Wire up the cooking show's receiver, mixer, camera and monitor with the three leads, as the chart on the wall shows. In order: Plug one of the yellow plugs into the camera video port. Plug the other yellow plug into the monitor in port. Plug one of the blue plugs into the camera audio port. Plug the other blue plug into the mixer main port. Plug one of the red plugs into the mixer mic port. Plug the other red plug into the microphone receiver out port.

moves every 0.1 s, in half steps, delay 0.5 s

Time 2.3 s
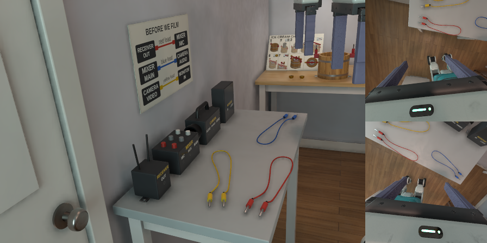C521 R589549514500600500514500599128e646496560 L579547421500600500514500599128e625495364

hold
B502500496
B506500485
B513500471
B519499458
R498502504 L498502504 B524499446
L498500504 B527498437
R501500502 L499500503 B529498432
R501500502 B531498430
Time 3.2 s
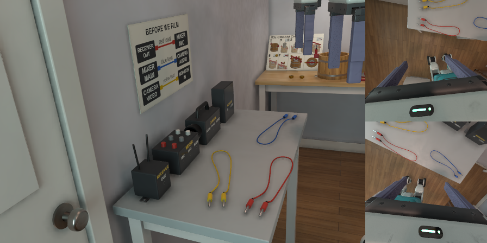C521 R589549519500600500518500598128e648496562 L575547426500600500518500598128e618495367

B531498430
B529498433
B526498439
B522499448
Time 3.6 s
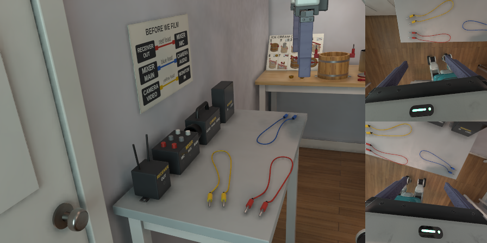C521 R590549535500600500534500594128e654496568 L561547447500600500534500594128e598495378

B517500460
B511500473
B505500487
R500500496 L502498496
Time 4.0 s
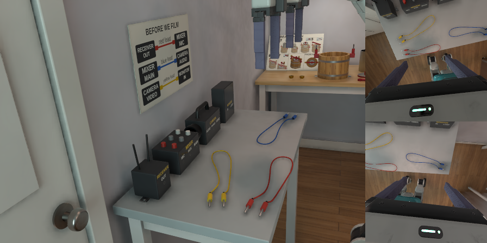C521 R596549559500600499555501584128e668496576 L548547479500600500555500584128e564495408

hold
hold
R499500503
hold
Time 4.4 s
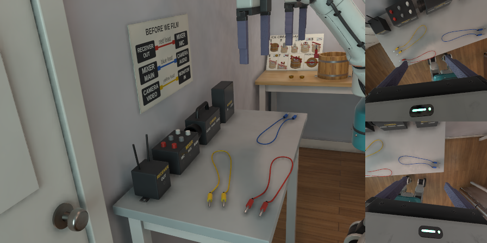C521 R600549567500600499562501578128e674496578 L545547493500600500562500578128e555495420

hold
L499500498
hold
hold
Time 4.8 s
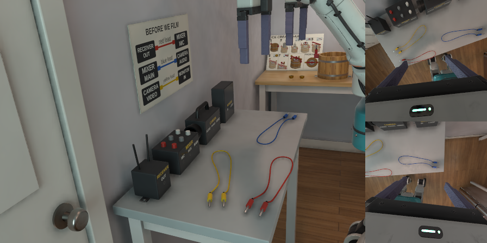C521 R600549567500600500562500579128e673496578 L545547492500600500562500578128e555495419

L494510494501492502460e490510492
L490522487502482503460e483520480
L479542475504468507460e483526463
L470562464505452509460e475540450
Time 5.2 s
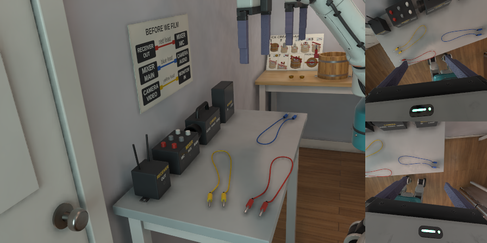C521 R600549567500600500562500579128e673496578 L545547492500600500562500578128e555495419

L463574457505442513460e469554447
L458580453504436514460e477552449
L458582448502434515475e481550456
L460582447500434516500e483546463
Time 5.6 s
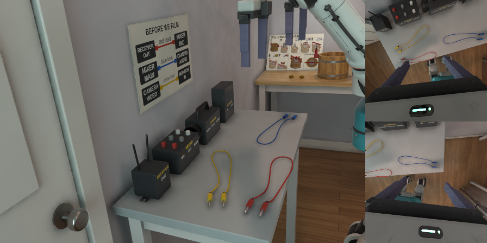C521 R600549567500600500562500579128e673496578 L542552489497600501550500586094e552498414

L459582445497432515500e480548474
L459582445496432514500
L460582444495434515500e483538491
L462580443492434514500e480538498
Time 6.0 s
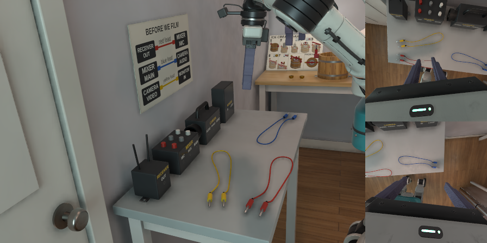C521 R600549567500600500562500579128e673496578 L535567480487599501511500599030e548507406

L464580442489434513500e476542507
L464582442489432513500e477542511
L467582443488432512500e479538515
L469578444487436510500e479544515
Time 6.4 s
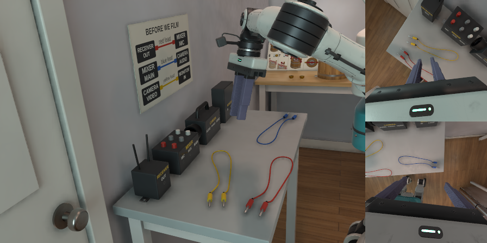C521 R600549567500600500562500579128e673496578 L525586468478597490460500592030e544518399

L471572450488440507500
L474566455489446504500
L484546468492462502500
L492526482497480502500
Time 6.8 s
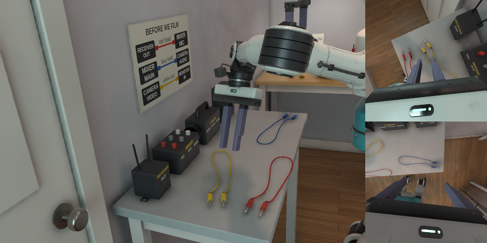C521 R600549567500600500562500579128e673496578 L517604455479593471420500560030e539527400

L496512493499492503500e497516499
L499504498e498516497
L500500500500500500500e500508496
hold
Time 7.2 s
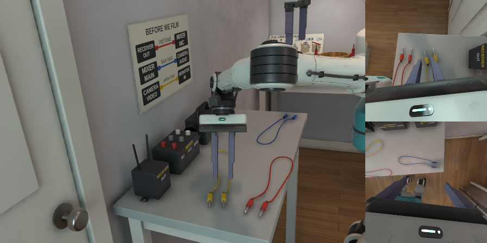C521 R600549567500600500562500579128e673496578 L511620444492589455402501520030e534535405

hold
hold
L503512501
L504526502
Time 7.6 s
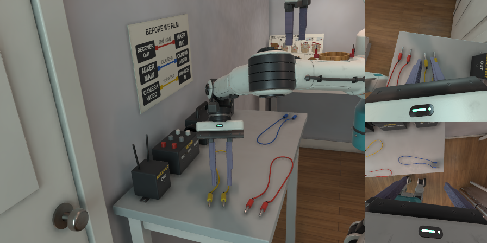C521 R600549567500600500562500579128e673496578 L510622442493588454401500513030e534538405

L504536502
L501542502
L500534500
L500520500
L500510500
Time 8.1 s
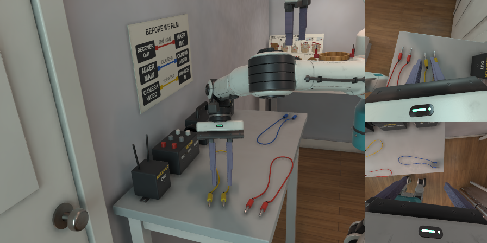C521 R600549567500600500562500579128e673496578 L511624442494588454401500513030e533539406

L500502500
hold
L500500500500500500470
L500500500
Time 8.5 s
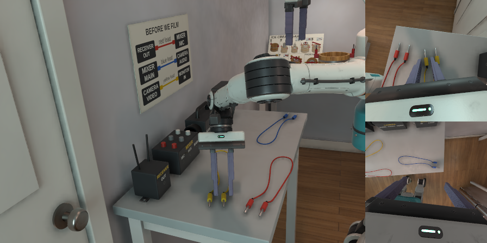C521 R600549567500600500562500579128e673496578 L511632443494588453401500513030e532542407

hold
hold
hold
hold
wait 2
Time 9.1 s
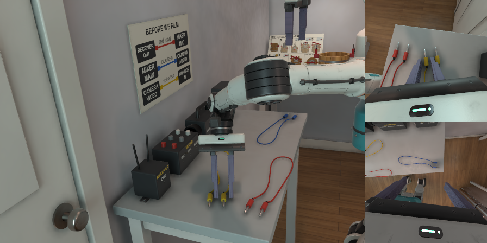C521 R600549567500600500562500579128e673496578 L511632443494588453401500514030e532542407

L502488508500502500500
L504472519500508500500
L508454542500522500500
L517446564500534500500
L528458590500548500500
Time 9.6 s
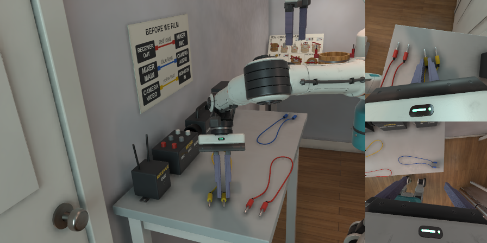C521 R600549567500600500562500579128e673496578 L511632443494588453401500514012e532542407

L535476607500558500500
L540488616500562500500
L543494616500564500500
L543494616500564500500
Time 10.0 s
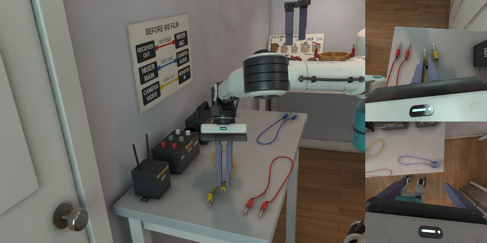C521 R600549567500600500562500579128e673496578 L513625449488588455403500525012e532540409

L542494619502564499500
L542494619501562497500e513488578
L544496618502562499500e518490578
L541496622502562499500e520496574
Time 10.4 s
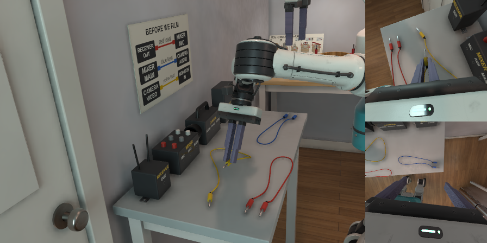C521 R600549567500600500562500579128e673496578 L521620473469588464424500565012e530535425

L539500621502558499500e522502568
L532506622502554499500e522510566
L526510624502548499500e524514565
L516516623502542499500e528518563
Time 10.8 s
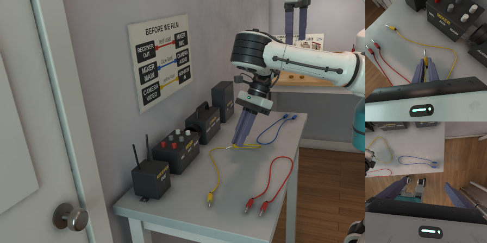C521 R600549567500600500562500579128e673496578 L532618503455588485469500595012e533532449

L503522619503536501500
L486526603503532501500
L474524587503530501500
L471518557503524501500
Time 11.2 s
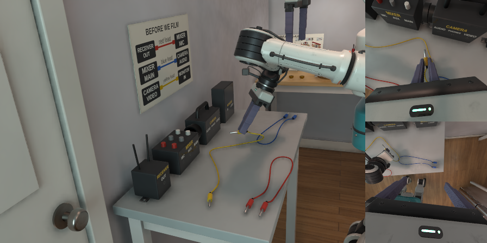C521 R600549567500600500562500579128e673496578 L539619527453588502507501600012e537533461

L473512530502516499500
L481506511
L492502502500502500500
hold
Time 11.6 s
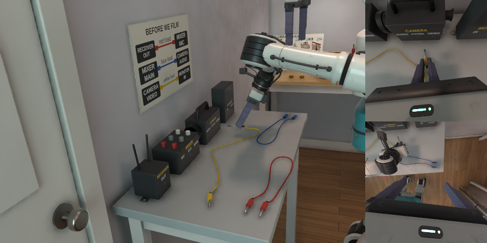C521 R600549567500600500562500579128e673496578 L538625554456588516536501593012e544540476

hold
hold
L499500498
hold
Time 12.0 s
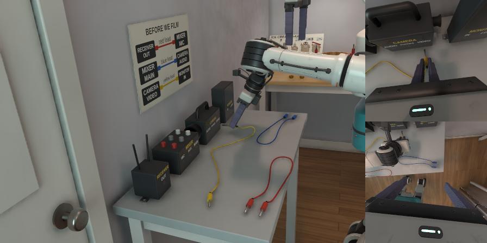C521 R600549567500600500562500579128e673496578 L535626558458589520543500590012e544542476

L499500498
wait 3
L491496508
L481492516
L480496514501502497500
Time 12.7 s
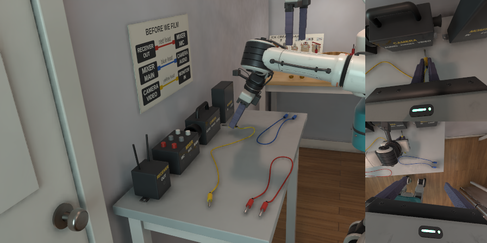C521 R600549567500600500562500579128e673496578 L535626558458588520543500590012e544542476

L481498511
L477498511
L475500512
L474500511
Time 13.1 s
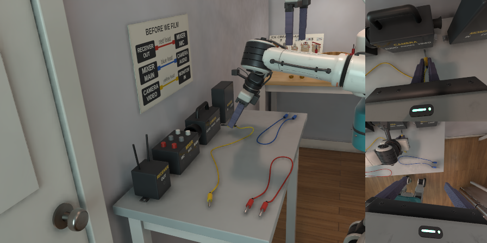C521 R600549567500600500562500579128e673496578 L532625559458589520543500590012e544542476

L472500512
L469500514
L469500514
L476500510
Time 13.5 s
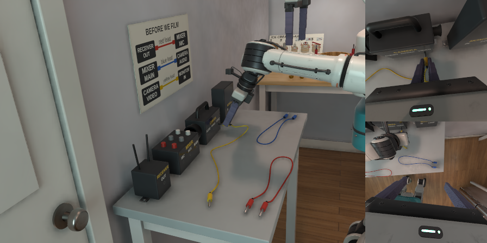C521 R600549567500600500562500579128e673496578 L528625562459589521544499590012e544544477

L479500508503500505500
hold
hold
L476500510
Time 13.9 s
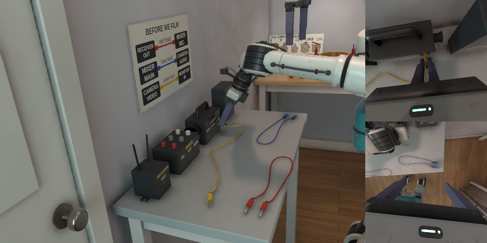C521 R601549567500600500562500579128e673496578 L524625564461590520544500590012e545546478

L472500512
hold
hold
L486500504
L499500498
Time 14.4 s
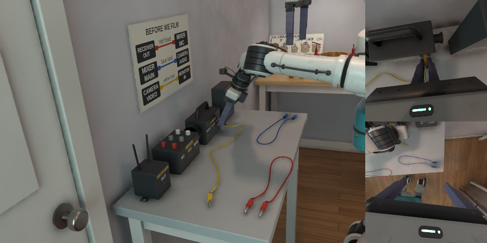C521 R601549567500600500562500579128e673496578 L524625564461590519544500590012e545546479

L502498496
hold
hold
L501500497498498501518
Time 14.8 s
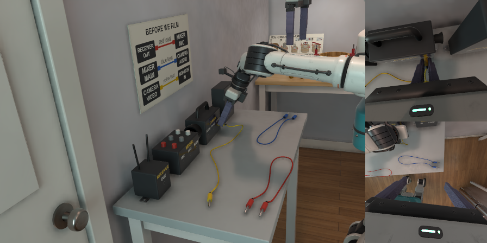C521 R601549567500600500562500579128e673496578 L524625564461590520544500590012e545546478

hold
hold
L502500496500500500500
hold
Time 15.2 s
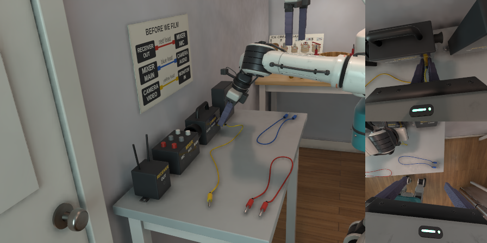C521 R600549567500600499562500579128e673496578 L524625564459589521544499590012e544545478

hold
hold
hold
hold
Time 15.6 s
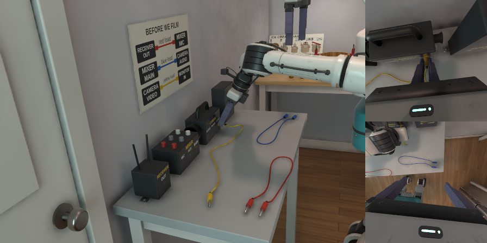C521 R600549567500600500562500579128e673496578 L524625564458589521544500590023e545545478

hold
hold
L502500503
hold
hold
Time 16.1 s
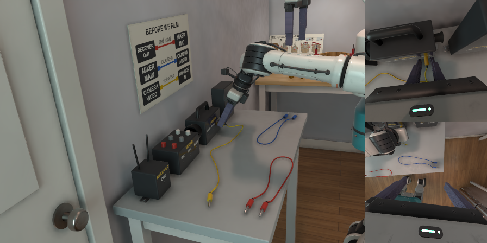C521 R600549567500600500562500579128e673496578 L524625563458589521544500590030e545545478

hold
L507488496
L514472487500498500500
L516456465500490500500
L513450439500478500500
L495466408499460498500
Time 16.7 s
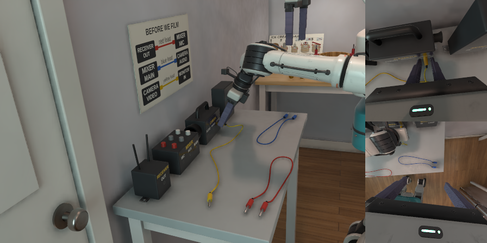C521 R600549567500600500562500579128e673496578 L525625564458589521544500590030e545545478

L475490382499448498500
L466502371497442499500
L466502371498440501500
L466504371498442501500e477490441
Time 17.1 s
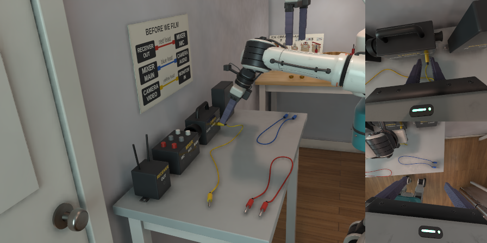C521 R600549567500600500562500579128e673496578 L528618558457588519539499592030e542538473

L466502371497442499500e479490436
L468502370499440498500e481494432
L469504372499440498500
L470504374497442499500
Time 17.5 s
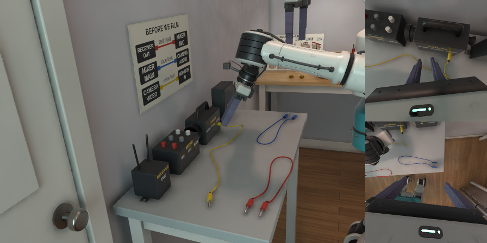C521 R600549567500600499562500579128e673496578 L522615533454589501501499600030e536534460

L473504375498442501500
L474506376498442501500
L474508376497442499500
L475510378497442499500
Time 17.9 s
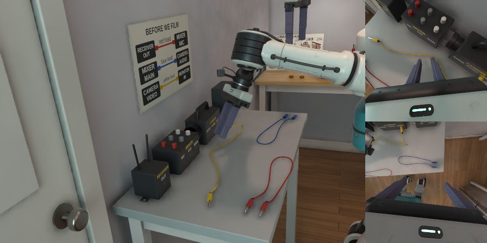C521 R600549567500600500562500579128e673496578 L515616505458589481457499590030e532533444

L474512381498444501500e507510424
L476514391500448500500e509510432
L481514404500454500500
L486512429498468501500
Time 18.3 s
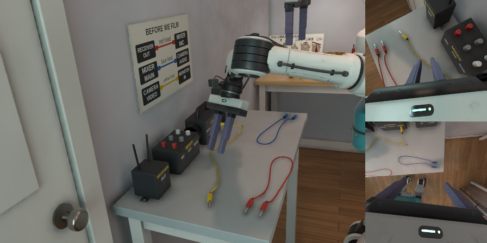C521 R600549567500600499562500579128e673496578 L509617477470589464422499563030e530535427

L492508458497482499500
L494502482498492501500
L498500497500498500500
L500500500500500500500
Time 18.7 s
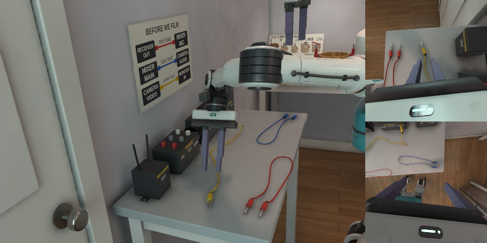C521 R600549567500600500562500579128e673496578 L503620452488589456403500526030e532538411

hold
hold
hold
L499514503
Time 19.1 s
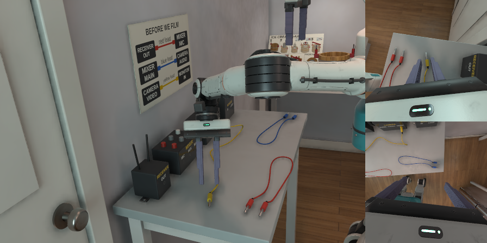C521 R600549567500600500562500579128e673496578 L502621443494588454401500513030e532540408

L499530503
L498542501
L499546503
L499536503
L498522501
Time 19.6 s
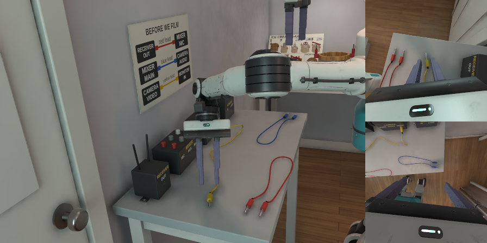C521 R600549567500600500562500579128e673496578 L502622443494588454401500513030e532540408

L500510500
hold
hold
L500500500500500500470
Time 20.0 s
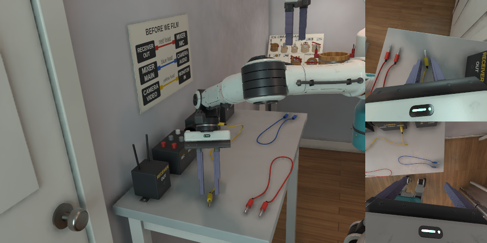C521 R600549567500600500562500579128e673496578 L501631444494588454401500513030e531543410

hold
hold
hold
hold
hold
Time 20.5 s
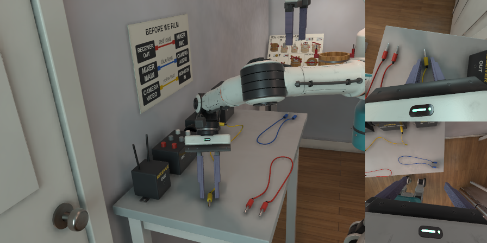C521 R600549567500600500562500579128e673496578 L501633444494588454401500513030e531544411

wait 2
L502488508500504500500
L506472522501510502500
L516456546500518504500
L524446569500528504500e498468532
L536458593501538506500e496466549
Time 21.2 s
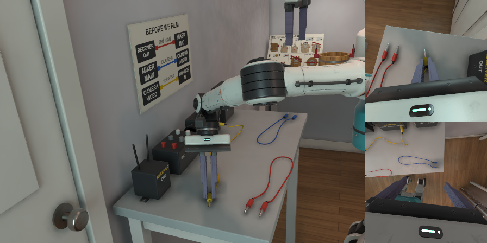C521 R600549567500600500562500579128e673496578 L501633444494588454401500513013e531544411

L544476606504546507500e495474563
L548488613504550507500
L552494616506550506500
L553496617509550507500
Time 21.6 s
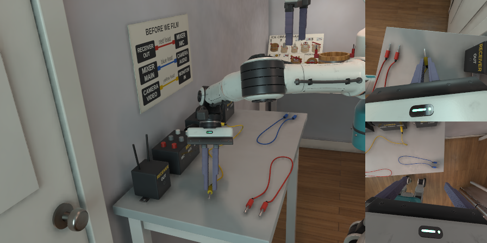C521 R600549567500600500562500579128e673496578 L504625451487588455403498524013e531539415

L553496617509550507500
L553496617507550505500
L554496619509550504500e515490573
L555494618509550504500
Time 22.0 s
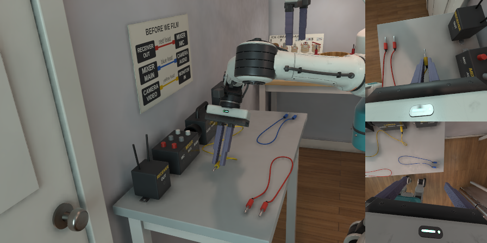C521 R600549567500600500562500579128e673496578 L514620475467588465418492556013e530535430

L555494618508550502500
L556496620510548501500
L555496621510548501500
L552500620510546501500
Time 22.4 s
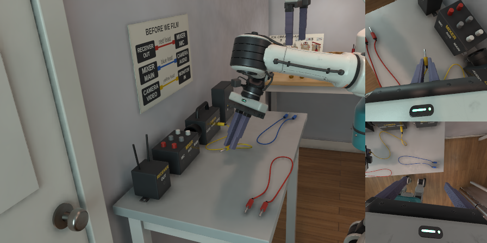C521 R600549567500600500562500579128e673496578 L526619502454587486446485583013e532533448

L549502622510544501500
L543508625509540499500e528518555
L538512624508536498500e534518559
L531516623508530498500e536528558
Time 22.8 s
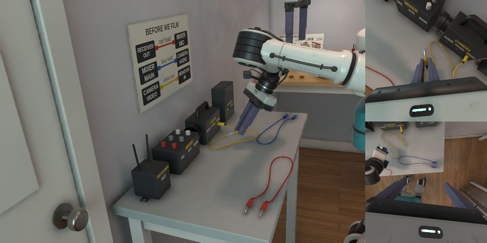C521 R600549567500600500562500579128e673496578 L537618525451587507476479595013e536533459

L520520621509528499500
L504522609507528500500
L489522592506528499500
L479518563506524499500
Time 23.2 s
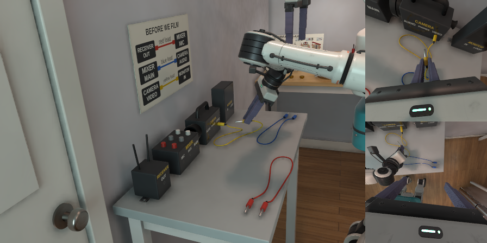C521 R600549567500600500562500579128e673496578 L548619552456585528508473596013e542537472

L475512533506516499500
L482506513503508498500
L490502503
hold
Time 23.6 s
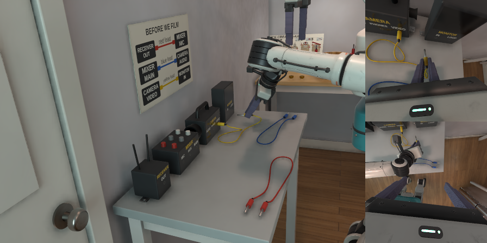C521 R600549567500600500562500579128e673496578 L554623579465584540530469590013e551544485

hold
hold
hold
hold
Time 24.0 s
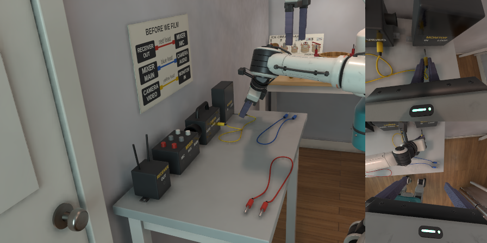C521 R600549567500600500562500579128e673496578 L550626588472583548541466584013e552549486

L499500498
hold
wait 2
L491496508
L480494517
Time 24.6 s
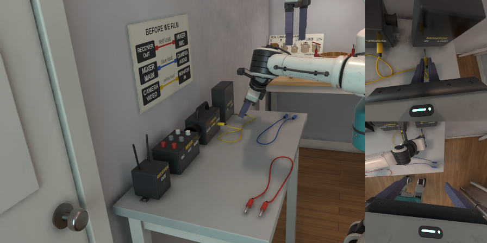C521 R600549567500600500562500579128e673496578 L550626588472583547541466585013e551549486

L477498516
L479500512
L478500513501502502500
L472500512
L472500512
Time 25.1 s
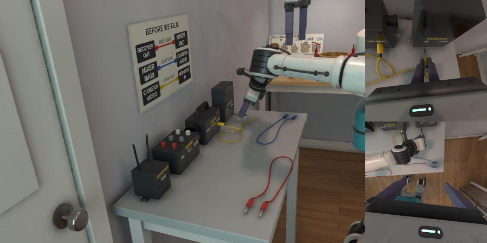C521 R600549567500600500562500579128e673496578 L548625589472583547541466585013e552550486

L470500513
L467500515
L464500514
L472500512
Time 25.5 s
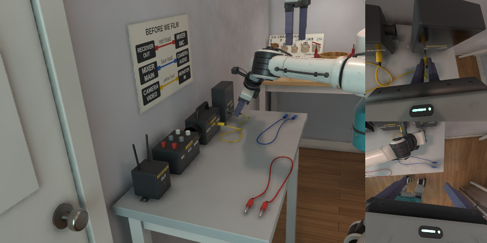C521 R600549567500600500562500579128e673496578 L543625592472583548542466584013e553552488

hold
hold
hold
L471498510
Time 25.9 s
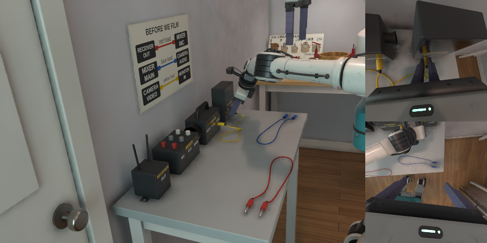C521 R601549567500600500562500579128e673496578 L539625594473584547541466584013e555554489

L466498513
L464498514
L466498513
L482498506
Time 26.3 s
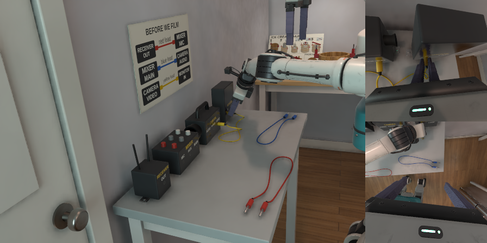C521 R601549567500600500562500579128e673496578 L539625594474584547541466585013e556554490

L499498498
L502498496
hold
hold
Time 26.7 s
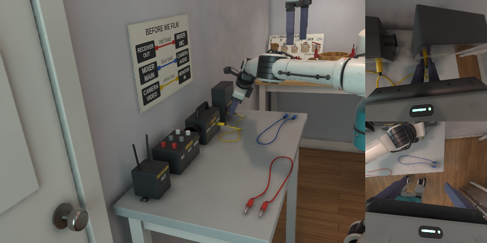C521 R601548566500600500562500579128e673496578 L539625594475585546541467585013e556555490

hold
L501498497498500501517
hold
hold
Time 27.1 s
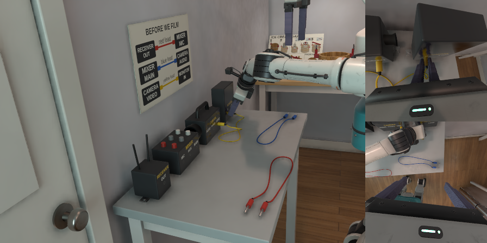C521 R600549567500600499562500579128e673496578 L539626594472583548541465584013e554553489

hold
L502500499
hold
hold
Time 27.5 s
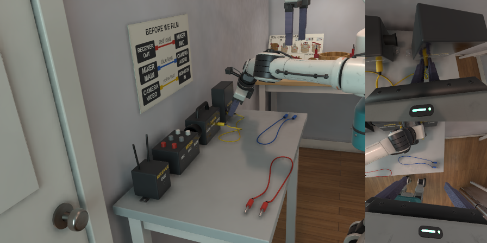C521 R600549567500600500562500579128e673496578 L539625594472584547542466584027e555553489

hold
R499512503501508502460 L506488494
R500530507505518504460 L511476484
R503554512511532510460e522512515 L513456462500498500500
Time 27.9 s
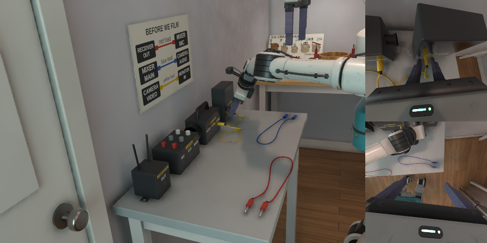C521 R600549567500600500562500579128e673496578 L539625594472584547542466584030e554553489

R501576518515546514460e527520522 L516444440497498502500
R503592521517556513460e516522523 L506448415494496506500
R504602526520562514460e500518516 L494458395491494508500
R505604527523564512460e481516511 L485462384488494507500
R508602525525564506460e457512506 L484464382488494507500
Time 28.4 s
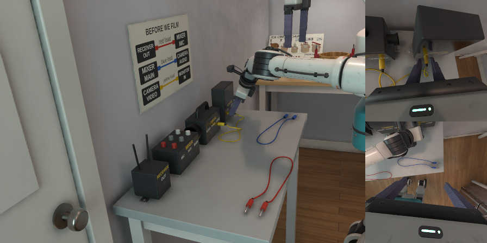C521 R600554568498600503569500572111e676497579 L541621591472584547541466584030e551548485

R510602524525564504472e432506496 L487466383489494509500
R511604526525564504500e415518497 L485466384489492509500
R514602524525564499500e403542504 L484466382488492507500
R516600523523564496500e398570511 L485466384486492508500
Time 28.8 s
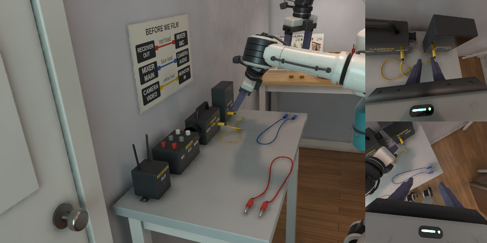C521 R601575573493598520594500535069e676501583 L541610571466584543540472587030e541535470

R514594520522560494500e406578509 L485466384486492508500
R512582516519552493500e421578504 L486464381488492507500
R509558511513536495500e449566504 L486464381489492509500
R507534505508522498500e473540502 L485464384489492509500
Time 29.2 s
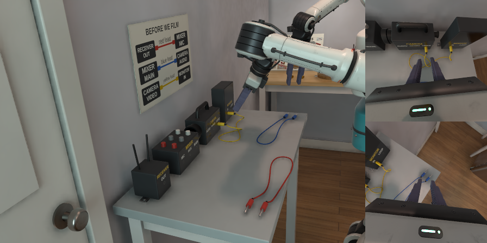C521 R603595578503592538600500493030e663504583 L538603548459584536538479590030e537528457

R504514502504510500500e488516500 L487466391489492509500
L490472404490492506500
L492480431491494505500
L495488459495496503500
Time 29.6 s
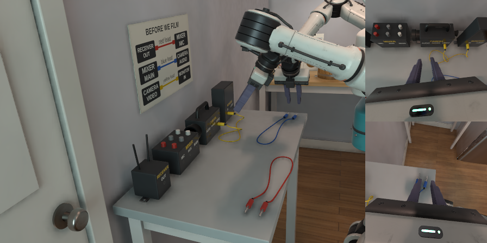C521 R607618583530584546585499447030e640523585 L535594519452584526534490594030e535520434

L496494481
R500502500
hold
R500500500
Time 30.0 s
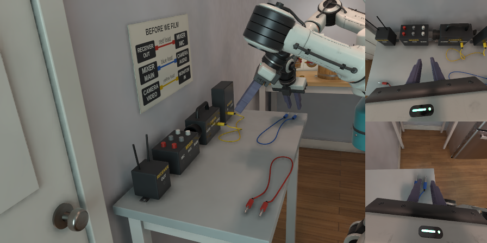C521 R607621583534582546581500441030e639525585 L532588499446582519530497595030e537518420

R500502500
R500514500
R500528500
R500540500
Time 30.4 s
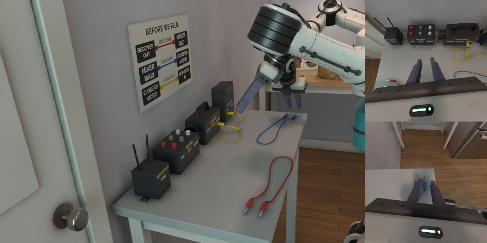C521 R607621583534582546581500441030e639525585 L532586494445582517528499596030e537519415

R498544501e490538506
R498536501e497538511
R500522500e501526509 L500500500
R500510500e500514504
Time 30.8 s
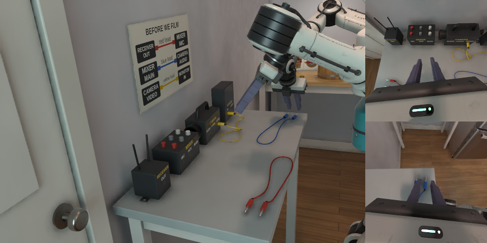C521 R607622583534582546581500441030e638526585 L532586494445582517528499596030e537518415

hold
hold
R500498500500500500470
hold
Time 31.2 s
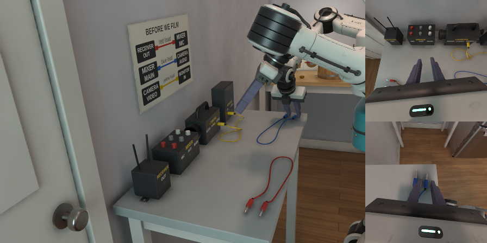C521 R607632584534582546581500441030e636535587 L532586494445582517528500596030e537519415

hold
hold
hold
hold
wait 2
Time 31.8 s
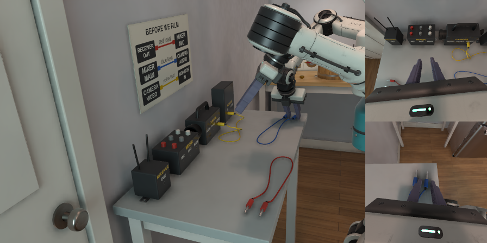C521 R607632584534582546581500441030e637535587 L532586494445582517528499596030e537519415

R495490496500496500500
R486474492500492500500
R468456482501480502500
R451446468502464503500
R432456452503448505500
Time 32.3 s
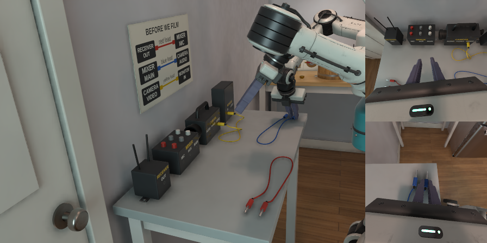C521 R607632584534582546581500441013e637535587 L532586494445582517528499596030e537519415

R420472438501436506500
R413484431501432506500
R411490427500430507500
R412492424497430506500e482486473
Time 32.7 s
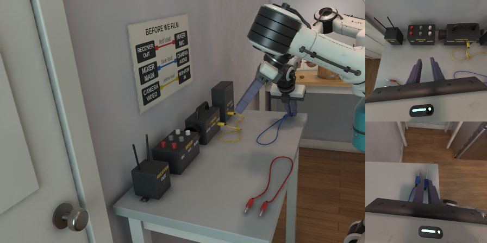C521 R603627582529582549585501448013e636532585 L532586494445582516528500596030e537519415

R412492424497430506500e488486479
R407494425497430506500e489496485
R403498422495432507500e488506491
R400504424494438506500e486514492
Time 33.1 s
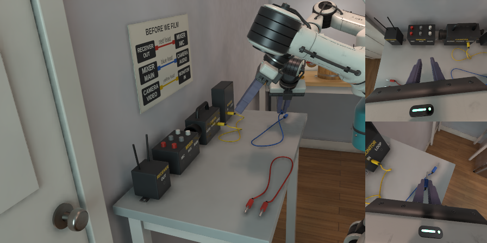C521 R584619567496582557600506498013e628526576 L532586494445582516528500596030e537519415

R398510430494444506500e481520488
R398518444496454505500e476532486
R400522459498464504500e471540482
R407524476497470502500e476542486
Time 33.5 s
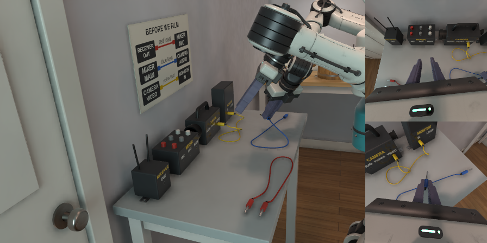C521 R566618552468582547589510544013e626524573 L532586494445582517528500596030e538519415

R418524490495472503500e484536493
R443518501497480502500
R466512509498488501500
R483506507
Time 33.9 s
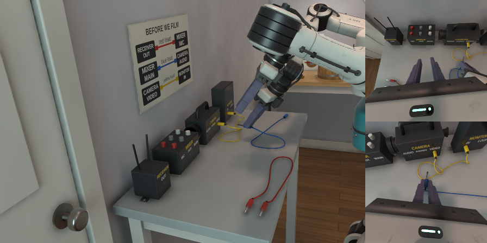C521 R543620537449582527562514577013e621529569 L532586494445582517528499596030e537519415

hold
R500502500498500501500
hold
R501500502
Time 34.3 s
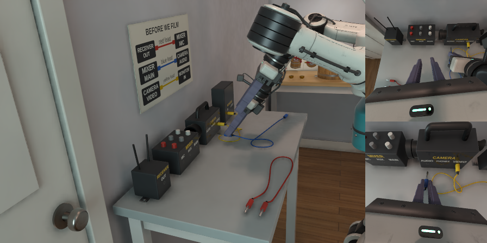C521 R526624533444581514545516588013e617536566 L532586494445582516528500596030e537519415

hold
hold
hold
R500500504
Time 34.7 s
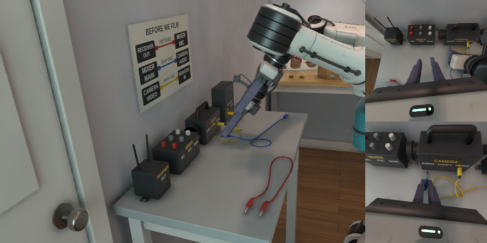C521 R524625534443581511542517589013e617538567 L532586494445582517528499596030e537519415

R500500507
R499500505503500501500
hold
R500500500
hold
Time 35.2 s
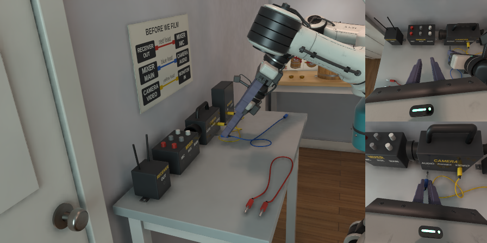C521 R524625534443581511542518589013e617538567 L532586494445582517528499596030e537519415

hold
R488498503497500499500
R475498505
R476500507
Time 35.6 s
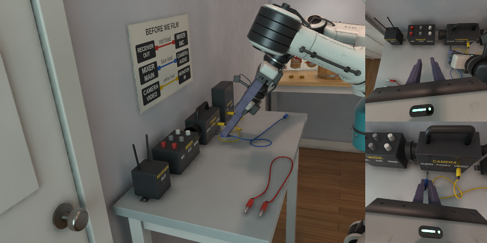C521 R524625535442581512542517589013e617538567 L532586494445582517528499596030e537519415

R479498508
R477498509
R476500510
R475500512
R473500513
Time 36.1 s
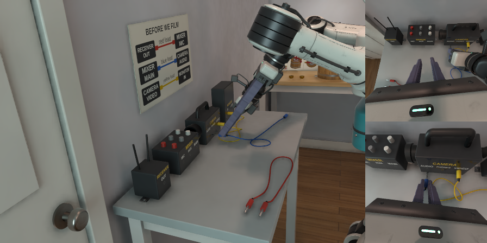C521 R521625536443581511543517589013e616539567 L532586494445582517528499596030e537519415

R471500514
R469498518
R474498515
hold
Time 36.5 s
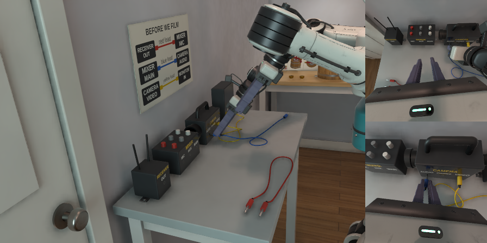C521 R516625538443581511542518589013e614541565 L532586494445582517528499596030e537519415

hold
R481498511
R478498513
R476498514
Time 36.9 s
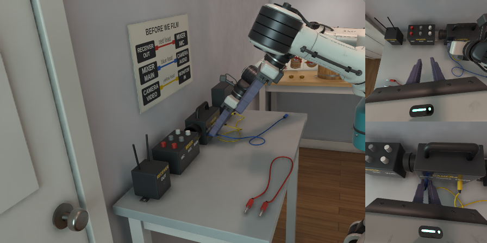C521 R512625540444582510543518589013e613544563 L532586493445582517528499596030e538519415

R478498513502502508500
R488498507
R501498502
R504498500
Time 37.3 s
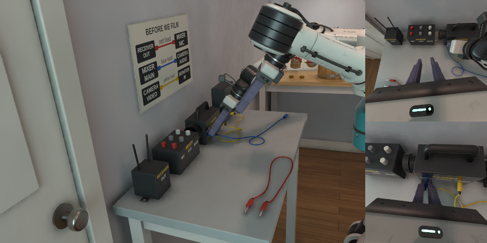C521 R512625540445583510543517589013e613544563 L532586493444582517528499596030e538519415

hold
hold
R503498501500500500517
hold
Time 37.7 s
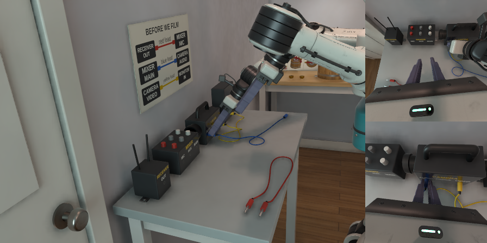C521 R512625540444582511543518589013e613544563 L532586494445582517528499596030e537519415

hold
R504498500
hold
R500502500
hold
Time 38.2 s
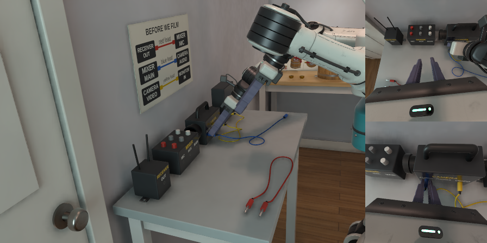C521 R512625540442581511543518589013e614543564 L531586494445582517528499596030e537519415

hold
hold
R508488498
R520474498
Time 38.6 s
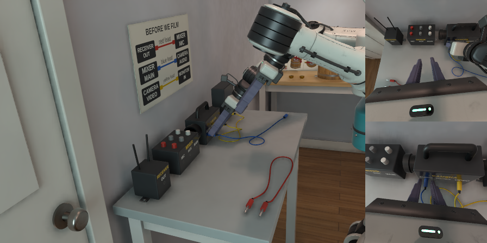C521 R513625540442581511543518589030e614542564 L532586494445582517528499596030e538519415

R543458510502510499500
R566452522502524496500
R586468544502544496500
R602490568504562495500
R610500577506570494500e515464503
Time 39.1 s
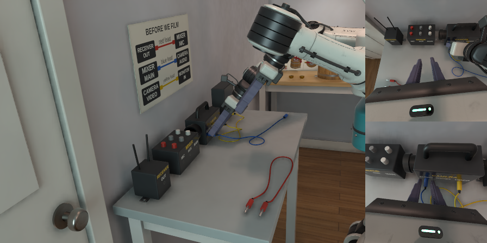C521 R513624540442581511543518589030e614542564 L532586494445582517528499596030e537519415

R611502579505572493500e512472500
R613504578504572491500
R615506577504572491500
R615506574502574492500
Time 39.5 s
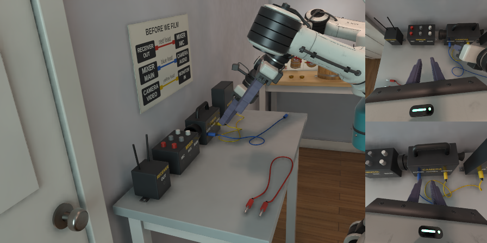C521 R530615547448581526564516576030e621529569 L532586494445582517528499596030e537519415

R618506570502574492500
R617510568501572490500
R615514565499570491500e527506530
R606518558498566492500
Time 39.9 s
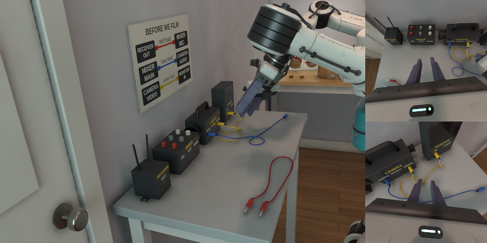C521 R551616561470582548592511539030e623525571 L532586493445582517528499596030e537519415

R591516549498558492500
R564514534499542494500
R539510519501524497500
R519504509501512497500
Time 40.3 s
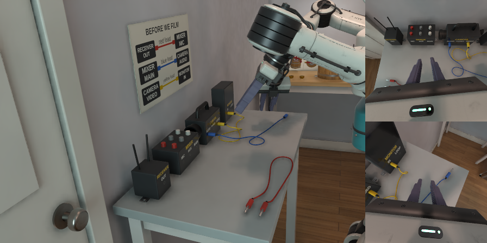C521 R580617578508582556598504479030e630526578 L532586494445582517528499596030e537519415

hold
R500500500500500500500
hold
hold
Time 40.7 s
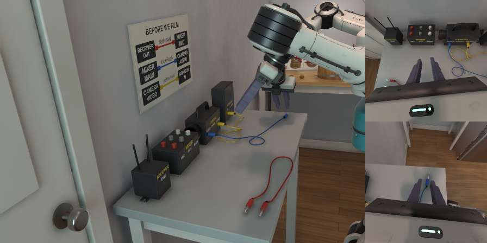C521 R598621588532582547583500444030e636528584 L532586494445582517528499596030e537519415

R498512501
R499528503500498500500
R500542504
R499546503501496502500
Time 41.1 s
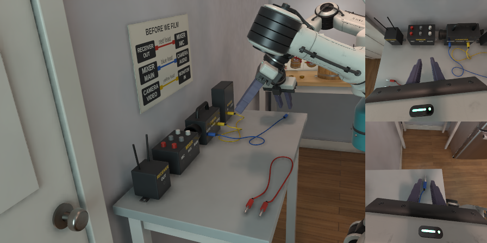C521 R599621588534582546581499441030e636529584 L532586494445582517528499596030e537519415

R500536500e498532508
R500522500e502530511
R501510502e501516506
hold
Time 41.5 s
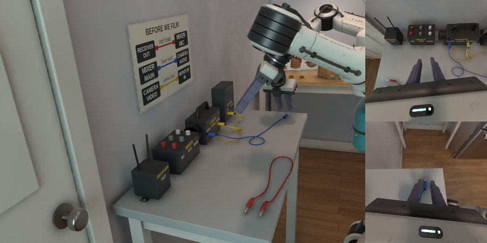C521 R599624589534582546581500442030e635530584 L532586494445582517528499596030e537519415

R500500500
R500500500500500500470
hold
hold
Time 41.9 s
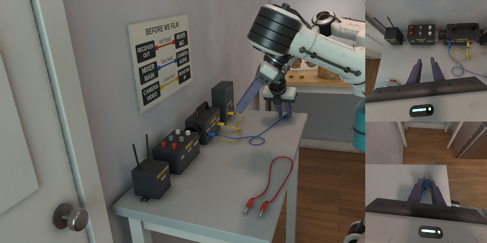C521 R599632589533582547582500443030e634537586 L532586494445582517528499596030e537518415

hold
hold
hold
hold
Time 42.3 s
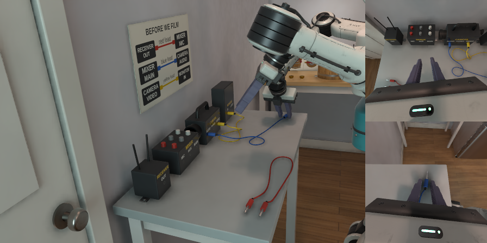C521 R599632589532582547582500443024e634537586 L532586494445582517528499596030e537518415

hold
R500490500
R502476499
R507454496
R513438495
R522434490
R527440487499502498500
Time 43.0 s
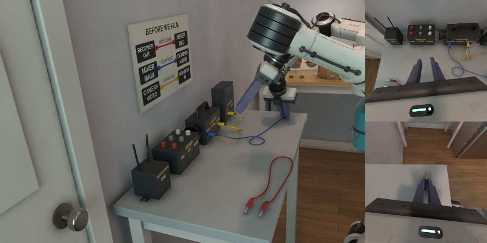C521 R599632589532582547582500443012e634537586 L532586494445582517528499596030e537518415

R523456489
R517474493
R508490498
hold
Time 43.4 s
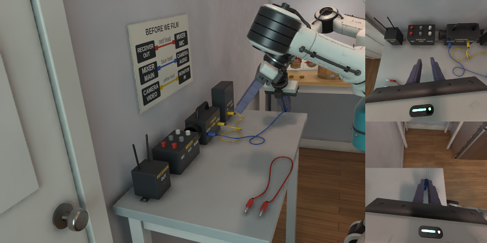C521 R601621588532582547582501443012e639529587 L532586494445582517528499596030e537518415

hold
R502500499 B500500501
B500500509
B500500523
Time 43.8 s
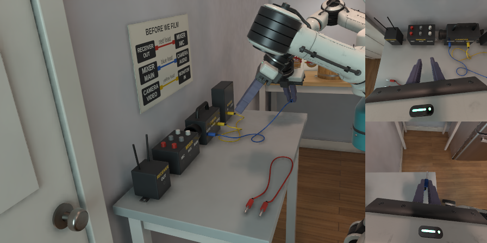C521 R606613586533582547582500443012e643525588 L532586494445582517528499596030e537519415

R497500499 L499500498 B500500539
B500500552
L501500497 B500500561
R499500498500498500500 L501500497 B500500566
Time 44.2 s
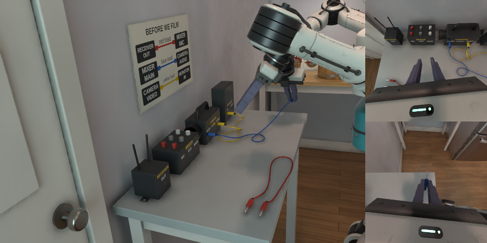C521 R606613586533582547582500443012e643525588 L532586493445582516528500596030e537518415

B500500567
B500500563
B500500554
B500500542
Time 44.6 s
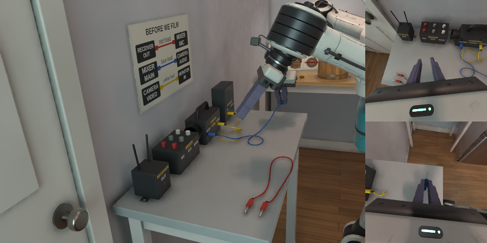C521 R590613578527582551589500454012e630525586 L529586477443582509515500599030e544519403

R501500502 B500500527
L499500503 B500500512
R502500503
hold
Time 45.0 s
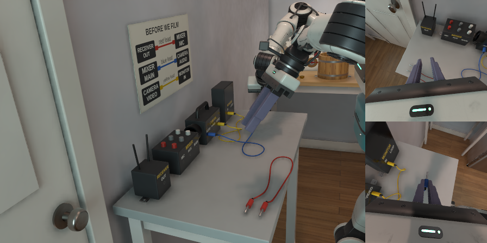C521 R570613563516582555596500474012e607525578 L531586452442582498495499600030e560519382

hold
L500500500
hold
hold
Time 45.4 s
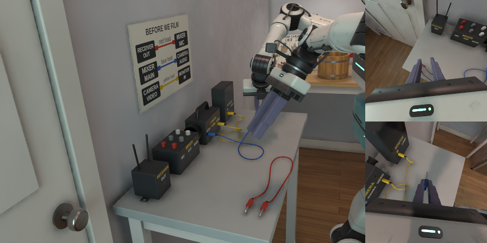C521 R564613558511582556598500480012e597525574 L532586443443582493488499599030e569519374

R494500490500492500500
R483502475500482500500
R468504454500468500500
R453506432500452500500
R444508417500442500500
R439508408498436501500
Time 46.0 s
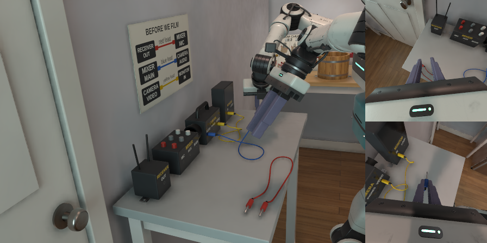C521 R564613558512582556598500480012e597525574 L532586444443582493488499599030e568519374

R436510403498432501500
R432512401498432501500
R428514401498436501500e482504453
R424516406498440501500
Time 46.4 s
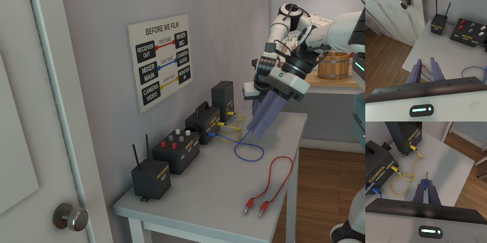C521 R556614546495582557599499511012e591526565 L532586444443582493488500599030e568519374

R416522417499446503500
R409528433498456501500
R410530458498466501500
R417528481498474501500
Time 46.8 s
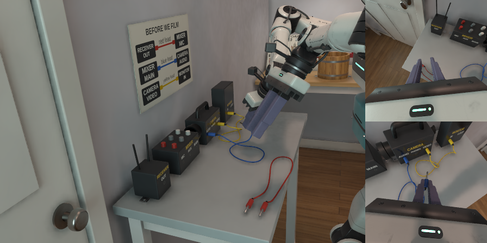C521 R541616524467582547582499558012e586527554 L532586444443582493488500599030e568518374

R441520498498482501500
R463512508499488503500
R483504510
hold
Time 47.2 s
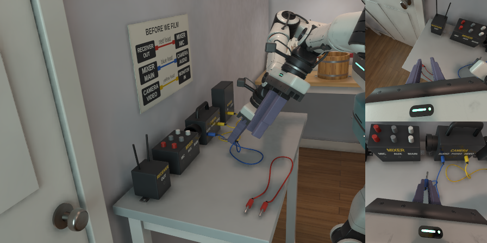C521 R522621507453582531554499584012e582533546 L532586444443582493488500599030e568518374

R498500501
hold
hold
hold
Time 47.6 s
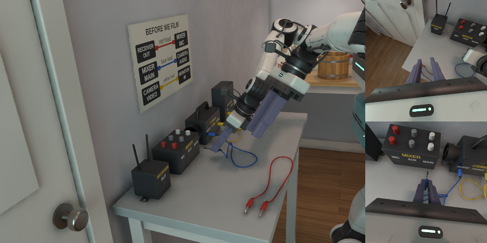C521 R511625506449582525543500590012e582537546 L532586444443582493488499599030e568518374

R500500504
R500502507
R500500507499500498500
hold
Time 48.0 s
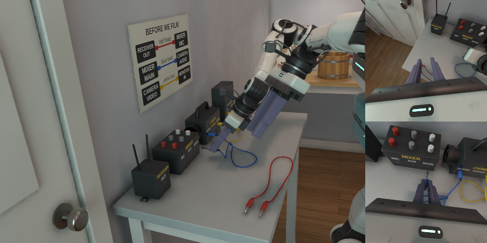C521 R510625507448582525543500590012e582537547 L532586444443582493488499599030e568518374

hold
hold
hold
R486500499
R474498499503500501500
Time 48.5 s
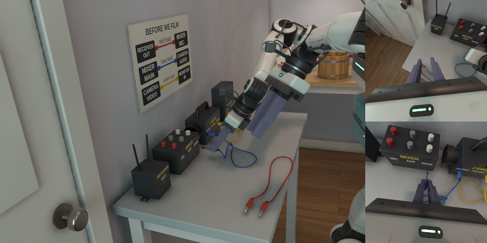C521 R510625508449582524543500590012e582537548 L532586444443582493488499599030e568518374

R474498504
R478500506
R477500511
R475500512
R475500512
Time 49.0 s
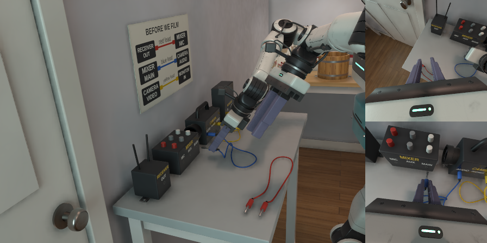C521 R508625508449582525543500590012e581538546 L532586444443582493488499599030e568518374

R471500514
R470500515
R463500520
R468500516
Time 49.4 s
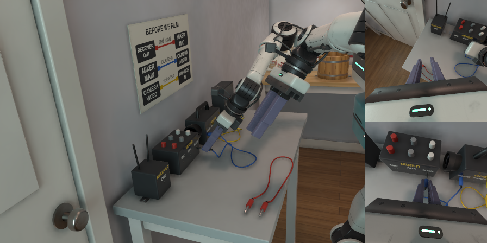C521 R503625509449582525543499590012e581539545 L532586444443582493488499599030e568518374

hold
hold
hold
R475500512
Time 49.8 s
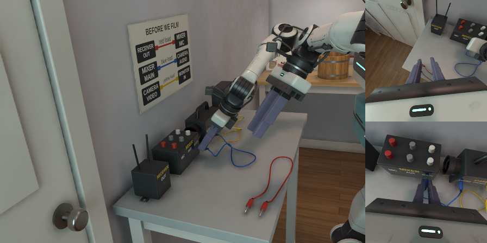C521 R499625511450583525543499590012e580542545 L533586444442582493488499599030e569518374

R471500514
hold
R473500513
R486500508
R498500501
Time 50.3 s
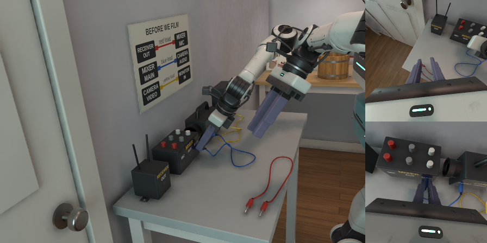C521 R499625511451583525543499590012e580542545 L533586444442582493488499599030e568518374

R502498499
R502498499
hold
hold
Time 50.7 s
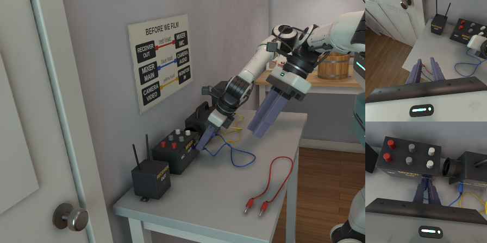C521 R499625511451583525543499590012e580542545 L532586444443582493488499599030e568519374

R502498499501500502518
hold
hold
hold
hold
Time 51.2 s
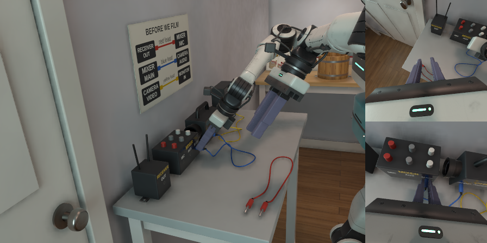C521 R499625511449582525543499590012e580541545 L532586444443582493488499599030e568518374

hold
hold
hold
R507488496 L498508497500494500500
R518474494 L496520493500486500500
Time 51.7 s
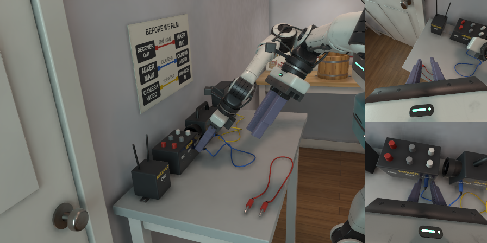C521 R499625511449582525543499590030e581541545 L532586444443582493488499599030e568518374

R538456498499500498500 L493536488500472500500
R561444506499500498540 L493552483500460500500
R582452526499500498540 L491566480500450500500
R596468546499500498540 L489576477500442500500
R598478552499500498540e546454570 L488580475500438500500
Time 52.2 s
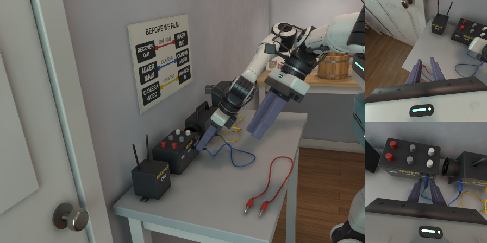C521 R500623511448582525543499590030e581540545 L532587443443582491484499599030e568519375

R587484546499500498540 L490578476500440500500e467536554
R561488534499500498540 L494570478500448500500
R538492522499500498540 L494558485500456500500
R518498510501502497532 L496540489500468500500
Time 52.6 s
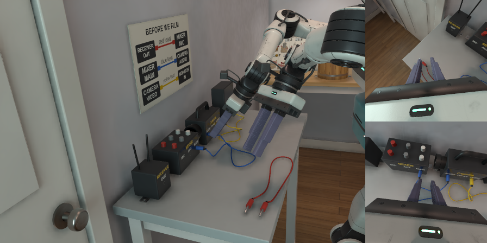C521 R518612516448582524543500590045e588527559 L529602438451582470448500585030e559523388

R505500504 L498522492500482500500
L500510496
L500504500
hold
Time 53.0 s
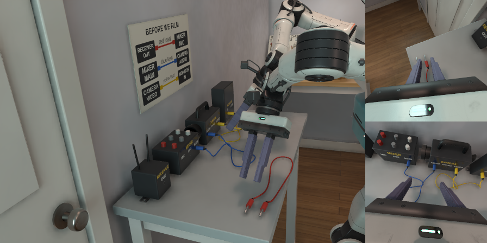C521 R531609523448582523542501591107e595522568 L528617434466582454420500560030e553529396

L500500500500500500500
hold
hold
L501512502
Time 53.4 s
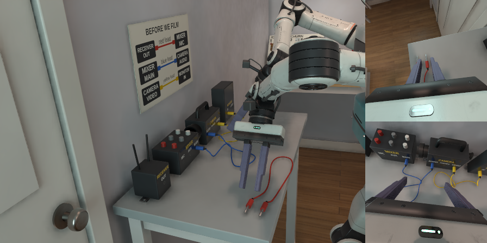C521 R533609524449583524543500590128e596521569 L527621433472582450413500549030e551534399

L501528502503500501500
L498540501
L500544500
L500536500500498500500
L500522500
L501510502
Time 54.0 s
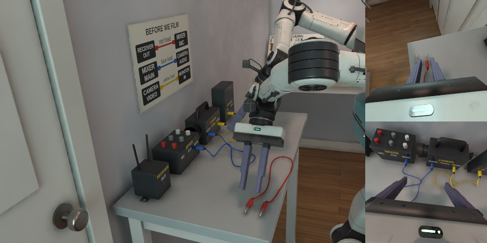C521 R533609524449583524543500590128e596521569 L527623433472582450413500549030e551534399

hold
hold
L500500500500500500471
hold
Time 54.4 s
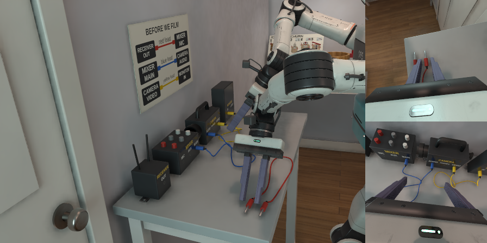C521 R533609524449583524543500590128e596521569 L527632433472582450412500548030e550540401

hold
hold
hold
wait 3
L497486502500504500500
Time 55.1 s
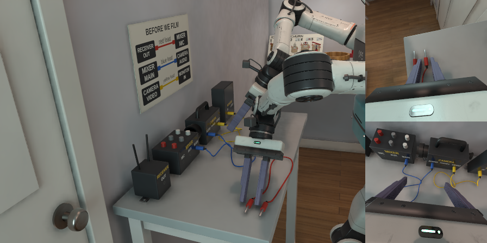C521 R533609524449583524543500590128e596521569 L527632433472582450413500548024e550540401

L492472510500510500500
L483456526500524500500
L471448542500540500500
L463464556500556500500
L460486565500564500500
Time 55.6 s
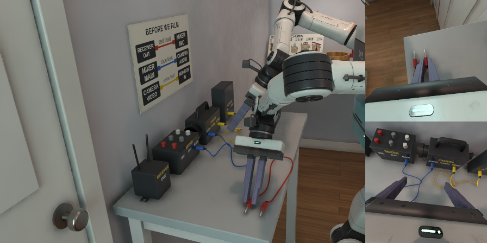C521 R533609524449583524543500590128e596521569 L527632433472582450413500548013e550540401

L458498571500566500500e502488503
L459502573500568500500e503490498
L462504573500568500500
L464506572502566499500
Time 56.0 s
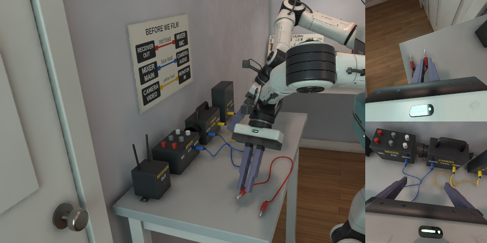C521 R533609524449583524543500590128e596521569 L523623439463582456423500564013e551535401

L461504572502566499500
L461506572500566500500
L456508567500562500500
R500500500 L456512559502554499500
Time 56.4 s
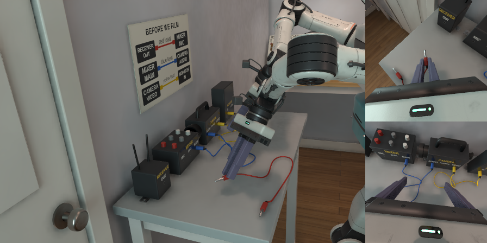C521 R533609524449583524543500590128e596521569 L513622456446582483470500595013e552532401

L463512540502536499500e497506506
L472508523501520502500
L485504511
L497502502500502500500
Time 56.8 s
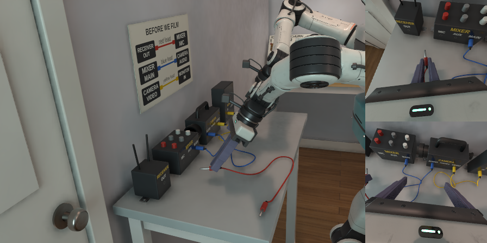C521 R533609523449583524543500590128e596521569 L505623472445583511520501598013e552534399

hold
hold
hold
L491498508
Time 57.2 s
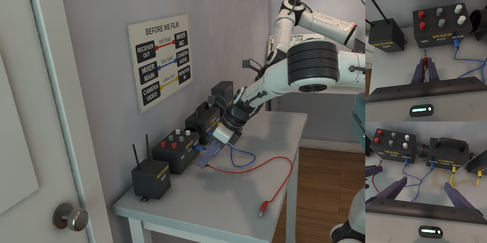C521 R533609523449583524543500590128e596521569 L498625480449582524543500590013e551535400

L480498514501498497500
L479500515
L481500511500500500500
L480498509
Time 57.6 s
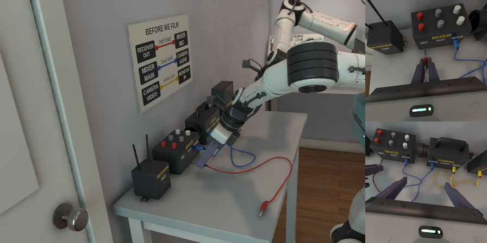C521 R533609523449583524543500590128e596521569 L497625481449582525544500590013e551535400

L472498512
L473502513
L475500512
L473500513
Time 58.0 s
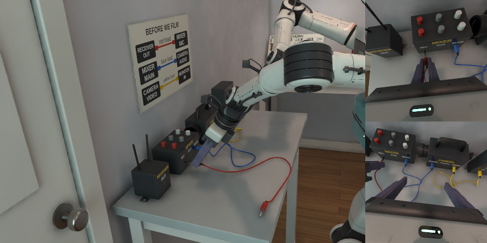C521 R533609523449583524543500590128e596521569 L493625483450583524543499590013e550536404

L467500515
L477500511
hold
hold
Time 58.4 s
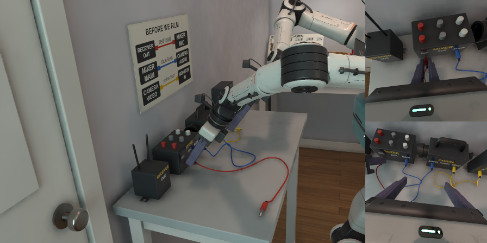C521 R533609523449583524543500590128e596521569 L489625485450583524543500590013e550537406

L478498510
L475498512
hold
hold
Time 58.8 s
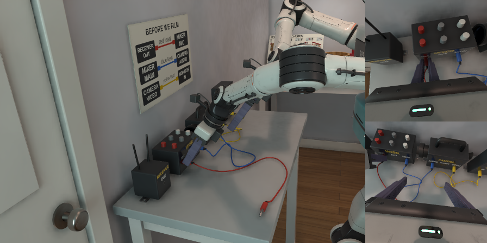C521 R533609523449583524543500590128e596521569 L487625486451584523543500590012e549538409

L487498505
L500498500
L502498499
L503498501
hold
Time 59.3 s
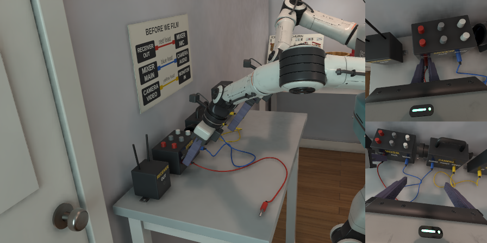C521 R533608523449583524543500590128e596521569 L487625486452585523543500590013e549539409

hold
L503498501501502502517
hold
L502498499500500500500
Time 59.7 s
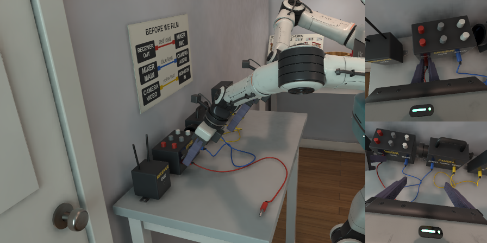C521 R533609524449583524543500590128e596521569 L487625486450583524543500590013e549538408

hold
hold
hold
hold
hold
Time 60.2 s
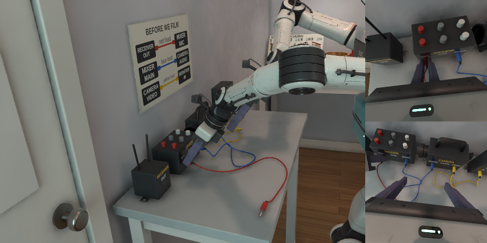C521 R533609524449583524543500590128e596521569 L487625486450583525543500590012e549538408

L508488498
L517474490500498500500
L535458473500488500500
L551452452500474500500
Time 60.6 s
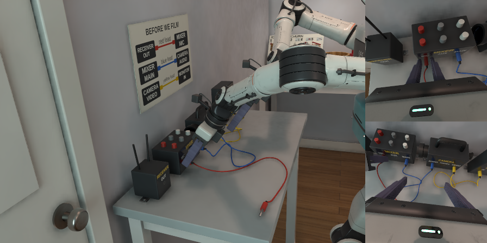C521 R533609523449583524543500590128e596521569 L487625486450583524543500590029e549538407

L560468432500454500500e516458476
L564490416498436501500e511468491
L566502408498430501500e507480500
L568504407500428500500
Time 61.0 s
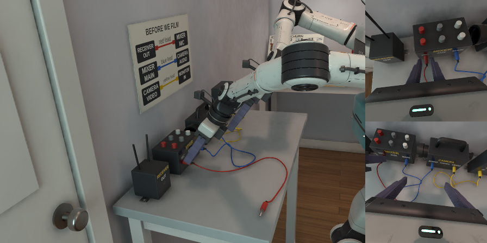C521 R533609524449583524543500590128e596521569 L490621484449583524542500591029e550536405

L568506407500428500500
L571508407497428499500
L574512408497426499500
L575514410497428499500
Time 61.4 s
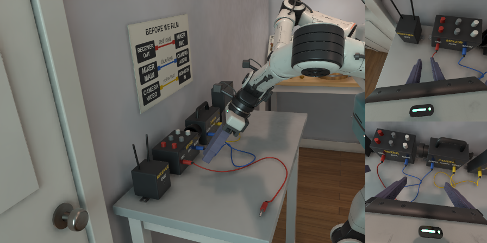C521 R533609524449583524543500590128e596521569 L504615469443582503505500600029e553528400

L571518416497434499500e499508494
L564520428499440498500e499508491
L546514448499456498500
L528510469497474499500
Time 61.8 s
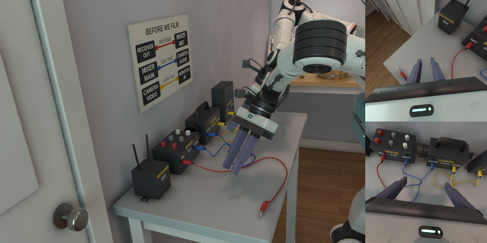C521 R533609523449583524543500590128e596521569 L519616448449582474452499588029e554526399

L514506485497488499500
hold
hold
hold
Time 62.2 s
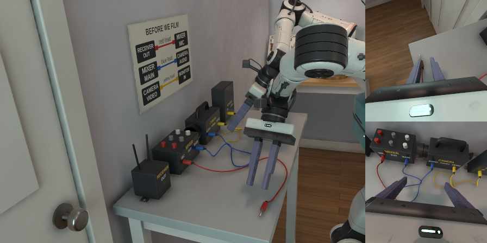C521 R533609523449583524543500590128e596521569 L533620431467582453417499556029e554528398

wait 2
L500514500500498500500
L500530500
L500542500503498501500
L497546499503496501500
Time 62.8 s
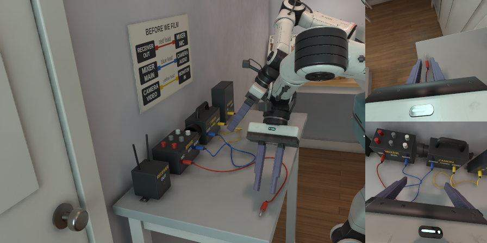C521 R533609523449583524543500590128e596521569 L536621428472582450413500550029e553529397

L499536498
L500522500
L501510502
hold
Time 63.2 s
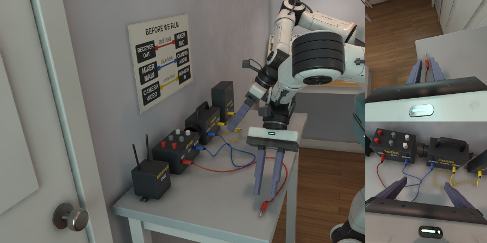C521 R533609524449583524543500590128e596521569 L536627428472582450413500548029e552532398

hold
L500500500500500500471
hold
hold
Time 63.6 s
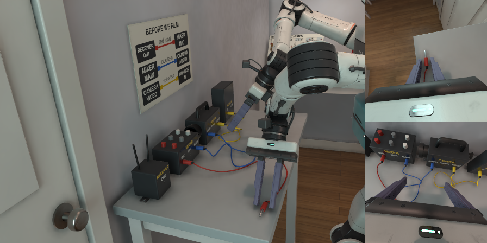C521 R533609523449583524543500590128e596521569 L536632428473582450412500547029e551536399

hold
hold
hold
hold
hold
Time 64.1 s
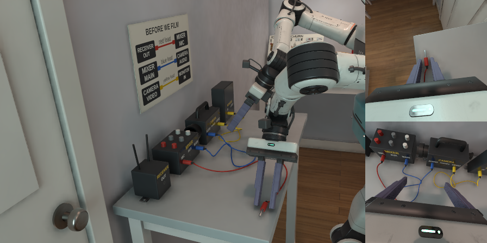C521 R533609523449583524543500590128e596521569 L536632428473582450412500547013e551536400

L496488500500504500500
L489474504500510500500
L475454508500524500500
L462442511500538500500
L453454514500552500500
L447474517500562500500e520496447
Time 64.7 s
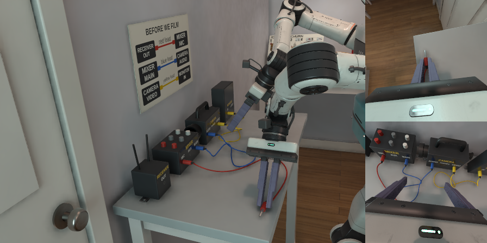C521 R533609523449583524543500590128e596521569 L536632428473582450412500548012e551536399

L446486518500564500500e520514435
L447490520500564500500e524528426
L447492520500566500500
L445496521500566500500e534522431
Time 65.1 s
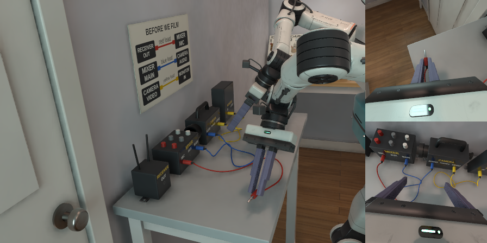C521 R533609524449583524543500590128e596521569 L528621431459582460429500571012e555528392

L438498525500566500500e530532441
L431504529500564500500e522524459
L418516534500558500500
L409524539500548500500
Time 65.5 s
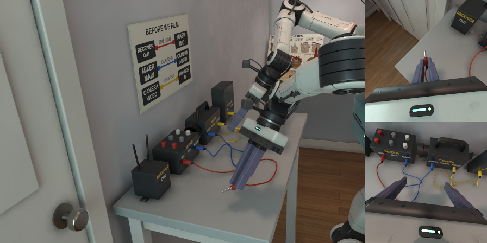C521 R533609523449583524543500590128e596521569 L517619435447583481466500594012e558532381

L416528538500538500500
L428524535500528500500
L450518525500518500500
L471512517501512502500
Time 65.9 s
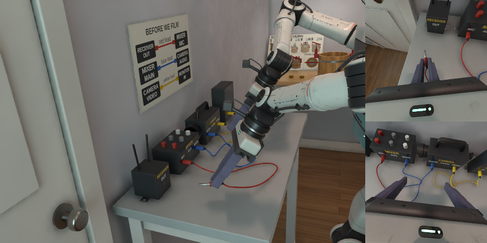C521 R533609523449583524543500590128e596521569 L502619441444583508515500599012e564537369

L487506510501506502500
hold
hold
hold
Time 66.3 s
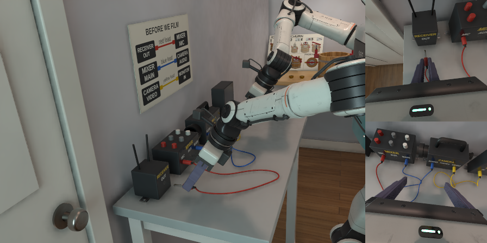C521 R533609523449583524543500590128e596521569 L485624448449583522540500592012e560540375

hold
L491498508
L480498517
L478498518
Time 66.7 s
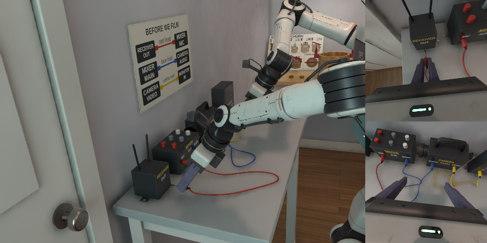C521 R533609523449583524543500590128e596521569 L482626450449582525544500590012e558541378

L480498514498502501500
L480500509
L477502511e490500522
L475500512e489500525
L471502514e491502524
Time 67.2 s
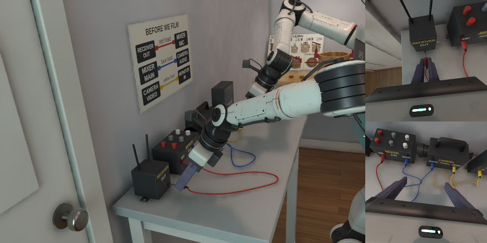C521 R533609524449583524543500590128e596521569 L480625452449583525544500590012e556541381

L470502515
L464500519
L464500519
L472498516504500507500
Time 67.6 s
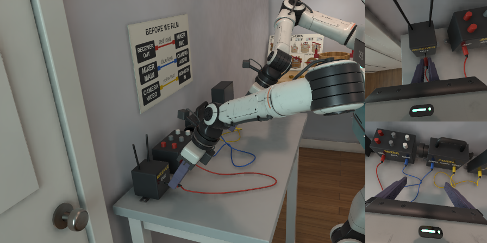C521 R533609523449583524543500590128e596521569 L476625454449583524544500590012e555541384

L479498512
L478498510
hold
hold
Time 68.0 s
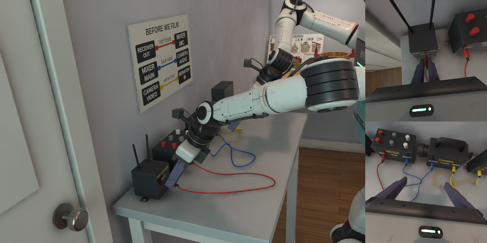C521 R533608523449583524543500590128e596521569 L473625455452584523544501590013e553542389

L475498512
L473498513
L475498512
hold
L490498506
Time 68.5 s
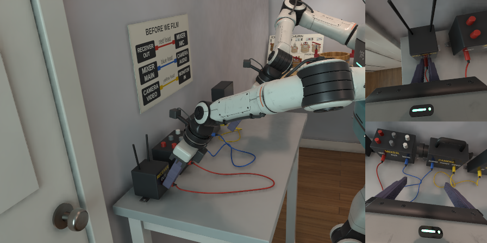C521 R533609523449583524543500590128e596521569 L472626456452584523544501590013e553542390

L503498501
L506498499
hold
hold
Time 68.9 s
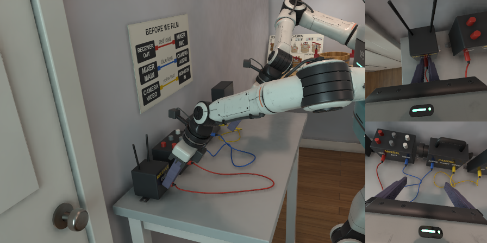C521 R533609523449583524543500590128e596521569 L472625456452584523544500590013e552542390

L504500500500500500517
hold
hold
L506500499
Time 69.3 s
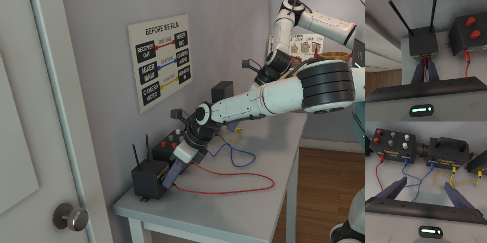C521 R533609524449583524543500590128e596521569 L472625456449583524544500590013e553542388

hold
hold
hold
hold
hold
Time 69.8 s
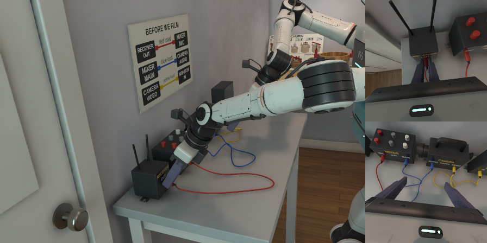C521 R533609524449583524543500590128e596521569 L472626456449583524544500590023e553542388

L505488497
L514474492
L529454486
L543440479500500500540
L560430472500500500540
L573430466500500500540
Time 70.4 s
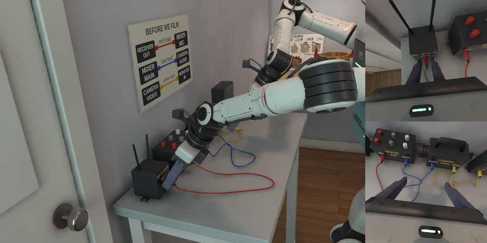C521 R533609523449583524543500590128e596521569 L473625456449583524544500590030e553542388

L570436466499500498540e549472441
L562448471501502497540e543482451
L546464480501500497540e533490465
L527478487499500498540
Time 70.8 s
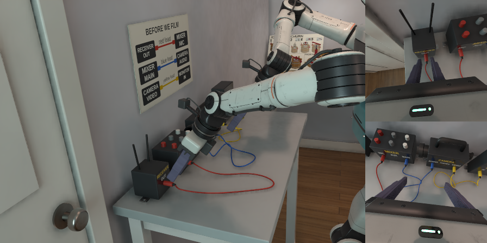C521 R533609523449583524543500590128e596521569 L480614452449582524544500590030e560535377

L513492495499500498535
hold
L500500500
hold
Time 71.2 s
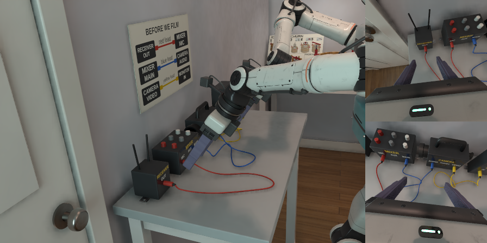C521 R533609524449583524543500590128e596521569 L494602446449582525544500590071e568531367

hold
hold
hold
hold
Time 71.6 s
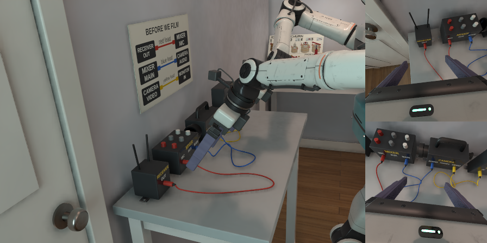C521 R533609524449583524543500590128e596521569 L497599444449583525544500590128e570531364

hold
hold
hold
hold
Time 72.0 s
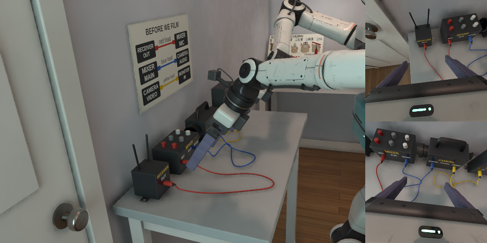C521 R533609523449583524543500590128e596521569 L497599444449583525544500590128e570531364

hold
hold
hold
hold
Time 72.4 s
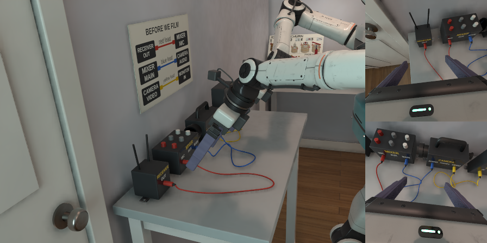C521 R533609523449583524543500590128e596521569 L497599444449583525544500590128e570531364

done
